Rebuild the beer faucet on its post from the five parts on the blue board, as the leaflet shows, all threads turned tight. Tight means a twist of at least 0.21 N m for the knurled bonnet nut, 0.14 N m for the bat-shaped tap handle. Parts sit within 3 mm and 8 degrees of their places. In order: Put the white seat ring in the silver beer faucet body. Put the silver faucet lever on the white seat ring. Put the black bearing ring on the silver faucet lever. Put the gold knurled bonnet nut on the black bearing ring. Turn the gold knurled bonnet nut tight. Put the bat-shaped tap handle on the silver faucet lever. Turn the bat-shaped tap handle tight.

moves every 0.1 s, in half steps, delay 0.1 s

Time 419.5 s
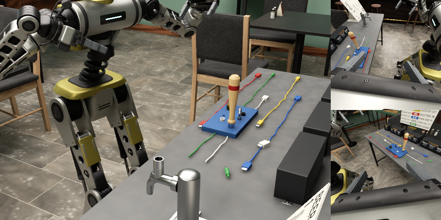C524 R453586555580548536547487413110e358611546 L529581643461549422416516552110e525609725

hold
R500494500 L500494500
R500480500e500480500 L500480500e500482500
R500464500e500464500 L500464500e500464500
R500454500e500454497 L500454500e502454501
R500452500e501454496 L500454500e504454501
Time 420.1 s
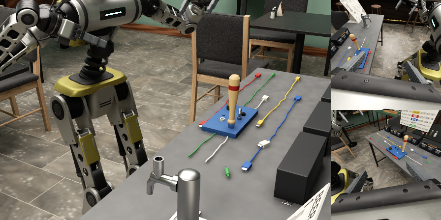C524 R453581555580548536547487413110e358606545 L529576643461549422416516552110e525605725

R500454500e500456497 L500454500e503456500
R500464500e500464503 L500462500e498462499
R500478500e499476510 L500478500e493474499
hold
hold
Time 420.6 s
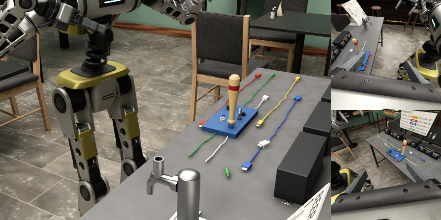C524 R453571555580548536547487413110e358596546 L529566643461549422416516552110e525594725

hold
hold
hold
B504500504
R500500500 B515500516
B530501532
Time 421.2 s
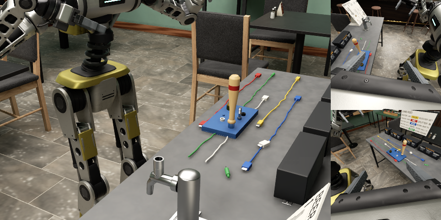C524 R453571555580548536548487413110e359596545 L529566644461549422416516552110e525594725

L506502497 B543502547
R507502498 B552503557
L501500501 B556503561
B554503559
B547502551
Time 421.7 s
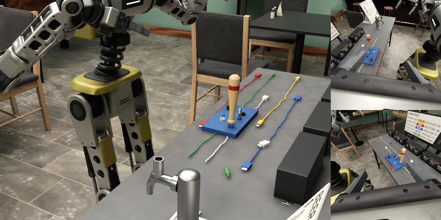C524 R487571546572548550562487423110e395595519 L546566646476549416408516536110e527595725

B536501539
B521501523
R496498500
R494498501 L496498500
hold
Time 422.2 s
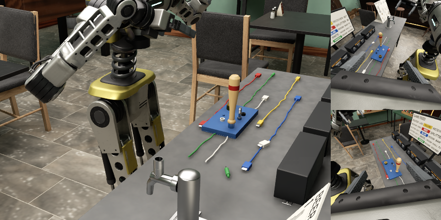C524 R512572542565548559571487431110e424595505 L558567649486549414404516525110e529595726

hold
hold
hold
L500500500
hold
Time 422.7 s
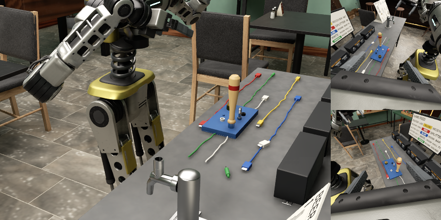C524 R510571543566548558571487431110e423596505 L557566649486549414404516525110e529594726

hold
hold
E495500
E477500
E456500
E446500
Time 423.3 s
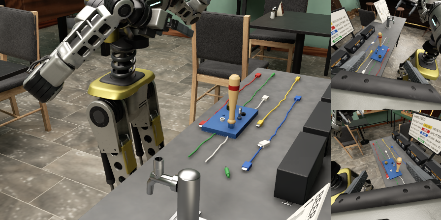C524 R510571543566548558571487431110e423596505 L557566649486549414404516525110e529594726

E457500
hold
hold
hold
hold
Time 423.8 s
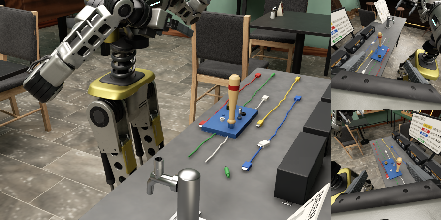C524 R510571543566548558571487431110e423596505 L557566649486549414404516525110e529594726

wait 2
R511520492504498501500
R524542482508498503500
R537566478510500504500
R545582483508502506500
R550592496506504509500
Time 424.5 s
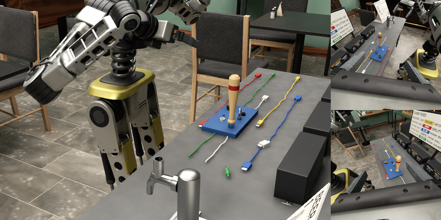C524 R515580540564546561572492431110e422598507 L557566649486549414404516525110e529594726

R551598509504510510460
R549596524500514511460
R548594537496518513460
R545590545493520513463
R544588550490520513500
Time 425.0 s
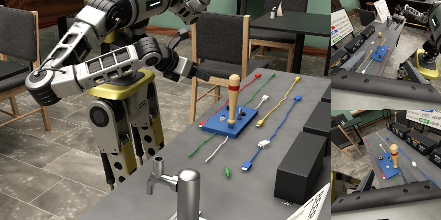C524 R529606544565551557566500425068e424598506 L557566649486549414404516525110e529594726

R539584548491520511500
R535576544493518510500
R527562533494512506500
R517548520496508504500
R506528509
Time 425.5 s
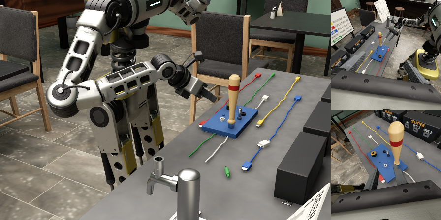C524 R539627556567561542553500415040e435609510 L557566649486549414404516525110e529594726

hold
hold
hold
R520506503
R541516510500500500490
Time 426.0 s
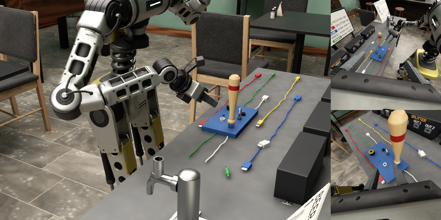C524 R540631557567562541552500414040e435612512 L557566649486549414404516525110e529594726

R548534526
R542546540
R525544540
R511532531
R503518517
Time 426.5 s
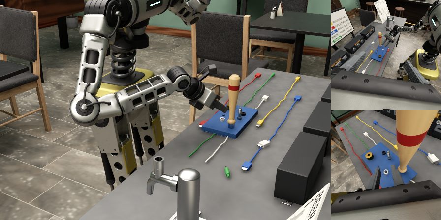C524 R550641565567562541552500415030e445622519 L557566649486549414404516525110e529594726

hold
hold
hold
R506512503
R511526506
R510528504
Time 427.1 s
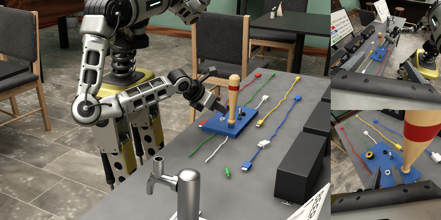C524 R550643566567562541552500414030e446623522 L557566649486549414404516525110e529594726

R506524503
R501520501
R501516501
R500508500
hold
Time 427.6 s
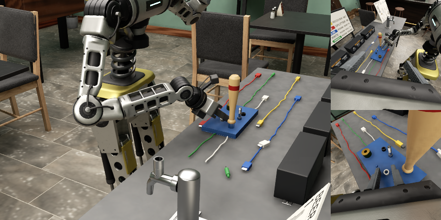C524 R552649567567562541552500414030e446625524 L557566649486549414404516525110e529594726

hold
R500500500500500500478
hold
hold
hold
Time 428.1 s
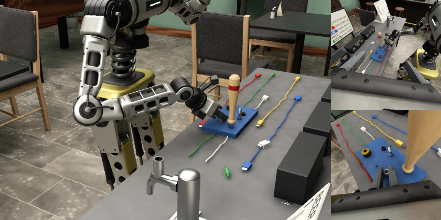C524 R552650567567562541552500414015e446625524 L557566649486549414404516525110e529594726

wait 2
R500488500
R500474497500502500500
R493464479500506500500
R485462456500510500500
R473466431500516500500
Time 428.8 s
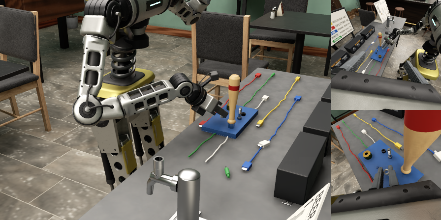C524 R551645565568562539550500413015e446624523 L557566649486549414404516525110e529594726

R468472411500520500500
R465472402500522500500
R465472402500524500500
R465472402500524500500
R465472402500524500500
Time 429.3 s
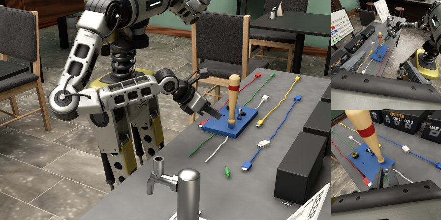C524 R543636542574562526533500406015e432612513 L557566649486549414404516525110e529594726

R464472401500524500500
R462474402500524500500e449450494
R459474402499524501500e450460504
R457472402497524500500
R455472404500524500500
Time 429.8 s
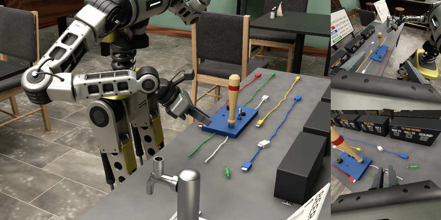C524 R533629515578562509511500401015e418598510 L557566649486549414404516525110e529594726

R454474405500524500500
R451474405500524500500
R448474405500524500500
R447474406499524501500
R445472408499524501500
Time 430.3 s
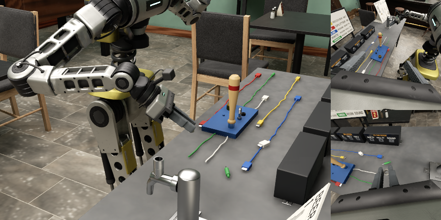C524 R520621489579561492490500401015e409595516 L557566649486549414404516525110e529594726

R444472409500524500500
R442472411500524500500e490496507
R441472412500524500500
R442472414500524500500
R448474416500524500500
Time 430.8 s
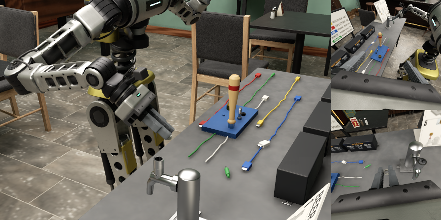C524 R505613465575561475468500405015e406595519 L557566649486549414404516525110e529594726

R454476422499522501500
R468486436499516501500
R483496455500512500500
R493500476
R499500493
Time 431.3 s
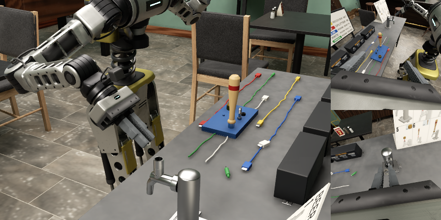C524 R494608446569562463452500412015e407594516 L557566649486549414404516525110e529594726

hold
hold
R518504490
R534508483
R534512483
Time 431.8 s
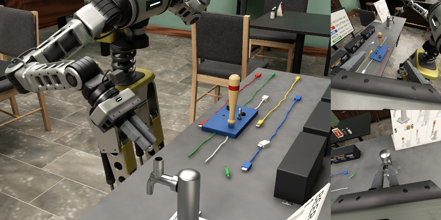C524 R497609444569562462452500412015e408593515 L557566649486549414404516525110e529594726

R523512489
R510512496
R503510500
hold
R500502500
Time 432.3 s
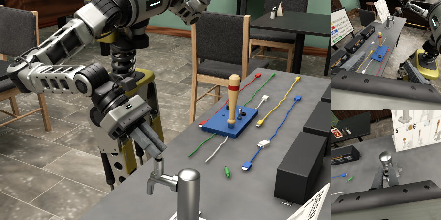C524 R501611442569562462452500412015e411591511 L557566649486549414404516525110e529594726

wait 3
R500502500
R500504500
R500506500
R500506500
R500506500
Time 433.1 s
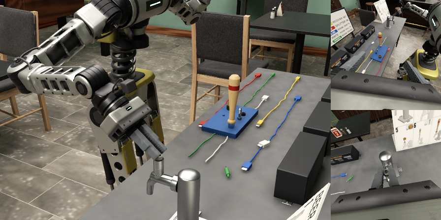C524 R501613442569562462452500412015e411592511 L557566649486549414404516525110e529594726

R500504500
hold
hold
R500500500500500500515
hold
hold
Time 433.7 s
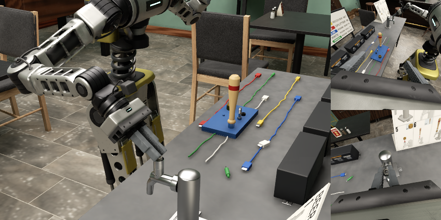C524 R501613442569562462452500412023e411592511 L557566649486549414404516525110e529594726

hold
hold
hold
hold
Re511520503
Re518538507
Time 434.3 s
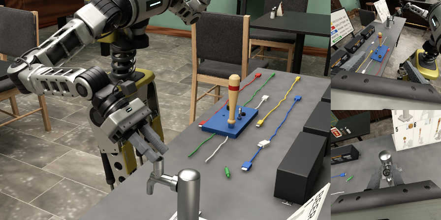C524 R501613442569562462452500412030e411592511 L557566649486549414404516525110e529594726

Re523542509
Re527542510
Re530542510
Re532542510
R499494507e525532509
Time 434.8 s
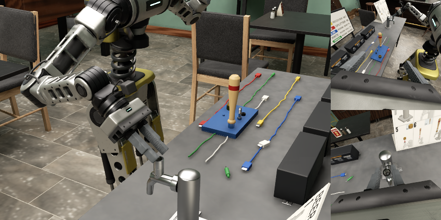C524 R501613442569562462452500412030e417603514 L557566649486549414404516525110e529594726

R496480521e507516510
R507470538501502501500e496504507
R535474558501506504500
R559478571501506504500
R569478575501506501500
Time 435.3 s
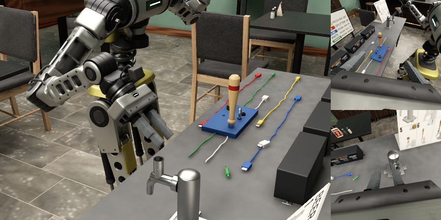C524 R505608452567563460449500414030e420607516 L557566649486549414404516525110e529594726

R569480575501506501500
R569480578503506503500
R569482578503506503500
R568482579503506503500
R565484582504506501500
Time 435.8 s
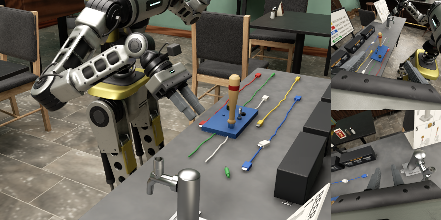C524 R524603473563565457444499417030e426603508 L557566649486549414404516525110e529594726

R562486582504506501500e571480461
R561490584503506503500e586490468
R560492586503506503500e603506482
R559492588503506503500e615514493
R559494591503504503500e616502498
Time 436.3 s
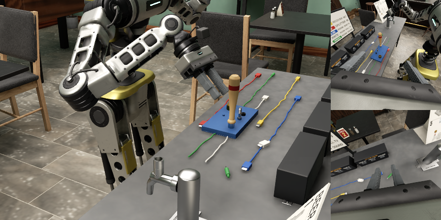C524 R540599496558568455439500421030e448599499 L557566649486549414404516525110e529594726

R556496591503504503500e612484499
R553496591503506503500e610474506
R552496592503506503500e610468515
R552498595503506503500e607464520
R549502595503506503500e603458527
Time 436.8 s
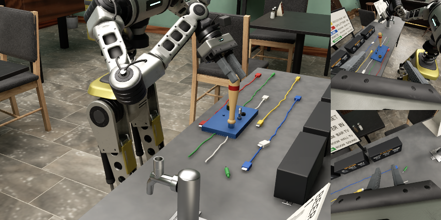C524 R555598521554570453434500425030e479595500 L557566649486549414404516525110e529594726

R549504595504506501500e599448534
R546506595504506501500e592434536
R543510595503506503500e588438548
R541516595503506503500e579446557
R538526595504506504500e572454567
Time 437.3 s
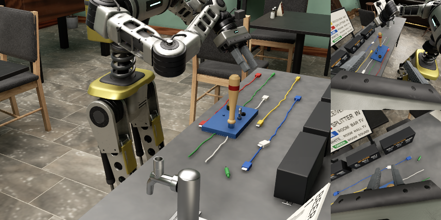C524 R568600547549572451429500429030e506580511 L557566649486549414404516525110e529594726

R529538589506508503500e561462567
R517558582506508503500e548472562
R500576562504508501500e534482551
R483588537504506501500e518488530
R470594518503506503500e510490516
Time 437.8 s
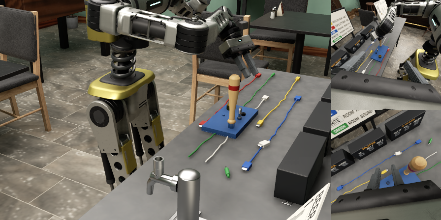C524 R572615568543575449424500435030e521570528 L557566649486549414404516525110e529594726

R467592510503506503500e508492514
R473582507504504501500e506510514
R483564503
R490542501501500501500
R496518501
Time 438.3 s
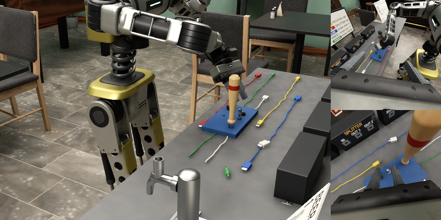C524 R565636570540576449421500438030e522572532 L557566649486549414404516525110e529594726

hold
hold
hold
R504514493
R509528486
R507534487
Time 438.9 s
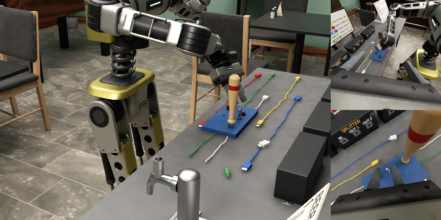C524 R565638569540577450422500438030e522574532 L557566649486549414404516525110e529594726

R504532493
R503526497
R500516500
R500508500
hold
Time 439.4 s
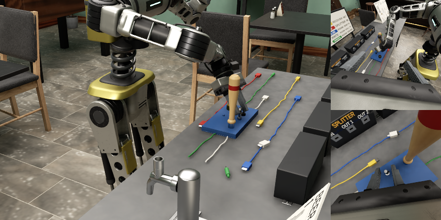C524 R567646567540577449421500438030e521577532 L557566649486549414404516525110e529594726

hold
R500500500500500500470
hold
hold
hold
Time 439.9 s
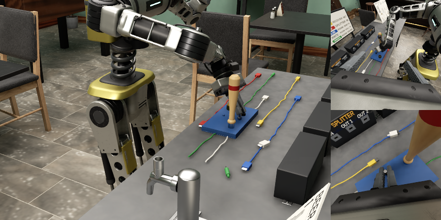C524 R567646567540577449421500438008e521578532 L557566649486549414404516525110e529594726

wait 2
R500492500
R500482500
R500478500
R500478500
R503466500
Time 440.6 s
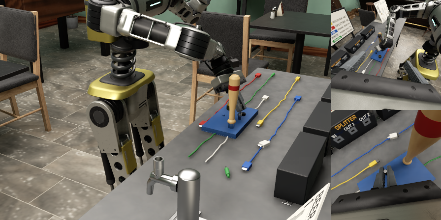C524 R567643567540577450422500438008e521576532 L557566649486549414404516525110e529594726

R508450497
R520428494
R528412492e503446494
R531402486e500438492
R528402477
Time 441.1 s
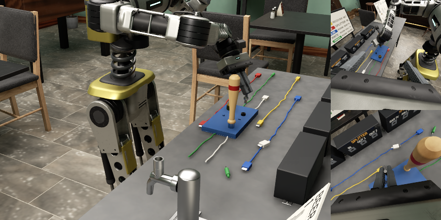C524 R571625566540577450422500438008e522567530 L557566649486549414404516525110e529594726

R514412455
R495428429
R478448412
R468464405
R459478402
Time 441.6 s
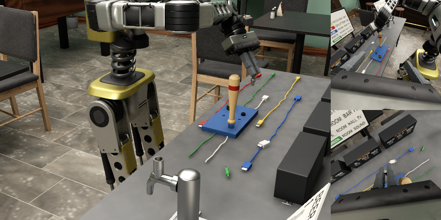C524 R571605549540577450422500438008e514555517 L557566649486549414404516525110e529594726

R455486401
R454494402
R452496404e408498442
R449498404e403498450
R449500404e398502457
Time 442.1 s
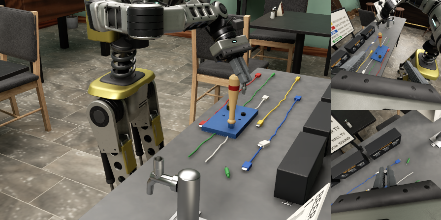C524 R559602522540576450422500438008e491553498 L557566649486549414404516525110e528594726

R448502405
R445498405
R444500406
R442500408
R441500409
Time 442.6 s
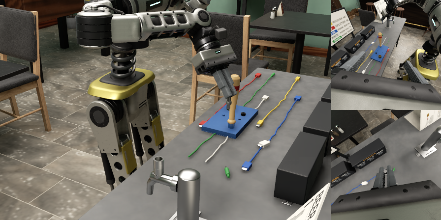C524 R544602496540577450422500438008e462556489 L557566649486549414404516525110e529594726

R440500411
R437500411500502500500
R435500412
R432500415
R431500416
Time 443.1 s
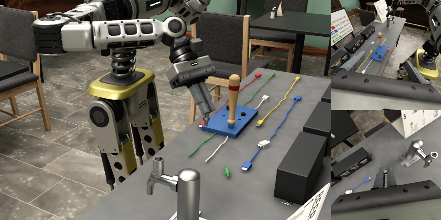C524 R527602472540577450421500438008e436561491 L557566649486549414404516525110e529594726

R430498418
R428500419
R428500419e452516528
R431500422e460518525
R444510438
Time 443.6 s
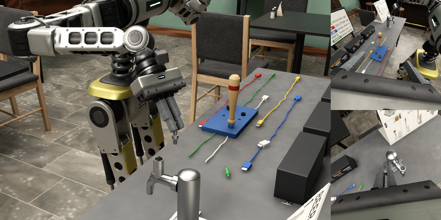C524 R508602449540577450421500439008e419564498 L557566649486549414404516525110e529594726

R461520455
R479524476
R493520493
R500512500
hold
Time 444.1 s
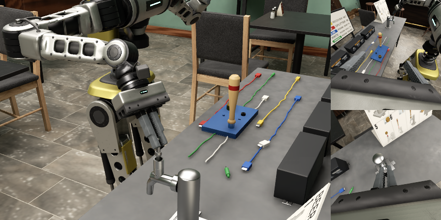C524 R501607441540577449421500439008e414566501 L557566649486549414404516525110e529594726

hold
R500504503
R500508503
R500510503
R501512501
R500514500
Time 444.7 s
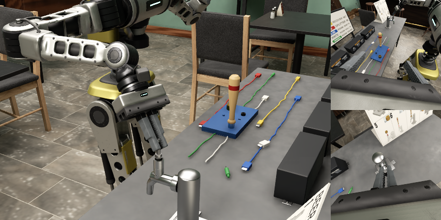C524 R501609441540577449421500439008e414565501 L557566649486549414404516525110e529594726

R500514500
R500512500
R500510500
R500506500
hold
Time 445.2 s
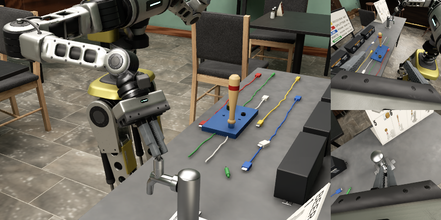C524 R501612441540577449421500439008e415565501 L557566649486549414404516525110e529594726

hold
R500502500500500500522
hold
R500502500
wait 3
R499486518501498501500
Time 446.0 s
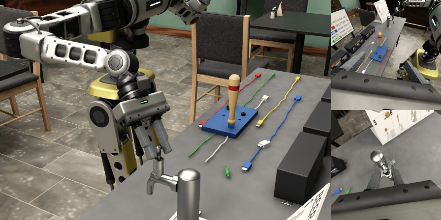C524 R501613441540576449421500439030e415565501 L557566649486549414404516525110e529594726

R501472541501496501500
R522470562501492501500
R546476578501488501500
R562478588503484503500
R563480589503484503500
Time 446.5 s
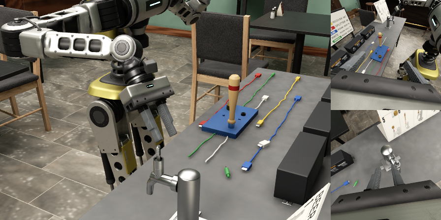C524 R504607451541577452424500435030e414565502 L557566649486549414404516525110e529594726

R565480588503484503500
R565482588503484503500
R563484589503484503500
R562484591501484501500
R560486592501484501500
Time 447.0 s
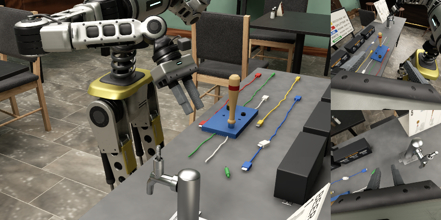C524 R523602478546579460435499424030e425562495 L557566649486549414404516525110e529594726

R560486592503484503500e575478479
R559490594503484503500e584470482
R558490592503486503500
R555492595503484503500
R555494595503484503500
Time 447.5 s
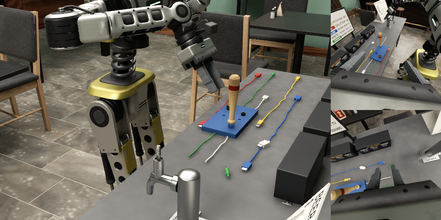C524 R539598504549581469447499415030e447556489 L557566649486549414404516525110e529594726

R555496595503484503500
R556496596501484501500e602474515
R553498599501484501500
R552498598501484504500
R551502596501484504500
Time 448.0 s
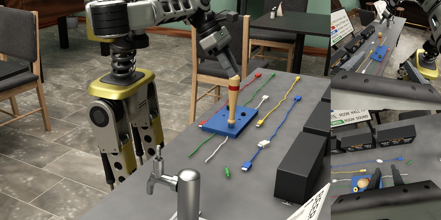C524 R553597530551583477460499408030e474550492 L557566649486549414404516525110e529594726

R551506596501484501500e590486543
R549512598501482501500
R546520598503482503500
R543534595503480503500
R538546589501480504500
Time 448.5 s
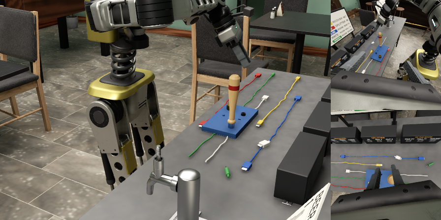C524 R567600557551585486475499403030e499548504 L557566649486549414404516525110e529594726

R527566575501480504500
R515586558501480501500e538540533
R501600535501480501500
R491604517500482503500
R487602507500486503500
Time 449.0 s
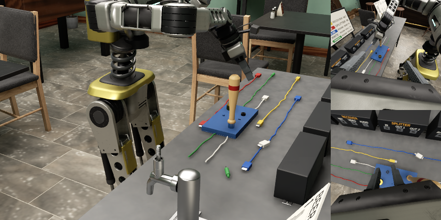C524 R573619576550587496493500400030e512558515 L557566649486549414404516525110e529594726

R487594507501488501500
R490576504501492501500
R494554503501494501500e500522503
R496528501e501510504
hold
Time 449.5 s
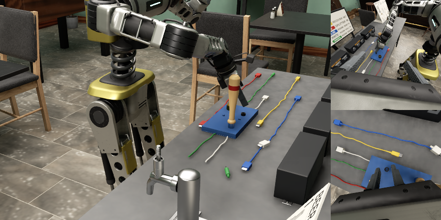C524 R570642577548588502503500400030e512570516 L557566649486549414404516525110e529594726

hold
R501498499
R503500500
R508512500
R513524501
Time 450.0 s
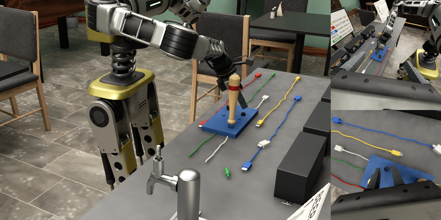C524 R570643577548588502504500400030e512571516 L557566649486549414404516525110e529594726

R510526501
R506524500
R503520500
R501516501
hold
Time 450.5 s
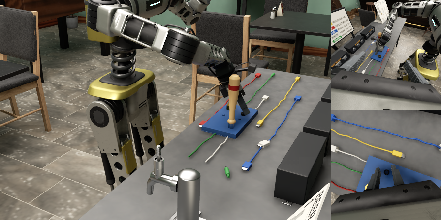C524 R572649577548588502504500400030e513575517 L557566649486549414404516525110e529594726

R500502500
hold
R501500499500500500477
hold
hold
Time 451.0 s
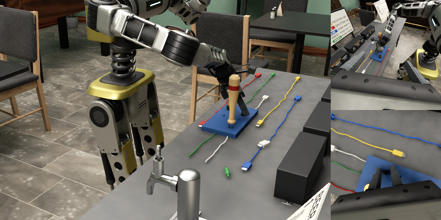C524 R572650578548588502504500400015e513576518 L557566649486549414404516525110e529594726

hold
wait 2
R500486500
R503468500
R517452497500502500500
R538442496500506500500e513458507
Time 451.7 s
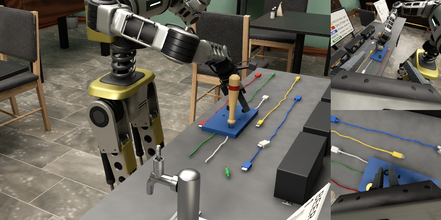C524 R573646577548588502504500400014e513574517 L557566649486549414404516525110e529594726

R558432493499508501500e521456521
R567426485499510501500e518460518
R545428458500512500500e499462496
R514434432501514499500e475464466 Le500500500
R483444412500514497500
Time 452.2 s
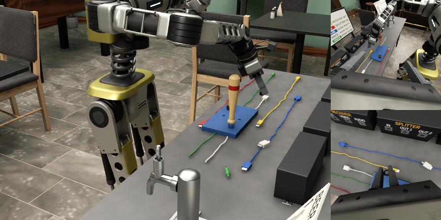C524 R586627571547588497494500400014e516563519 L557566649486549414404516525110e529595726

R459462405500514500500
R448470405500512500500
R444476406499512501500
R440480408499512501500e417482445
R438482409500510500500
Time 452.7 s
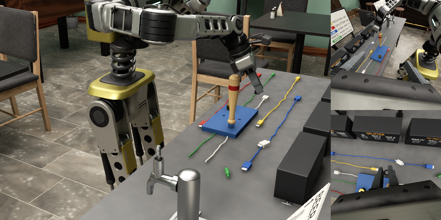C524 R574617545547588491482500402014e499557503 L557566649486549414404516525110e529594726

R435486409500510500500
R435486409501510501500
R435484409500510503500
R437484411499510501500e402496478
R437484411500510500500
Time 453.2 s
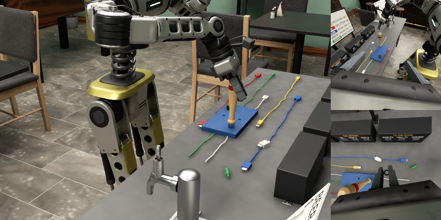C524 R557613520546588487473500404014e472556491 L557566649486549414404516525110e529594726

R437484411500510500500
R435486409499510501500
R437484408499510501500
R437484408500510500500
R435484409500510500500
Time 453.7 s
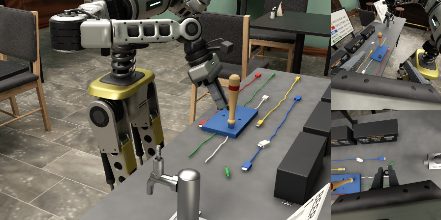C524 R539608495545588483464500407014e446558489 L557566649486549414404516525110e529594726

R435484409500512500500
R437484411500512500500
R437484411499510501500
R435484409499510501500
R435484409500510500500
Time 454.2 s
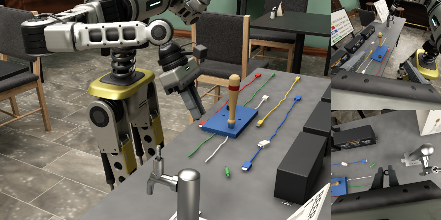C524 R522604471543588479456500410014e429562494 L557566649486549414404516525110e529594726

R435484409500510500500
R437484411500510500500
R440486414500510500500
R449500429499510501500e494508503
R463514449
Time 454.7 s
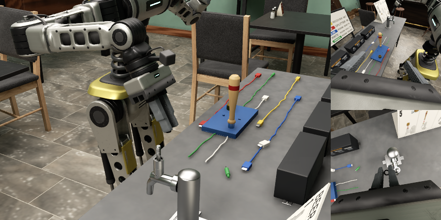C524 R505600447541588476448501415014e422563497 L557566649486549414404516525110e529594726

R482520473
R494520491500502500500
hold
R500504500
hold
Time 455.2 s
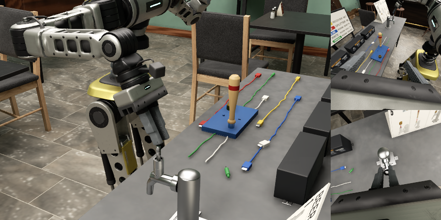C524 R502604441540588474446500416014e421564497 L557566649486549414404516525110e529594726

hold
R501502501
R501504501
R501508501
R500510500
R500512500
R500514500
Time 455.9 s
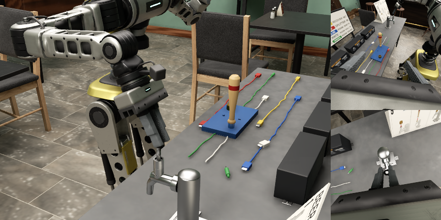C524 R502606442540588474446500416014e421564497 L557566649486549414404516525110e529595726

R500518500
R501520499
R501520499
R500516500
R500510500
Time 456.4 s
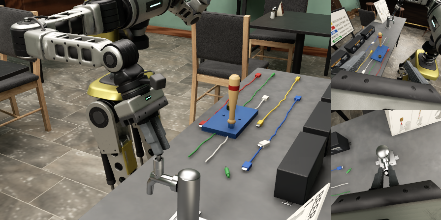C524 R502611441540588474446500416014e421564497 L557566649486549414404516525110e529595726

R500506500
R500504500
hold
hold
hold
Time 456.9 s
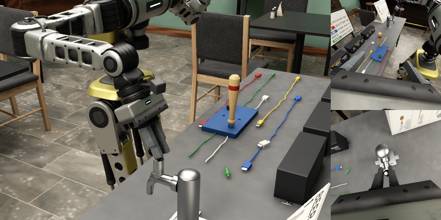C524 R502612441540588474446500416014e421564497 L557566649486549414404516525110e529595726

hold
R499502499
hold
R500504500
R500506500
R500508500
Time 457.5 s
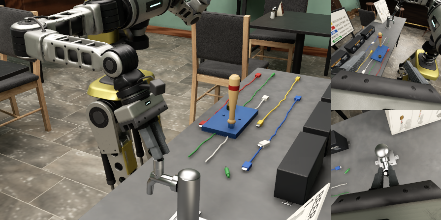C524 R502613441540588474446500416014e421564497 L557566649486549414404516525110e529595726

hold
hold
hold
R500500500500500500515
hold
hold
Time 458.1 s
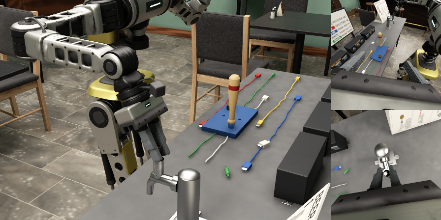C524 R502614441540588474446500416030e421564497 L557566649486549414404516525110e529595726

hold
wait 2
R487482513
R479464530500498500500
R488450557501492504500
R504444581503484506500
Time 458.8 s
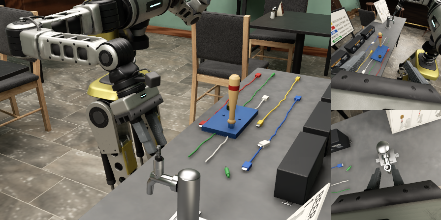C524 R499609446540588475447500415029e417564499 L557566649486549414404516525110e529595726

R518444592504482507500
R524448598504480507500
R529454601506478509500
R535462603504478510500
R539470605503480508500
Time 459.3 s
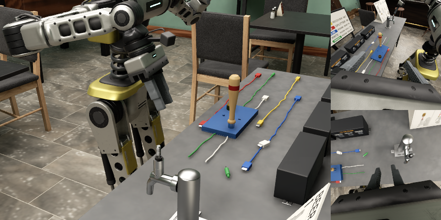C524 R504595471538591484463499407029e416564500 L557566649486549414404516525110e529594726

R541478606503480508500
R541484606503478508500
R542488605503478508500
R543490603503480508500
R545494605501480510500e578478476
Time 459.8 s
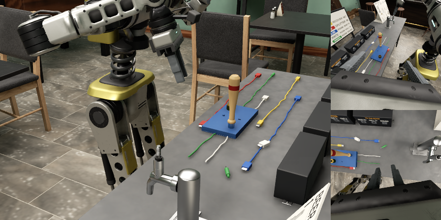C524 R515590500532594492481498402029e428561494 L557566649486549414404516525110e529594726

R545498605501480510500e586468479
R543498603501480510518e593470483
R545502605503480508500e603474490
R548506602501478507500e610474500
R546510601501478507500e612476510
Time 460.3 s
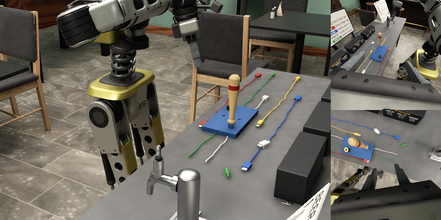C524 R527589529525597498500498400047e453554489 L557566649486549414404516525110e529594726

R546514601500478508500e614480519
R548524599500478508500e616486529
R548532596500478508500e610490537
R546540592500478508500
R546548586500478508500
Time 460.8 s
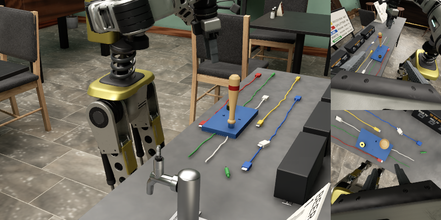C524 R539596556516599502521498402047e484549496 L557566649486549414404516525110e529594726

R545560579500478508500
R542570574499478507500
R541580564499478507500
R539586557497480506500
R538590552497480506500
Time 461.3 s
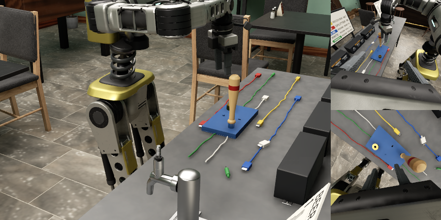C524 R551614576507600503541500409047e508555511 L557566649486549414404516525110e529594726

R538592550496480507500
R537590545497482506500
R531584540499484504500
R521568527499488504500
R514552514499492501500
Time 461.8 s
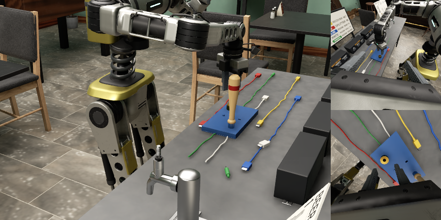C524 R560637589500600500555500417047e521568528 L557566649486549414404516525110e529594726

R508528506
hold
hold
hold
R499516499
R499532499
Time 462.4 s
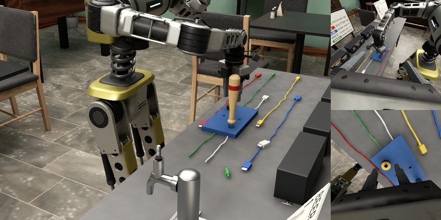C524 R561642590500600500557500418047e522572531 L557566649486549414404516525110e529595726

R500536500
R500530500
R500524500
R500518500
R500508500
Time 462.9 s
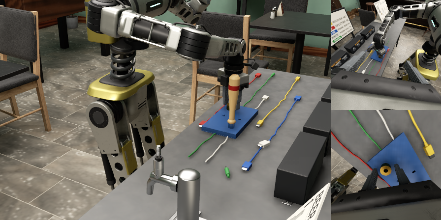C524 R561651590500600500557500418047e522577532 L557566649486549414404516525110e529595726

hold
R500500500500500500460
R500500500500500500460
R500500500500500500472
hold
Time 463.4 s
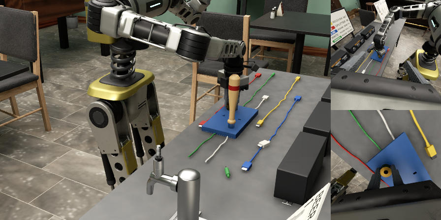C524 R561652590500600500557500418028e522577532 L557566649486549414404516525110e529595726

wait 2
R500478500
R499454499500498500500
R486430491500492500500
R472418480500484500500
R462416462500476500500
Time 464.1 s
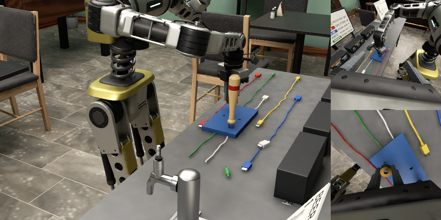C524 R560643590501600500559500419028e521572530 L557566649486549414404516525110e529595726

R456422448500472503500
R455436429500472503500e451456433
R456452414499470501500e438464426
R457466402499470501500e427474426
R457472399500472503500
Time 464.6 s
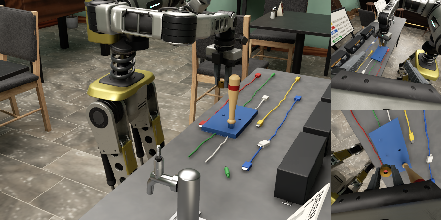C524 R549624573501600500578499437028e510560513 L557566649486549414404516525110e529595726

R459476399501474501500
R459478399500474500500
R461482398499474501500
R461482398499474501500
R462484397499474501500
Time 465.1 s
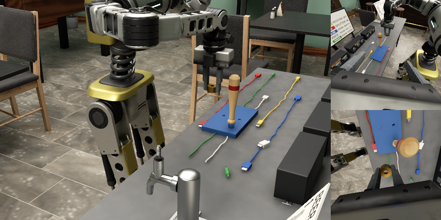C524 R538617546500600500591500459028e486558495 L557566649486549414404516525110e530595726

R462484397500474500500e410494477
R461484398500474500500
R461484398499474501500
R462484397499474501500
R464484398500472500500
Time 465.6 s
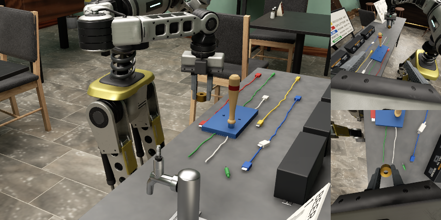C524 R528613521500600501598500479028e461558489 L557566649486549414404516525110e529595726

R462484399499472499500
R461482398497474500500
R461482398499474501500
R462484399499474501500
R464484398500474500500
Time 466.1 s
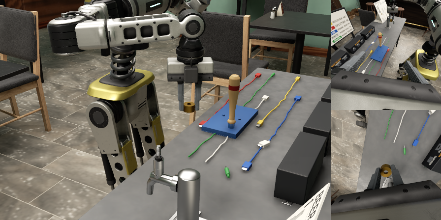C524 R517608490500600500600500507028e445560489 L557566649486549414404516525110e529595726

R464484398500472500500
R461484398499472501500
R461484398497474500500e499492501
R462484399497474500500e506490500
R465486402499474501500e520490497
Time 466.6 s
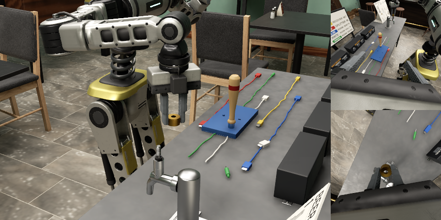C524 R507604462500600501595500531028e441560490 L557566649486549414404516525110e529594726

R472496418499478501500
R479506436497484500500
R489514466497490500500
R497518489
R503512500
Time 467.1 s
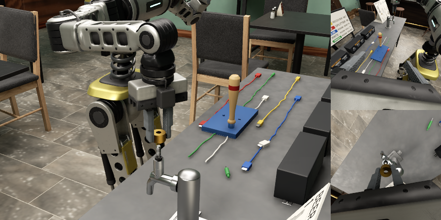C524 R500604443500600500588500547028e446559489 L557566649486549414404516525110e529595726

R501504501
hold
hold
R499508501
R499516501
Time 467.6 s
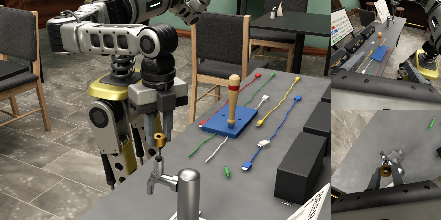C524 R500605443500600500588500547028e445559489 L557566649486549414404516525110e529595726

R499522501
R501524501
R500524500
R500524500
R500520500
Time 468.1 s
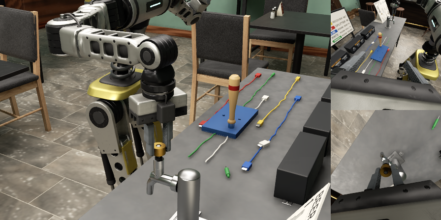C524 R500612443500600500588500547028e445560490 L557566649486549414404516525110e529595726

R500514500
R500510500
R500510500500506500500
R500506500500532500500
R500502500500554500500
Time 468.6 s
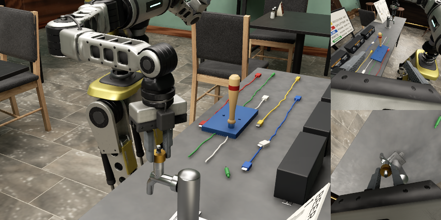C524 R500615443500600500590500543028e444561490 L557566649486549414404516525110e529595726

R500500500500540500500
hold
hold
R500502500
R500504500500508500500
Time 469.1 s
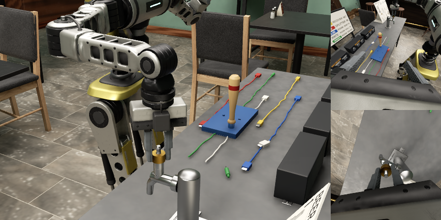C524 R500616443500600500598500521028e444561490 L557566649486549414404516525110e529595726

R500502500500546500500
R500500500500586500500
R500500500500604500500
R500500500500608500500
R500500500500608500500
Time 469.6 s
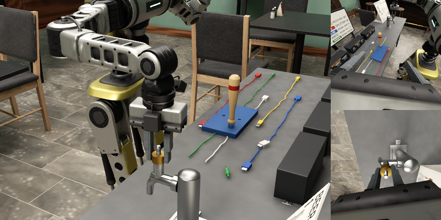C524 R500616443500600500591500459028e445562489 L557566649486549414404516525110e529595726

R500500500500608500500e500494500 Le500500500
R499500501500610500500
R499500501500610500500
R499500501500608500500
R499500501500608500500
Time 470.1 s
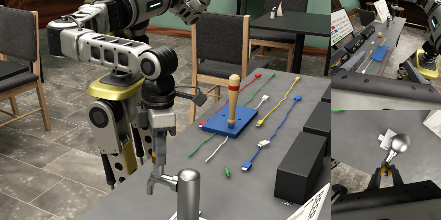C524 R500616443500600500512500401028e445561489 L557566649486549414404516525110e529595726

R499500501500610500500
R499500501500610500500
R499500501500608500500
R499500501500608500500e499496501
R499500501500610500500
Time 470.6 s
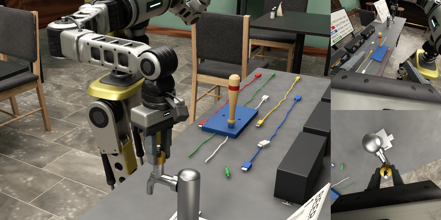C524 R500616443500600500422500437028e445562489 L557566649486549414404516525110e529595726

R499500501500610500500
R500500503500608500500
R500500503500608500500
R500500503500608500500
R500498503500608500500
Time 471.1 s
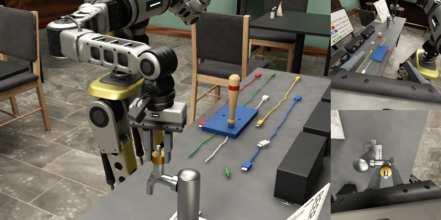C524 R500616443500600500406500534028e445562489 L557566649486549414404516525110e529594726

R500498503500610500500e500494500 Le501500501
R500498503500610500500
R500498503500608500500
R501498501500608500500
R501498501500608500500
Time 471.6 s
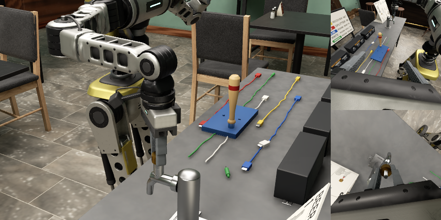C524 R500616443500600500480500598028e444561490 L557566649486549414404516525110e529594726

R501498501500602500500
R501498501500564500500
R501498501500522500500
hold
R500498500500500500500
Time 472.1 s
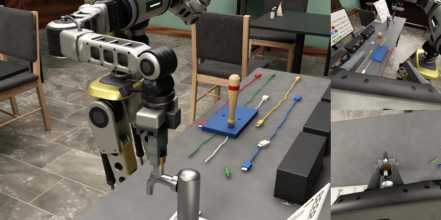C524 R500616443500600500538500593028e444562490 L557566649486549414404516525110e529594726

R500498500500500500512
hold
hold
hold
R500502500500494500500
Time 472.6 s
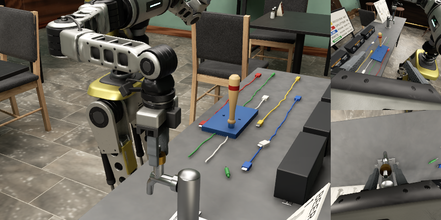C524 R500616443500600500538500593040e445562490 L557566649486549414404516525110e529594726

R500500500500454500500
R500500500500412500500
R500500500500394500500
R500502500500390500500e500494500 Le500502500
R500500500500390500500
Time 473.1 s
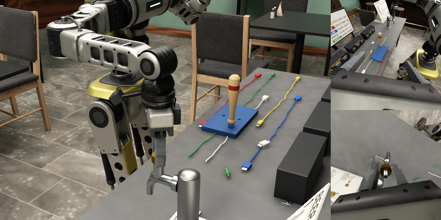C524 R500616443500600500475500597040e445562490 L557566649486549414404516525110e529594726

R500500500500390500500
R499500501500390500500
R500500500500390500500
R499500499500390500500
R499502499500390500500
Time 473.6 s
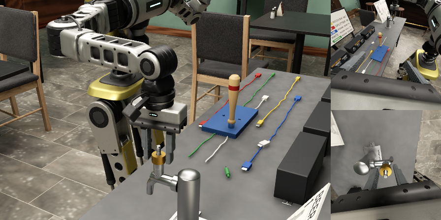C524 R500616443500600500404500528040e445561490 L557566649486549414404516525110e529595726

R500500500500390500500
R500500500500390500500
R500500500500390500500
R500500500499390499500e497494503
R500500500499390499500
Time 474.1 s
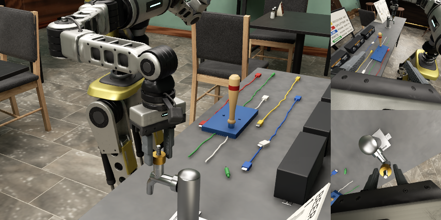C524 R500616443500600500427500432040e445562489 L557566649486549414404516525110e529595726

R500500500500390500500
R500502500501390501500
R500500500500390500500
R499500499500390500500
R499500499500390500500
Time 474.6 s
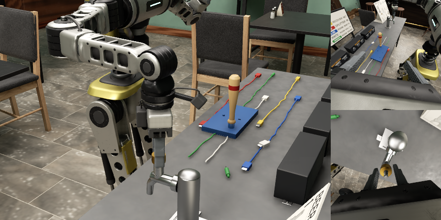C524 R499616443500600500521500402040e444562490 L557566649486549414404516525110e529594726

R500500500500390500500
R500500500500390500500
R500500500500390500500
R500500500500390500500e503494500 Le501500501
R500500500500390500500
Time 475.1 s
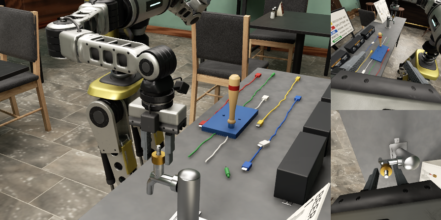C524 R499616443500600500595500468040e444562490 L557566649486549414404516525110e529594726

R500498500500390500500
R499502501501390501500
R500502500501396501500
R501500499500434500500
hold
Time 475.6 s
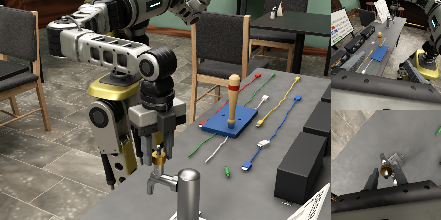C524 R499616443500600500579500561040e445562490 L557566649486549414404516525110e529594726

hold
R500500500500500500460
hold
hold
hold
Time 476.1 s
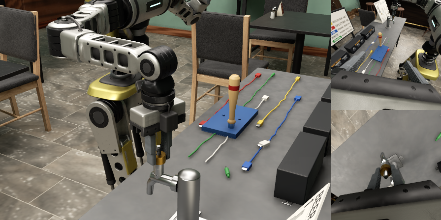C524 R500616443500600500577500564028e445562489 L557566649486549414404516525110e529594726

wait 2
R499500499500548500500
R499500499500594500500
R497500500499610501500
R497500500500610500500
R497500500500610500500e500494500
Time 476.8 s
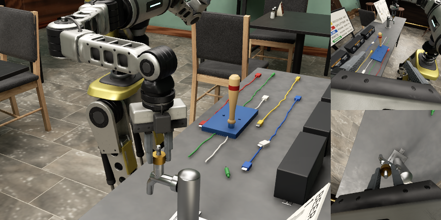C524 R500616443500600500599500515028e444562490 L557566649486549414404516525110e529594726

R497500500500612500500
R499500499500612500500
R497500500501610501500
R496500499501610501500
R496500499500612500500
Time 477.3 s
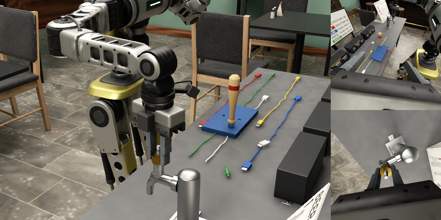C524 R500616443500600500571500430028e444562490 L557566649486549414404516525110e529594726

R496500499500612500500
R497500500501612501500
R497500500501612501500
R497500500500610500500e500494500 Le501500501
R497500500500610500500
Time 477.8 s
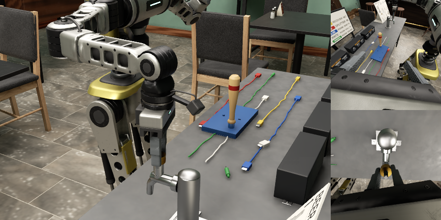C524 R500617443500600500466500406028e444562490 L557566649486549414404516525110e529594726

R497498500500612500500
R497498500500612500500
R497498500500610500500
R497498500501610499500
R497498500501612499500
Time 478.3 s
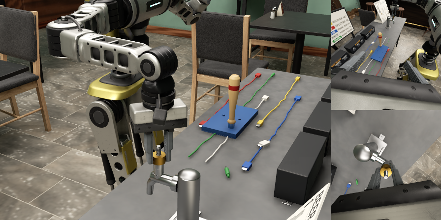C524 R500617443500600500402500481028e444562490 L557566649486549414404516525110e529594726

R497498500500612500500
R497498500500612500500e500494500 Le501500501
R497498500500612500500
R497498500500610500500
R497498500500610500500
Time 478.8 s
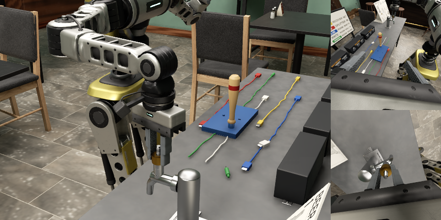C524 R500617443500600500434500575028e445561490 L557566649486549414404516525110e529594726

R497498500500612500500
R497498500500612500500
R497498500500604500500
R497498500500564500500
R497498500500524500500
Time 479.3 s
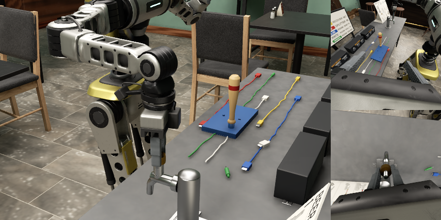C524 R500617443500600500529500596028e445562490 L557566649486549414404516525110e529594726

hold
hold
R499498499500498500512
hold
R500498500500492500500
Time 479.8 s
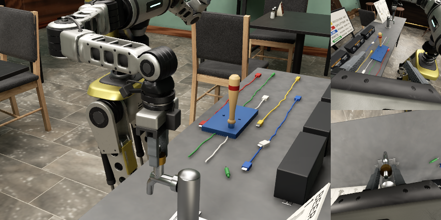C524 R499617443500600500539500592040e445562490 L557566649486549414404516525110e529594726

R500500500500454500500
R500500500500412500500
R500500500500394500500e500494500 Le500500500
R500500500500390500500
R501500501500388500500
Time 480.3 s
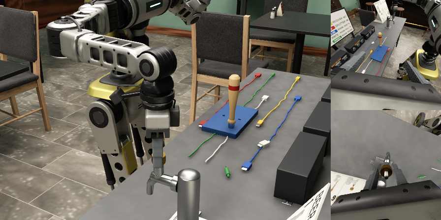C524 R499617443500600500486500599040e445561490 L557566649486549414404516525110e529594726

R500502500500390500500
R500500500500390500500
R500500500500390500500
R500500500500390500500
R500500500500390500500
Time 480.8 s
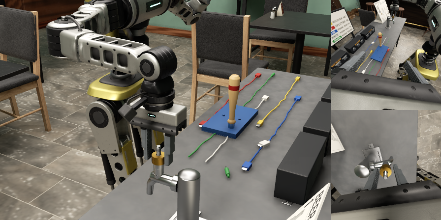C524 R499617443500600500408500538040e445562490 L557566649486549414404516525110e529594726

R500500500500388500500
R500500500500388500500e500494500 Le499500501
R500500500500390500500
R500500500500390500500
R500500500500390500500
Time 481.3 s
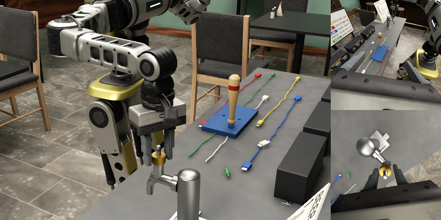C524 R499616443500600500420500440040e445561490 L557566649486549414404516525110e529594726

R500500500500390500500
R500500500500390500500
R500500500500390500500
R499500499500390500500
R500502500500390500500
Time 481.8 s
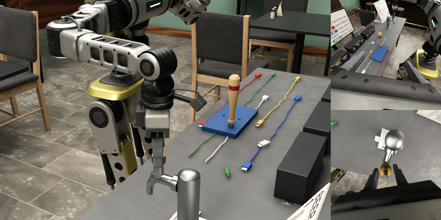C524 R499617443500600500511500401040e444562490 L557566649486549414404516525110e529594726

R500502500500390500500e501496501
R500500500500388500500
R500498500500388500500
R500500500501390501500
R500500500501390501500
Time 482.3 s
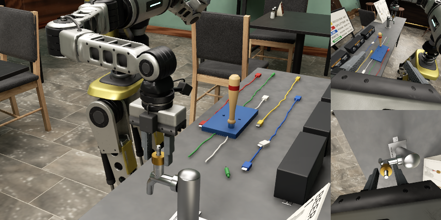C524 R499617443500600500591500459040e444562490 L557566649486549414404516525110e529594726

R500500500500390500500
R500500500500390500500
R500502500500398500500
R500500500500436500500
R500500500500476500500
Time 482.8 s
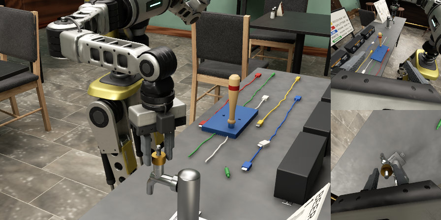C524 R499617443500600500583500556040e445562489 L557566649486549414404516525110e529594726

hold
R500500500500500500460
hold
hold
hold
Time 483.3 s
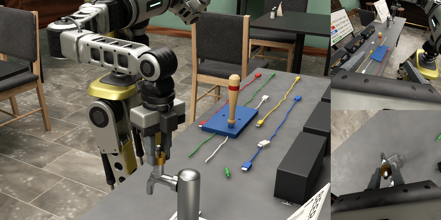C524 R500617443500600500576500565028e445562490 L557566649486549414404516525110e529594726

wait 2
R499500499500548500500e500492500 Le501500501
R499500499500594500500
R497500497500610500500
R497500497500612500500
R497500497500612500500
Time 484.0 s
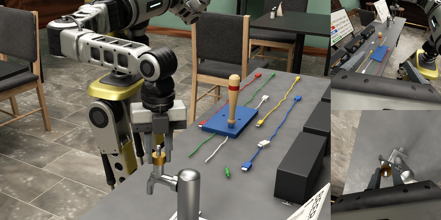C524 R500617443500600500600500506028e445561490 L557566649486549414404516525110e529594726

R497500497500612500500
R497498497500614500500
R497498497500614500500
R496498499500612500500
R496498499499612501500
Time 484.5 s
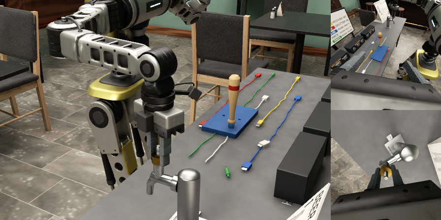C524 R500617443501600500556500417028e445562490 L557566649486549414404516525110e529594726

R496498499500614503500e501494501
R496498499501614501500
R496498499500612500500
R496498499500612500500
R496498499501612501500
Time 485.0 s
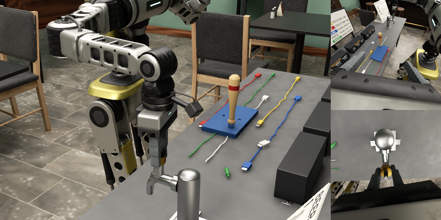C524 R500617443501600500457500410028e444562490 L557566649486549414404516525110e528594726

R496498499501614501500
R497498500500614500500
R497498500500612500500
R497498500500612500500e500492500 Le501500501
R497498500500612500500
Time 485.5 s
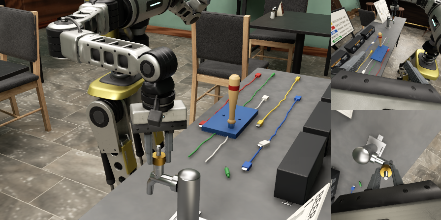C524 R500617443500600500400500491028e444562489 L557566649486549414404516525110e528594726

R497498500500612500500
R497498500500612500500
R497498500500610500500
R497498500500610500500
R497498500500610500500
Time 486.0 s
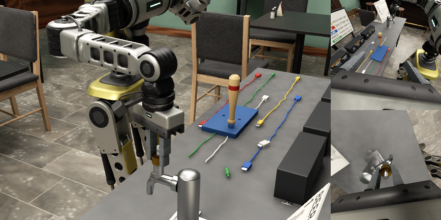C524 R500617443500600500442500582028e444561490 L557566649486549414404516525110e529594726

R499498499500610500500
R499498499500612500500
R499498499500604500500
R499498499500564500500
R499498499500524500500
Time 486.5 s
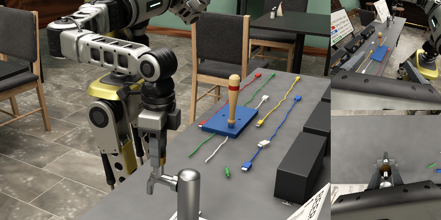C524 R500617443500600500535500594028e444562490 L557566649486549414404516525110e529594726

hold
hold
R499498499500498500512
hold
hold
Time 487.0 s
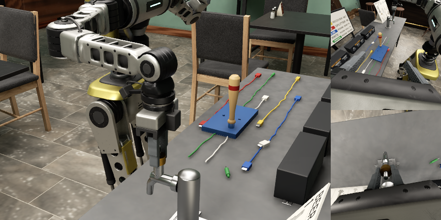C524 R499617443500600500539500592040e444562490 L557566649486549414404516525110e529594726

R500498500
R501498501500492500500
R500500500500454500500e500492500 Le500502500
R500500500500414500500
R500500500500394500500
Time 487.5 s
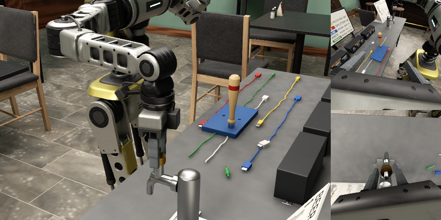C524 R499617443500600500516500599040e444561490 L557566649486549414404516525110e529594726

R500502500500390500500
R500500500500390500500
R500500500500390500500
R500500500500390500500
R500500500500390500500
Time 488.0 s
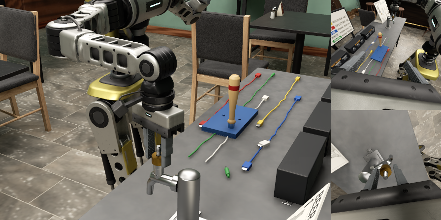C524 R499617443500600500424500565040e444562490 L557566649486549414404516525110e529594726

R500500500500390500500
R500502500500390500500
R500500500500390500500
R500500500500390500500e500494500 Le500502500
R500500500500390500500
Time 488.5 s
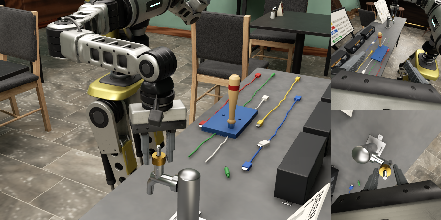C524 R499617443500600500405500468040e444562490 L557566649486549414404516525110e529594726

R501500499500390500500
R500500500500390500500
R500500500500390500500
R500500500500390500500
R500500500500390500500
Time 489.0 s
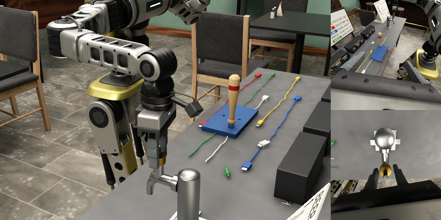C524 R499617443500600500479500402040e445562490 L557566649486549414404516525110e529594726

R500500500500390500500
R500500500500390500500
R500500500500390500500e500494500 Le499500501
R500502500500390500500
R500500500501390499500
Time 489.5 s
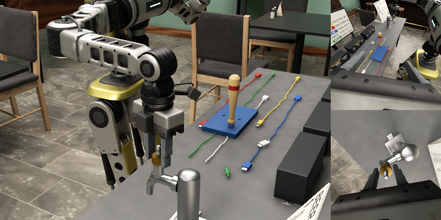C524 R499617443500600500573500432040e444562490 L557566649486549414404516525110e529594726

R500500500500398500500
R500500500500436500500
R500500500500476500500
hold
R500500500500500500460
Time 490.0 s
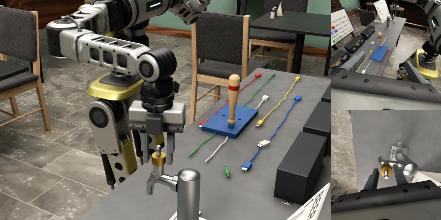C524 R499617443500600500599500485040e444562490 L557566649486549414404516525110e529594726

hold
hold
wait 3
R497500500501542501500
R497500500501582501500
R497500500501596501500
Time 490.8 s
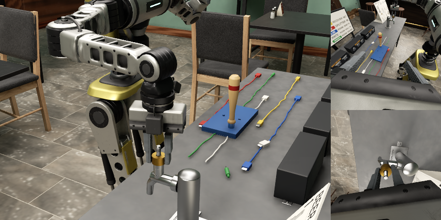C524 R500617443501600500597499474029e444562490 L557566649486549414404516525110e529594726

R497500500501596501500
R497500500501598501500
R497500500501598501500
R497500500501598501500e500492500 Le500500500
R499500499501596501500
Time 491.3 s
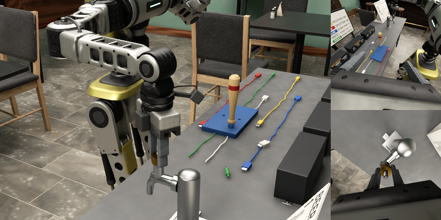C524 R500617443501600500539500408029e444562490 L557566649486549414404516525110e529594726

R499500499501596501500
R499500499500598500500
R499500499500598500500
R499500499500598500500
R499500499500598500500
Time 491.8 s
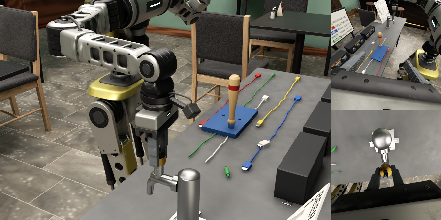C524 R500617443500600500451500413029e444562490 L557566649486549414404516525110e529594726

R499500499500592500500
R499500499500558500500
R497500497500522500500
hold
hold
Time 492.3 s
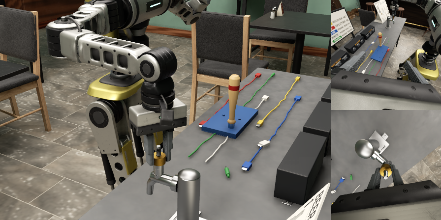C524 R500617443500600500410500456028e444562490 L557566649486549414404516525110e529594726

R497500497500502500520
hold
hold
hold
hold
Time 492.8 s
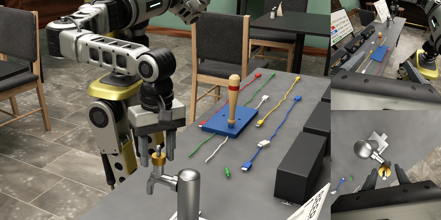C524 R499617443500600500410500457048e444562490 L557566649486549414404516525110e529594726

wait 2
R501476501
R504452507500498500500
R515442527500490500500
R527444552500482500500
R539454574500474500500
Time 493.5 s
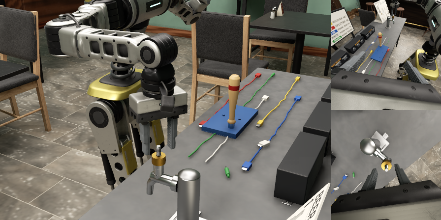C524 R501609445500600500411500454048e444560490 L557566649486549414404516525110e529594726

R545470585500468500500e503488500
R548482591501466501500
R548488594501466501500
R549492595500466500500
R549494595501466499500
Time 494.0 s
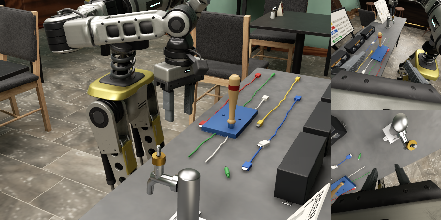C524 R512601468500600500428499431048e445558490 L557566649486549414404516525110e529594726

R549496595503466500500
R551498594503466500506
R549498592500466500500e547486499
R548500594500466500500e548484500
R548498594501466499500e557486503
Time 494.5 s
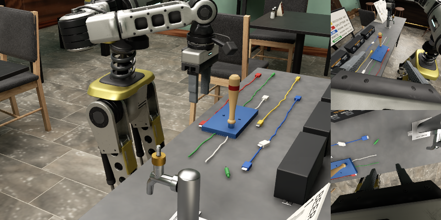C524 R525600494500600500454500411054e454556489 L557566649486549414404516525110e529594726

R548500594503466500500
R551500594500466500500
R551500594500468500500
R548500594500468500500
R548500594501466499500
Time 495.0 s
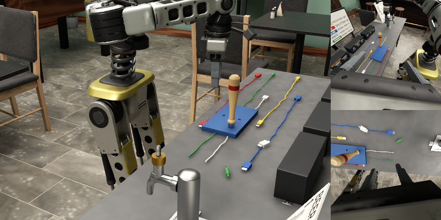C524 R539600519500600500484499401054e473553491 L557566649486549414404516525110e529594726

R548500594501466499500e580488533
R549500592500466500500e580486538
R548502588500468500500e576490543
R542508582501470499500
R532514561501478499500
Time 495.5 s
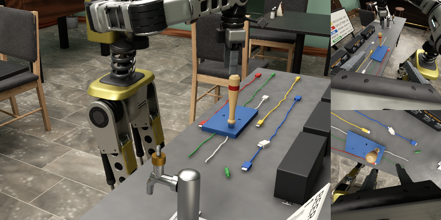C524 R551600545500600499515500401054e495550501 L557566649486549414404516525110e529594726

R520518537500488500500
R508516517500494500500
hold
hold
hold
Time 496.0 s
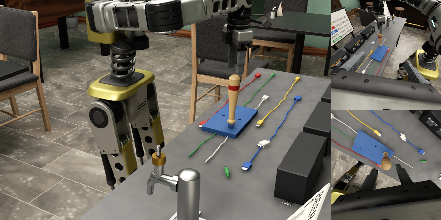C524 R556603554500600500527500404054e502552507 L557566649486549414404516525110e529594727

R501518499
R501536499
R499554499
R499560499
R500554500
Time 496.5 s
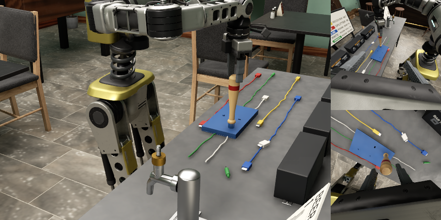C524 R556612554500600500527500404054e503555506 L557566649486549414404516525110e529594727

R500542500
R500530500
R500518500
R500508500
hold
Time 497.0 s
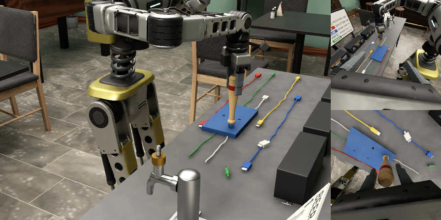C524 R556621554500600500527500404054e503560506 L557566649486549414404516525110e529594727

hold
R500500500500500500460
R500500500500500500460
R500500500500500500460
hold
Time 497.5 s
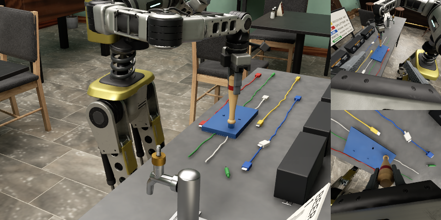C524 R556621554500600500527500404033e503560506 L557566649486549414404516525110e529594727

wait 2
R500490500
R500478500
R500468497
R497464492500496500500
R485464467500486500500
R472466440500476500500
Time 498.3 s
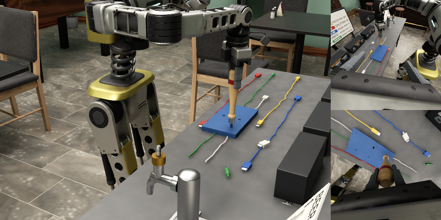C524 R556615553500600500528500404033e502558505 L557566649486549414404516525110e529594727

R466468424500468500500
R464468415500464500500
R464468415501464501500
R462468416500464503500e432490471
R462470416499464501500e435488477
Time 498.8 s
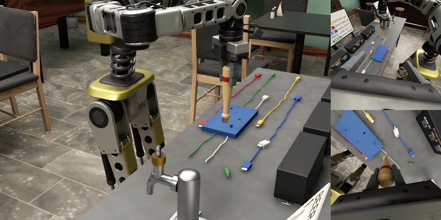C524 R547606533500600501554500416033e486556495 L557566649486549414404516525110e529594726

R461470415500464500500
R462470414500464500500
R464468415500464500500
R464468415499464501500
R464468415497462500500
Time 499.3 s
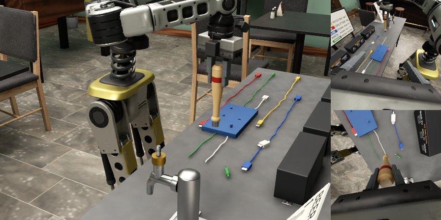C524 R537598510500600501579500439033e468554490 L557566649486549414404516525110e529594726

R462468414499462499500
R461468415500464500500
R462470416500464500500
R462470416499464501500
R462468416499464501500
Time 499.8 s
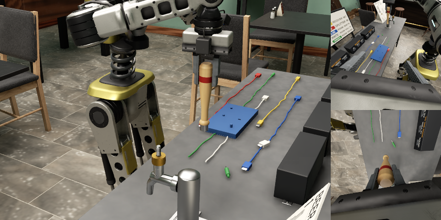C524 R527589487500600501595500469033e457555489 L557566649486549414404516525110e529594726

R461468418500462500500
R458468418500462500500e486486503
R456468419499464501500
R456466422497464500500
R455466423497464500500
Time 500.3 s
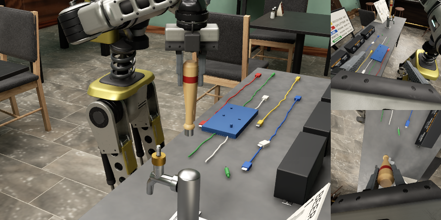C524 R516581464500600501600500503033e454552489 L557566649486549414404516525110e529594726

R449466426500464500500
R445466433500464500500
R451478447497470500500e496480504
R465490462497478500500
R482504479499488501500
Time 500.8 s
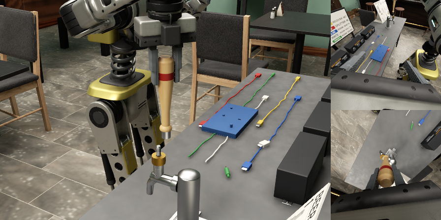C524 R502573445501600501594499534033e455548490 L557566649486549414404516525110e529594726

R496514493
R500512500
hold
R500500500
hold
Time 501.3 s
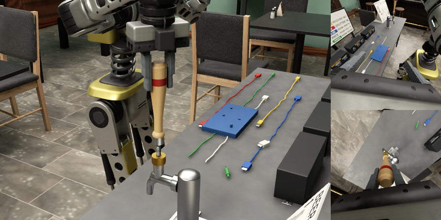C524 R500574443500600500592500539033e454548490 L557566649486549414404516525110e529594726

hold
R500502500
R500504500
R500506500
R500506500
R500508500
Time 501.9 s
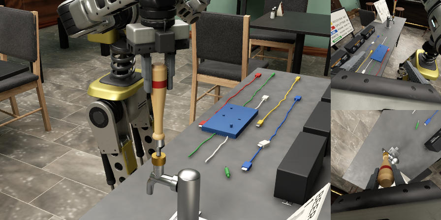C524 R500575443500600500592500539033e454549490 L557566649486549414404516525110e529594726

R500508500
R500506500
hold
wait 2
R500502500
R500506500
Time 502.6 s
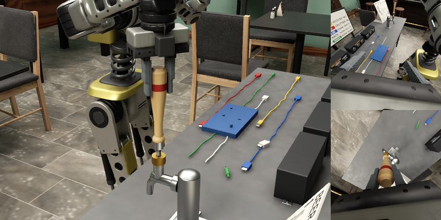C524 R500577442500600500592500539033e453549490 L557566649486549414404516525110e529594726

R500508500
R500506500500506500500
R500502500500544500500
R501502499500584500500
R501502499500602500500
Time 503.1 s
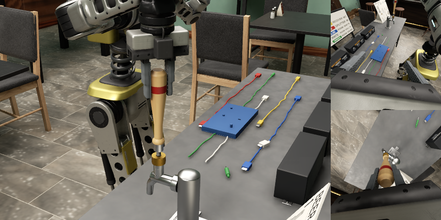C524 R500578443500600500596500526033e452550490 L557566649486549414404516525110e529594726

R501502499500606500500
R501502499500606500500
R501502499500606500500
R501502499500606500500
R501502499500606500500
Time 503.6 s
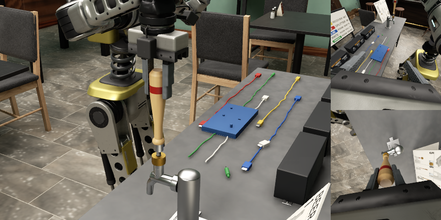C524 R500578443500600500576500435033e453551490 L557566649486549414404516525110e529594726

R501500499500606500500
R501500499500606500500
R501500499500608500500e499496501
R501500499500608500500
R501500499500606500500
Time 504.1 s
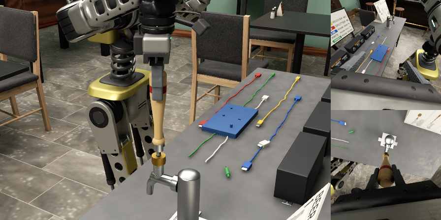C524 R500578443500600500486500401033e453551490 L557566649486549414404516525110e529594726

R501500499500606500500
R501500499500606500500
R501500499500606500500
R501500499500606500500
R501500499500606500500
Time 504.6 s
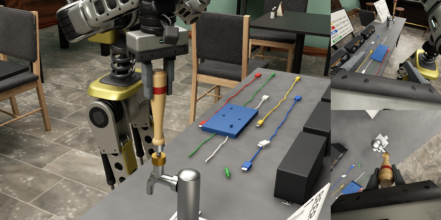C524 R500578443500600500409500458033e453551490 L557566649486549414404516525110e529594726

R501500499500606500500e499498501
R501500499500606500500
R501500499500606500500
R501500499500606500500
R501500499500608500500
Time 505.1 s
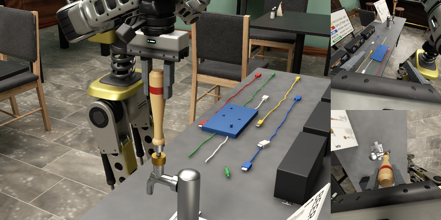C524 R500579443500600500415500553033e453551490 L557566649486549414404516525110e529594726

R501500499500608500500
R501500499500606500500e499496501
R501500499500606500500
R501500499500606500500
R501500499500598500500
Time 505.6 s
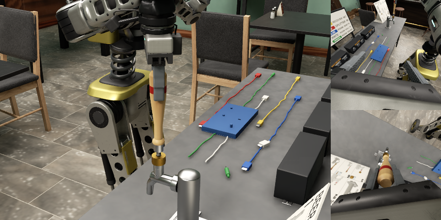C524 R500579443500600500500500600033e453551490 L557566649486549414404516525110e529594726

R501500499500562500500
hold
R501498499500504500500
hold
hold
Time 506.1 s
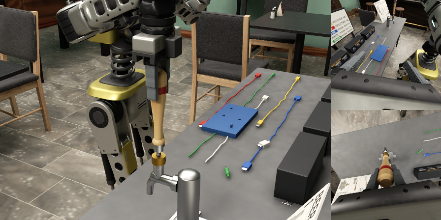C524 R500579443500600500546500589033e453552490 L557566649486549414404516525110e529594726

R501500499500498500513
hold
hold
R500500500500500500500
R500498500500492500500
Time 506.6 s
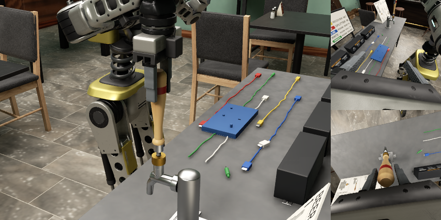C524 R500579442500600500545500589046e453552490 L557566649486549414404516525110e529594726

R500500500500454500500
R500500500500412500500
R500500500500394500500
R500500500500390500500
R500500500500390500500
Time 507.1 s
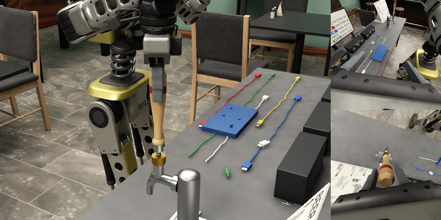C524 R500579442500600500503500600046e453552490 L557566649486549414404516525110e529594726

R500500500500390500500
R500502500500390500500e496494501
R500502500500390500500
R499500501500388500500
R499500501500388500500
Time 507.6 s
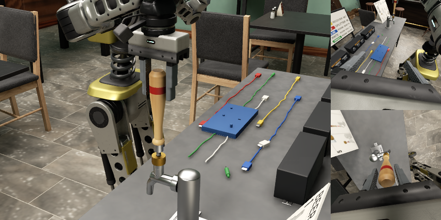C524 R500579442500600500411500545046e453551490 L557566649486549414404516525110e529594726

R500500500500390500500
R500500500500390500500
R500500500500390500500
R500500500501390499500
R500500500501390499500
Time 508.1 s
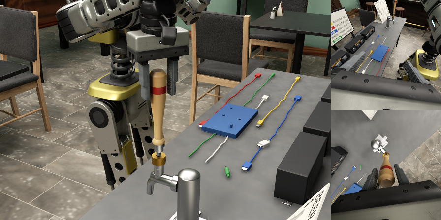C524 R500579443500600500416500446046e453551490 L557566649486549414404516525110e529594726

R500500500500390500500
R500500500500390500500
R500500500500390500500e494492503
R500500500500390500500
R500500500500390500500
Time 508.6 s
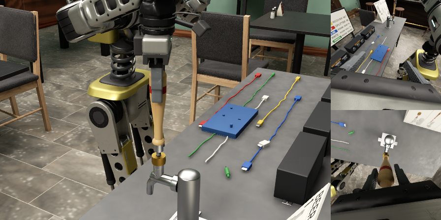C524 R500579443500600500504500400046e453551490 L557566649486549414404516525110e529594726

R500500500500390500500
R500500500500390500500
R500500500501390499500
R500500500501390499500
R500500500500388500500
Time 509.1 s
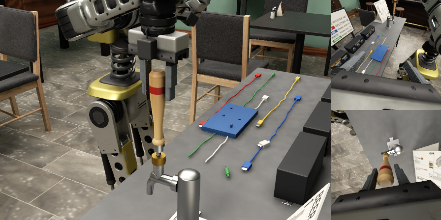C524 R500579443500600500588500452046e452551490 L557566649486549414404516525110e529594726

R500500500500388500500
R500500500500390500500
R500500500500398500500
R500500500500436500500
R500500500500478500500
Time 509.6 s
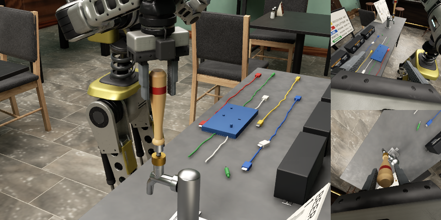C524 R500579443500600500587500550046e452551490 L557566649486549414404516525110e529594726

hold
R500502500500500500460
R500502500500500500460
R500500500500500500462
hold
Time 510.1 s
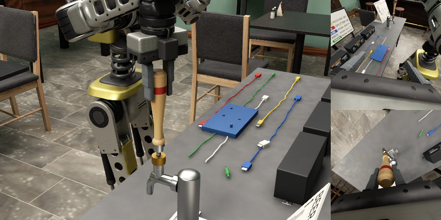C524 R500579443500600500581500558034e452551490 L557566649486549414404516525110e529594726

hold
hold
R500500500500546500500
R500500500500592500500
R500500500500610500500e496494501
R500500500500610500500
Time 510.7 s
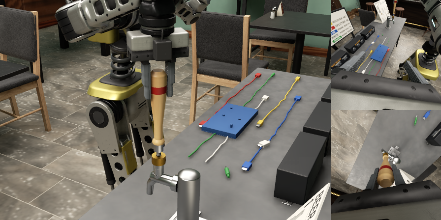C524 R500579443500600500598500518033e452551490 L557566649486549414404516525110e529594726

R501500501500610500500
R501500501500610500500
R501500501501610501500
R501500501501610501500
R501500501500610500500
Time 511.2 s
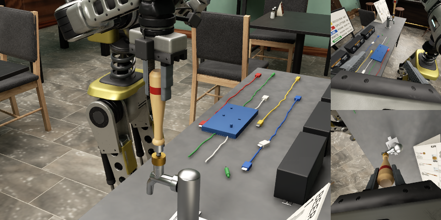C524 R500579443500600500566500425033e452551490 L557566649486549414404516525110e529594726

R501500501500610500500
R503500500501610501500
R503498500500610500500
R501498501500610500500
R503498500501612499500e503496500
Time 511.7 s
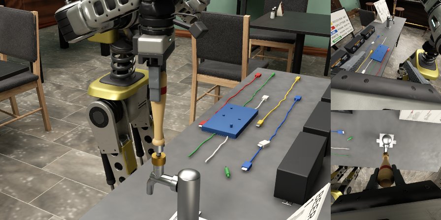C524 R500579443500600500469500405033e452552490 L557566649486549414404516525110e529594726

R503498500501612499500
R503498500500610500500
R503498500501610499500
R503498500501610499500
R503498500500610500500
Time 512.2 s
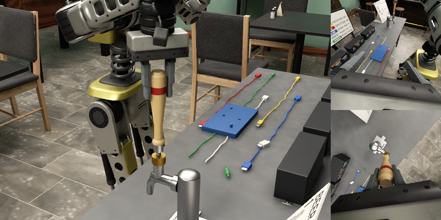C524 R500579443500600500402500479033e452552490 L557566649486549414404516525110e529594727

R501498499500610500500e497492503
R501498499501610499500
R501498499499610499500
R501498499499610499500
R501498499499612499500
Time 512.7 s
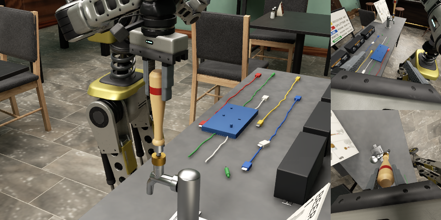C524 R500579443500600500431500573033e452551490 L557566649486549414404516525110e529594726

R501498499500612500500
R501498499499610499500
R500498500499610499500
R500498500500604500500
R500498500500564500500
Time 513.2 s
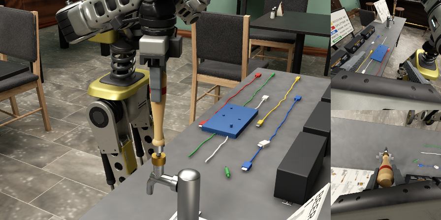C524 R500579443500600500527500596033e453552490 L557566649486549414404516525110e529594726

R500498500500522500500
R500498500500504500500
hold
R500498500500500500513
hold
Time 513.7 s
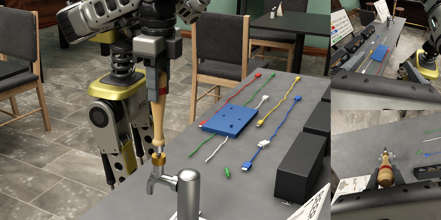C524 R500579443500600500545500589033e453552490 L557566649486549414404516525110e529594726

hold
hold
R500500500500492500500
R500500500500454500500
R500500500500414500500
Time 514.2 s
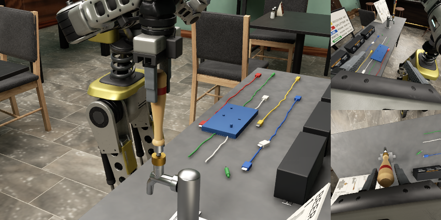C524 R500579443500600500539500592046e453552490 L557566649486549414404516525110e529594726

R500500500500394500500
R500500500500390500500
R500500500499390499500
R500500500499390499500e493494501
R500500500500390500500
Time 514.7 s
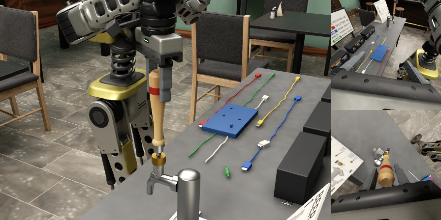C524 R500579443500600500444500583046e453552490 L557566649486549414404516525110e529594726

R500500500500390500500
R500502500500390500500
R500502500500390500500
R500500500500388500500
R500498500500388500500
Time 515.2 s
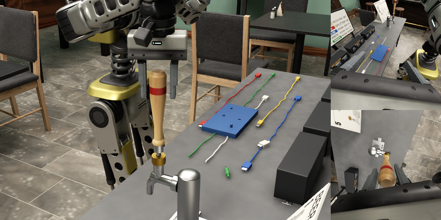C524 R500579443500600500400500495046e452551490 L557566649486549414404516525110e529594726

R500500500500390500500
R500500500500390500500
R500500500500390500500
R500500500500390500500
R500500500500390500500e494492503
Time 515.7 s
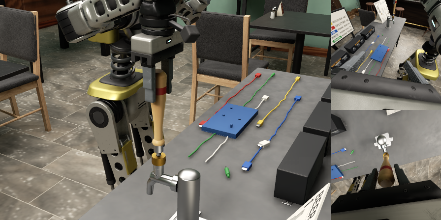C524 R500579443500600500454500411046e453552490 L557566649486549414404516525110e529594726

R500500500500390500500
R500500500500390500500
R500502500500390500500
R500500500501390499500
R500500500501390499500
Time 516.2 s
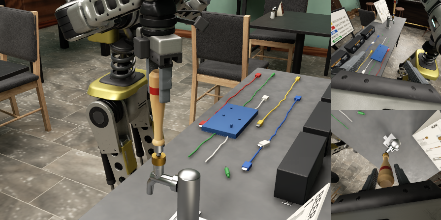C524 R500579443500600500553500415046e452551490 L557566649486549414404516525110e529594726

R500500500500390500500
R500500500500390500500
R500500500500390500500
R500500500500390500500
R500500500500390500500
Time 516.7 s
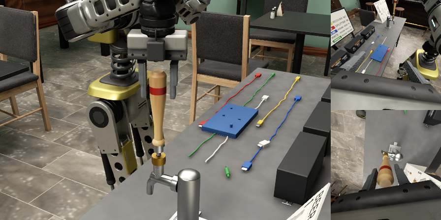C524 R500579443500600500600500502046e452551490 L557566649486549414404516525110e529594726

R500500500500398500500
R500500500500436500500
R500500500500476500500
hold
R500502500500500500460
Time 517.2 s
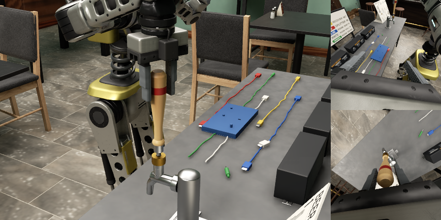C524 R500579443500600500581500558046e452551490 L557566649486549414404516525110e529594726

R500502500500502500460
R500500500500502500466
hold
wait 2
R500500500500546500500
R500500500500592500500e500494500
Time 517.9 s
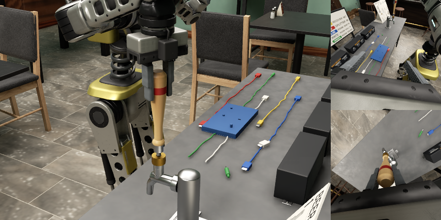C524 R500579443500600500582500558033e452551490 L557566649486549414404516525110e529594726

R500500500500608500500
R500500500500608500500
R501500501500610500500
R501500501500610500500
R501500501501610501500
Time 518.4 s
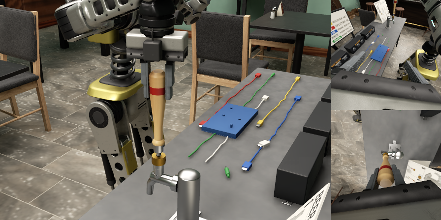C524 R500579443500600500594500467033e452551490 L557566649486549414404516525110e529594727

R501500501501610501500
R501500501500610500500
R501500501500610500500
R503500500500610500500e499494501
R503500500500610500500
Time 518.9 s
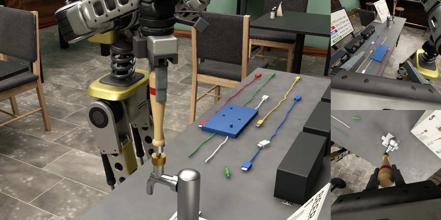C524 R500579443500600500520500402033e452552490 L557566649486549414404516525110e529594727

R503500500501610499500
R503500500501610499500
R503500500501610499500
R503500500501610499500
R503500500501610499500
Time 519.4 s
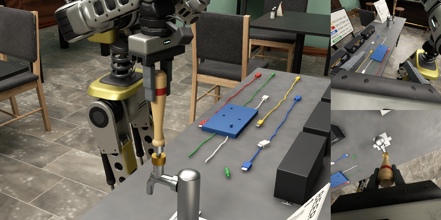C524 R500579443500600500426500432033e452551490 L557566649486549414404516525110e529594726

R503498500501610499500
R503498500501610499500
R503498500500610500500
R501498499500612500500
R501498499499612499500e496494501
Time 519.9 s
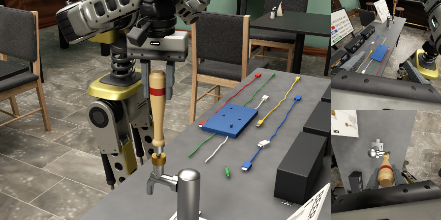C524 R500579443499600500404499529033e453552490 L557566649486549414404516525110e529594726

R501498499499610499500
R501498499499610499500
R501498499499610499500
R501498499499610499500
R500498500499610499500
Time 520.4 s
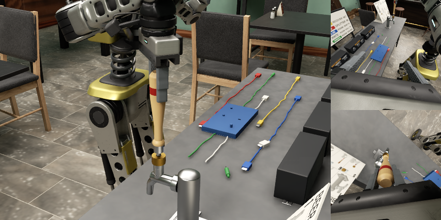C524 R500579443500600500476500597033e452552490 L557566649486549414404516525110e529594726

R500498500499602499500
R500498500500564500500
R501498499500524500500
R500498500
hold
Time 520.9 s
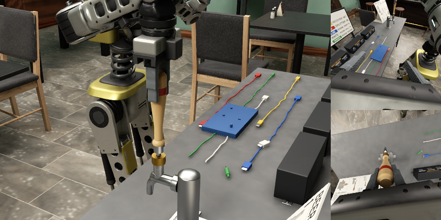C524 R500580443500600501544500590033e453552489 L557566649486549414404516525110e529594726

R500498500500500500513
hold
hold
hold
hold
hold
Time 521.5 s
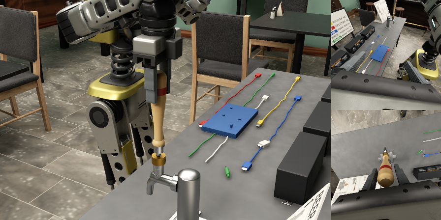C524 R500579443500600500545500590046e453552490 L557566649486549414404516525110e529594726

R500500500500492500500
R500500500500454500500
R500500500500414500500
R500502500500394500500
R500500500500390500500
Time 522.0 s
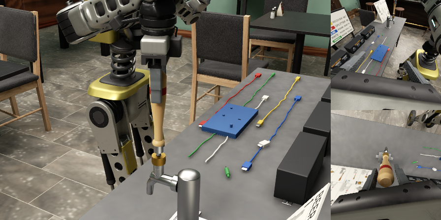C524 R500579443500600500503500600046e453552490 L557566649486549414404516525110e529594726

R500500500499390499500
R500500500499390499500e493494501
R500502500500390500500
R500500500500390500500
R500500500500390500500
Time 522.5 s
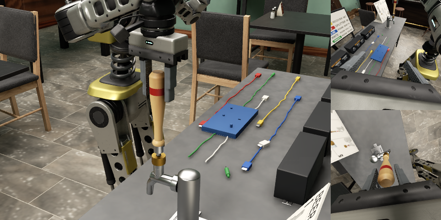C524 R500579443500600500415500553046e452551490 L557566649486549414404516525110e529594726

R500500500500390500500
R500500500500390500500
R500500500500390500500
R500500500500390500500
R500500500500388500500
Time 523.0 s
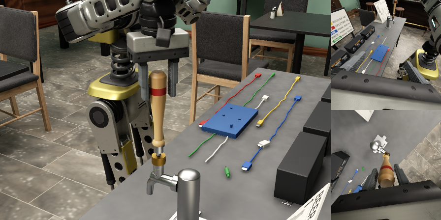C524 R500579443500600500411500455046e452552490 L557566649486549414404516525110e529594726

R500500500500390500500
R500500500500390500500
R500500500500390500500e499494501
R500500500500390500500
R500500500500390500500
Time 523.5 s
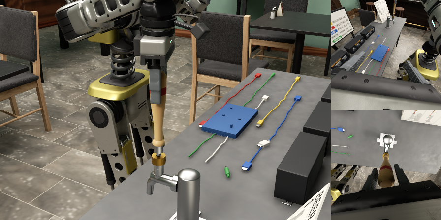C524 R500579443500600500494500400046e452551490 L557566649486549414404516525110e529594726

R500500500500390500500
R500502500501390499500
R500500500501390499500
R500500500500390500500
R500500500500390500500
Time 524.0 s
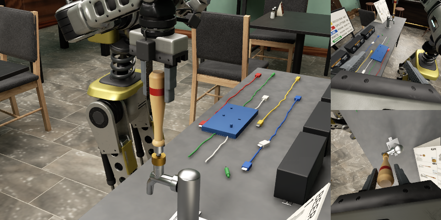C524 R500579443500600500583500444046e452551490 L557566649486549414404516525110e529594727

R500500500500390500500
R500500500500390500500e494494503
R500500500500390500500
R500500500500398500500
R500502500500436500500
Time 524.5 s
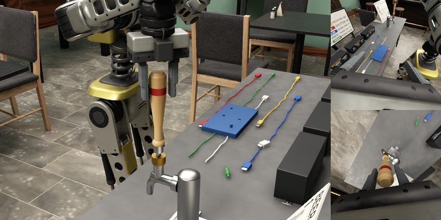C524 R500579443500600500591500542046e452551490 L557566649486549414404516525110e529594726

R500500500500476500500
hold
R500500500500500500460
R500500500500502500460
R500500500500500500466
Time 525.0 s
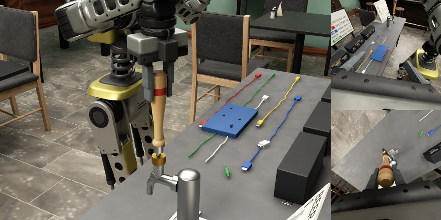C524 R500580443500600500581500559034e452551490 L557566649486549414404516525110e529594726

R500500500500500500500
hold
hold
R500500500500546500500
R500500500500592500500
R500500500500610500500
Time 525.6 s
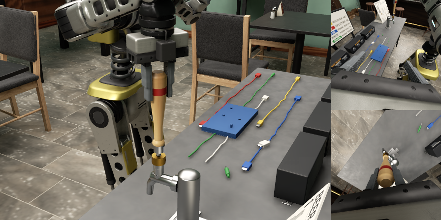C524 R500580443500600500593500538033e452551490 L557566649486549414404516525110e529594726

R501500501500610500500
R501500501500610500500
R501500501500610500500
R501500501500610500500
R501500501500610500500e500494500
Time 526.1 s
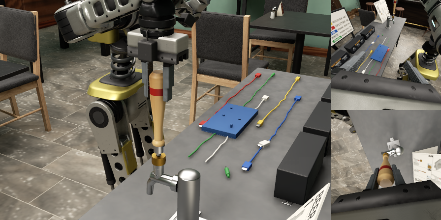C524 R500580443500600500580500440033e452552490 L557566649486549414404516525110e529594726

R501500501500610500500
R503500500500610500500
R503500500501610499500
R503500500501610499500
R503500500500610500500
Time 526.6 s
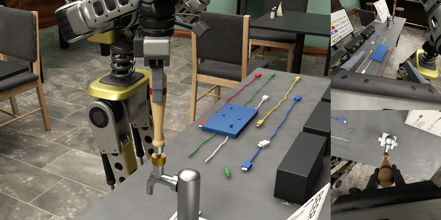C524 R500580443500600500489500401033e452551490 L557566649486549414404516525110e529594726

R503500500500610500500
R503500500501610499500
R503500500501610499500
R503500500500610500500
R503498500500612500500e497492503
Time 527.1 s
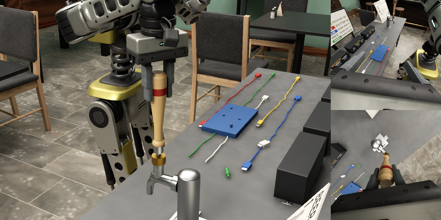C524 R500580443500600500409500458033e452552490 L557566649486549414404516525110e529594726

R501498499501612499500
R501498499501610499500
R503498500500610500500
R503498500500610500500
R501498499499610499500
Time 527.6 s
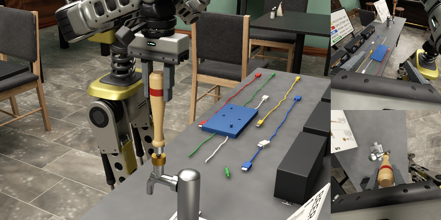C524 R500580443500600500418500557033e452551490 L557566649486549414404516525110e529594726

R501498499499610499500
R501498499500610500500
R501498499499610499500
R500498500499610499500
R500498500500604500500
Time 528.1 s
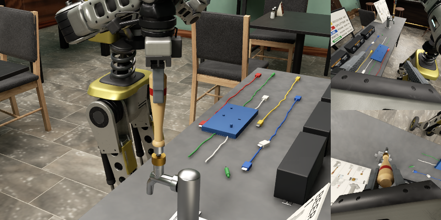C524 R500580443500600500507500600033e452552490 L557566649486549414404516525110e529594726

R500498500500566500500
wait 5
R500496500
hold
hold
R501496501500500500513
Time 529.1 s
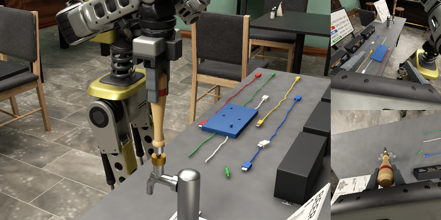C524 R500580443500600500544500590033e452552489 L557566649486549414404516525110e529594726

hold
hold
hold
R499502499500476500500
R499500499500434500500
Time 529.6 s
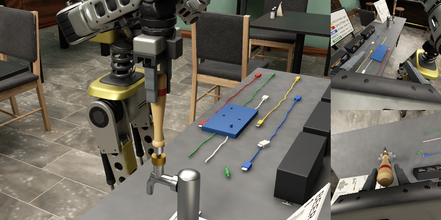C524 R500579443500600500542500591046e453552489 L557566649486549414404516525110e529594726

R499500501500404500500
R500500500500394500500e499494501
R500502500500394500500
R500500500499394499500
R500500500500392500500
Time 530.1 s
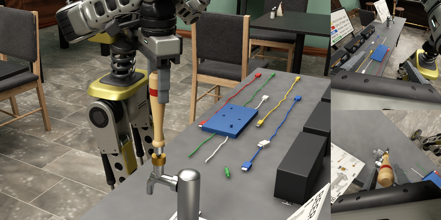C524 R500579443500600500455500589046e452552490 L557566649486549414404516525110e529594726

R500500500500392500500
R501500501500392500500
R500500500500394500500
R499500499500394500500
R500500500500392500500
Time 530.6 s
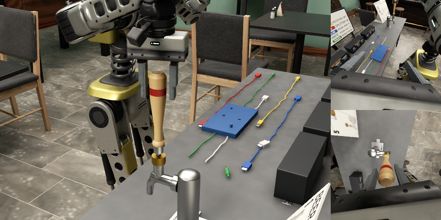C524 R500579443500600500401500510046e452552490 L557566649486549414404516525110e529594726

R500500500500392500500e494492503
R500500500500394500500
R500500500500394500500
R500500500500392500500
R500500500501392499500
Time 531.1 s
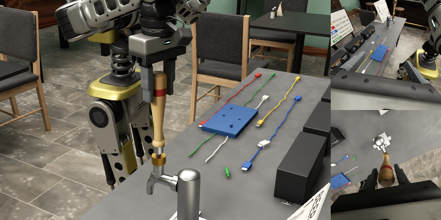C524 R500580443500600500438500421046e452551490 L557566649486549414404516525110e529594726

R500500500501394499500
R500500500500394500500
R500500500499392499500
R500500500500392500500
R500500500500394500500
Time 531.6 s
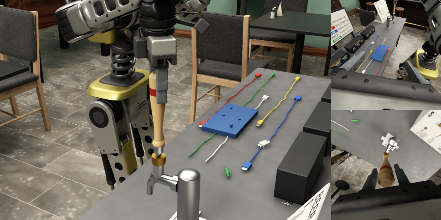C524 R500580443500600500534500406046e452551490 L557566649486549414404516525110e529594726

R500500500500394500500
R500502500500392500500
R500500500500416500500
R500500500500460500500
R500500500500490500500
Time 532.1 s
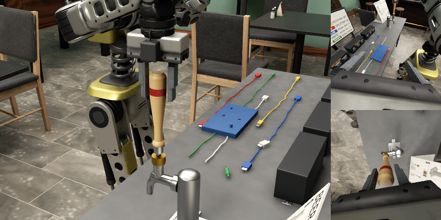C524 R500580443500600500594500465046e452552490 L557566649486549414404516525110e529594726

hold
R500500500500500500460
R500500500500500500460
R500500500500500500462
hold
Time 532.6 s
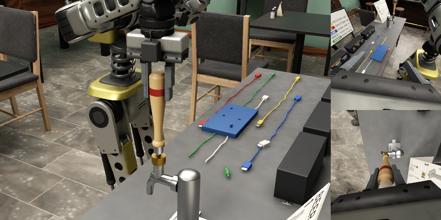C524 R500580443500600500594500467033e452552490 L557566649486549414404516525110e529594726

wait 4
R501502499
hold
hold
hold
R501502499500546500500
R501502499500592500500e500494500
R500502500500608500500
R500502500500608500500
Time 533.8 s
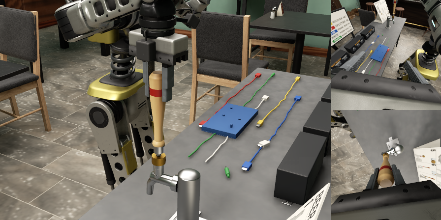C524 R500580443500600500571500430033e452551490 L557566649486549414404516525110e529594726

R500502500500608500500
R500502500500608500500
R500502500500608500500
R500502500500610500500
R500502500500610500500
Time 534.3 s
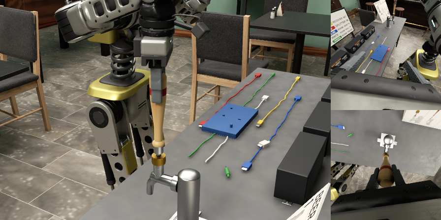C524 R500580443500600500478500402033e452552490 L557566649486549414404516525110e529594726

R500500500500608500500
R500500500500608500500e499494501
R500500500500602500500
R501500501500566500500
hold
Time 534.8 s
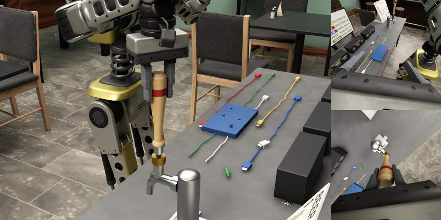C524 R500580443500600500408500460034e452551490 L557566649486549414404516525110e529594727

R500500500500508500500
hold
hold
R500500500500504500537
hold
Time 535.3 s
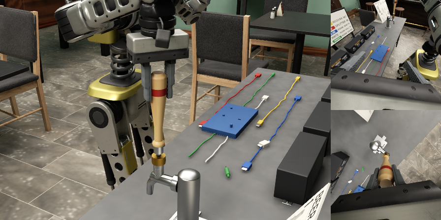C524 R500580443500600500407500464033e452551490 L557566649486549414404516525110e529594727

hold
hold
hold
hold
R493494521
R486488545499500499500
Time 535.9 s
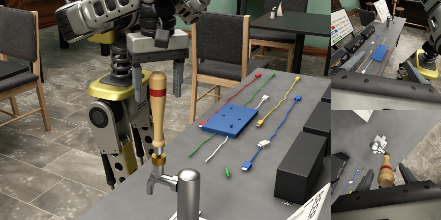C524 R500580443500600500406500466070e452551490 L557566649486549414404516525110e529594727

R477486562490500496500
R474488571479500493500
R476492566473500490500
R480496556469500489500
R483500545469500489500
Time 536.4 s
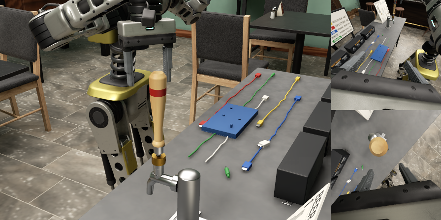C524 R494577458505599486406500466070e434558492 L557566649486549414404516525110e529594727

R484500541469500489500
R487498535476500490500
R493498527483498491500
R496500513492498497500
R499500504497500500500
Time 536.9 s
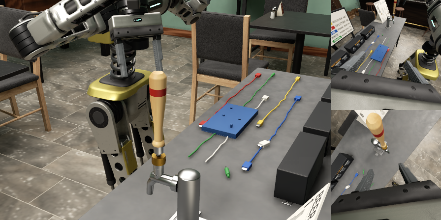C524 R490577469515591461406501466070e421564497 L557566649486549414404516525110e529594727

hold
hold
hold
hold
hold
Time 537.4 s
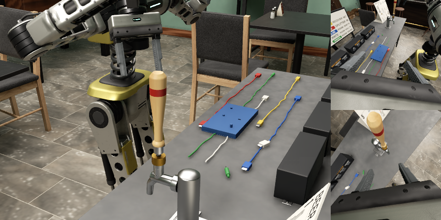C524 R490577469515591460406500466070e421564497 L557566649486549414404516525110e529594727

hold
hold
hold
hold
hold
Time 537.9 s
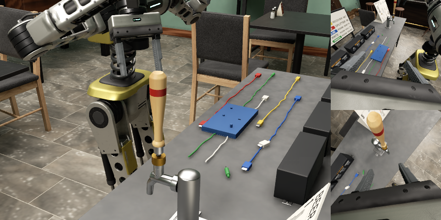C524 R490577469515591460406500466070e421564497 L557566649486549414404516525110e529594727

done
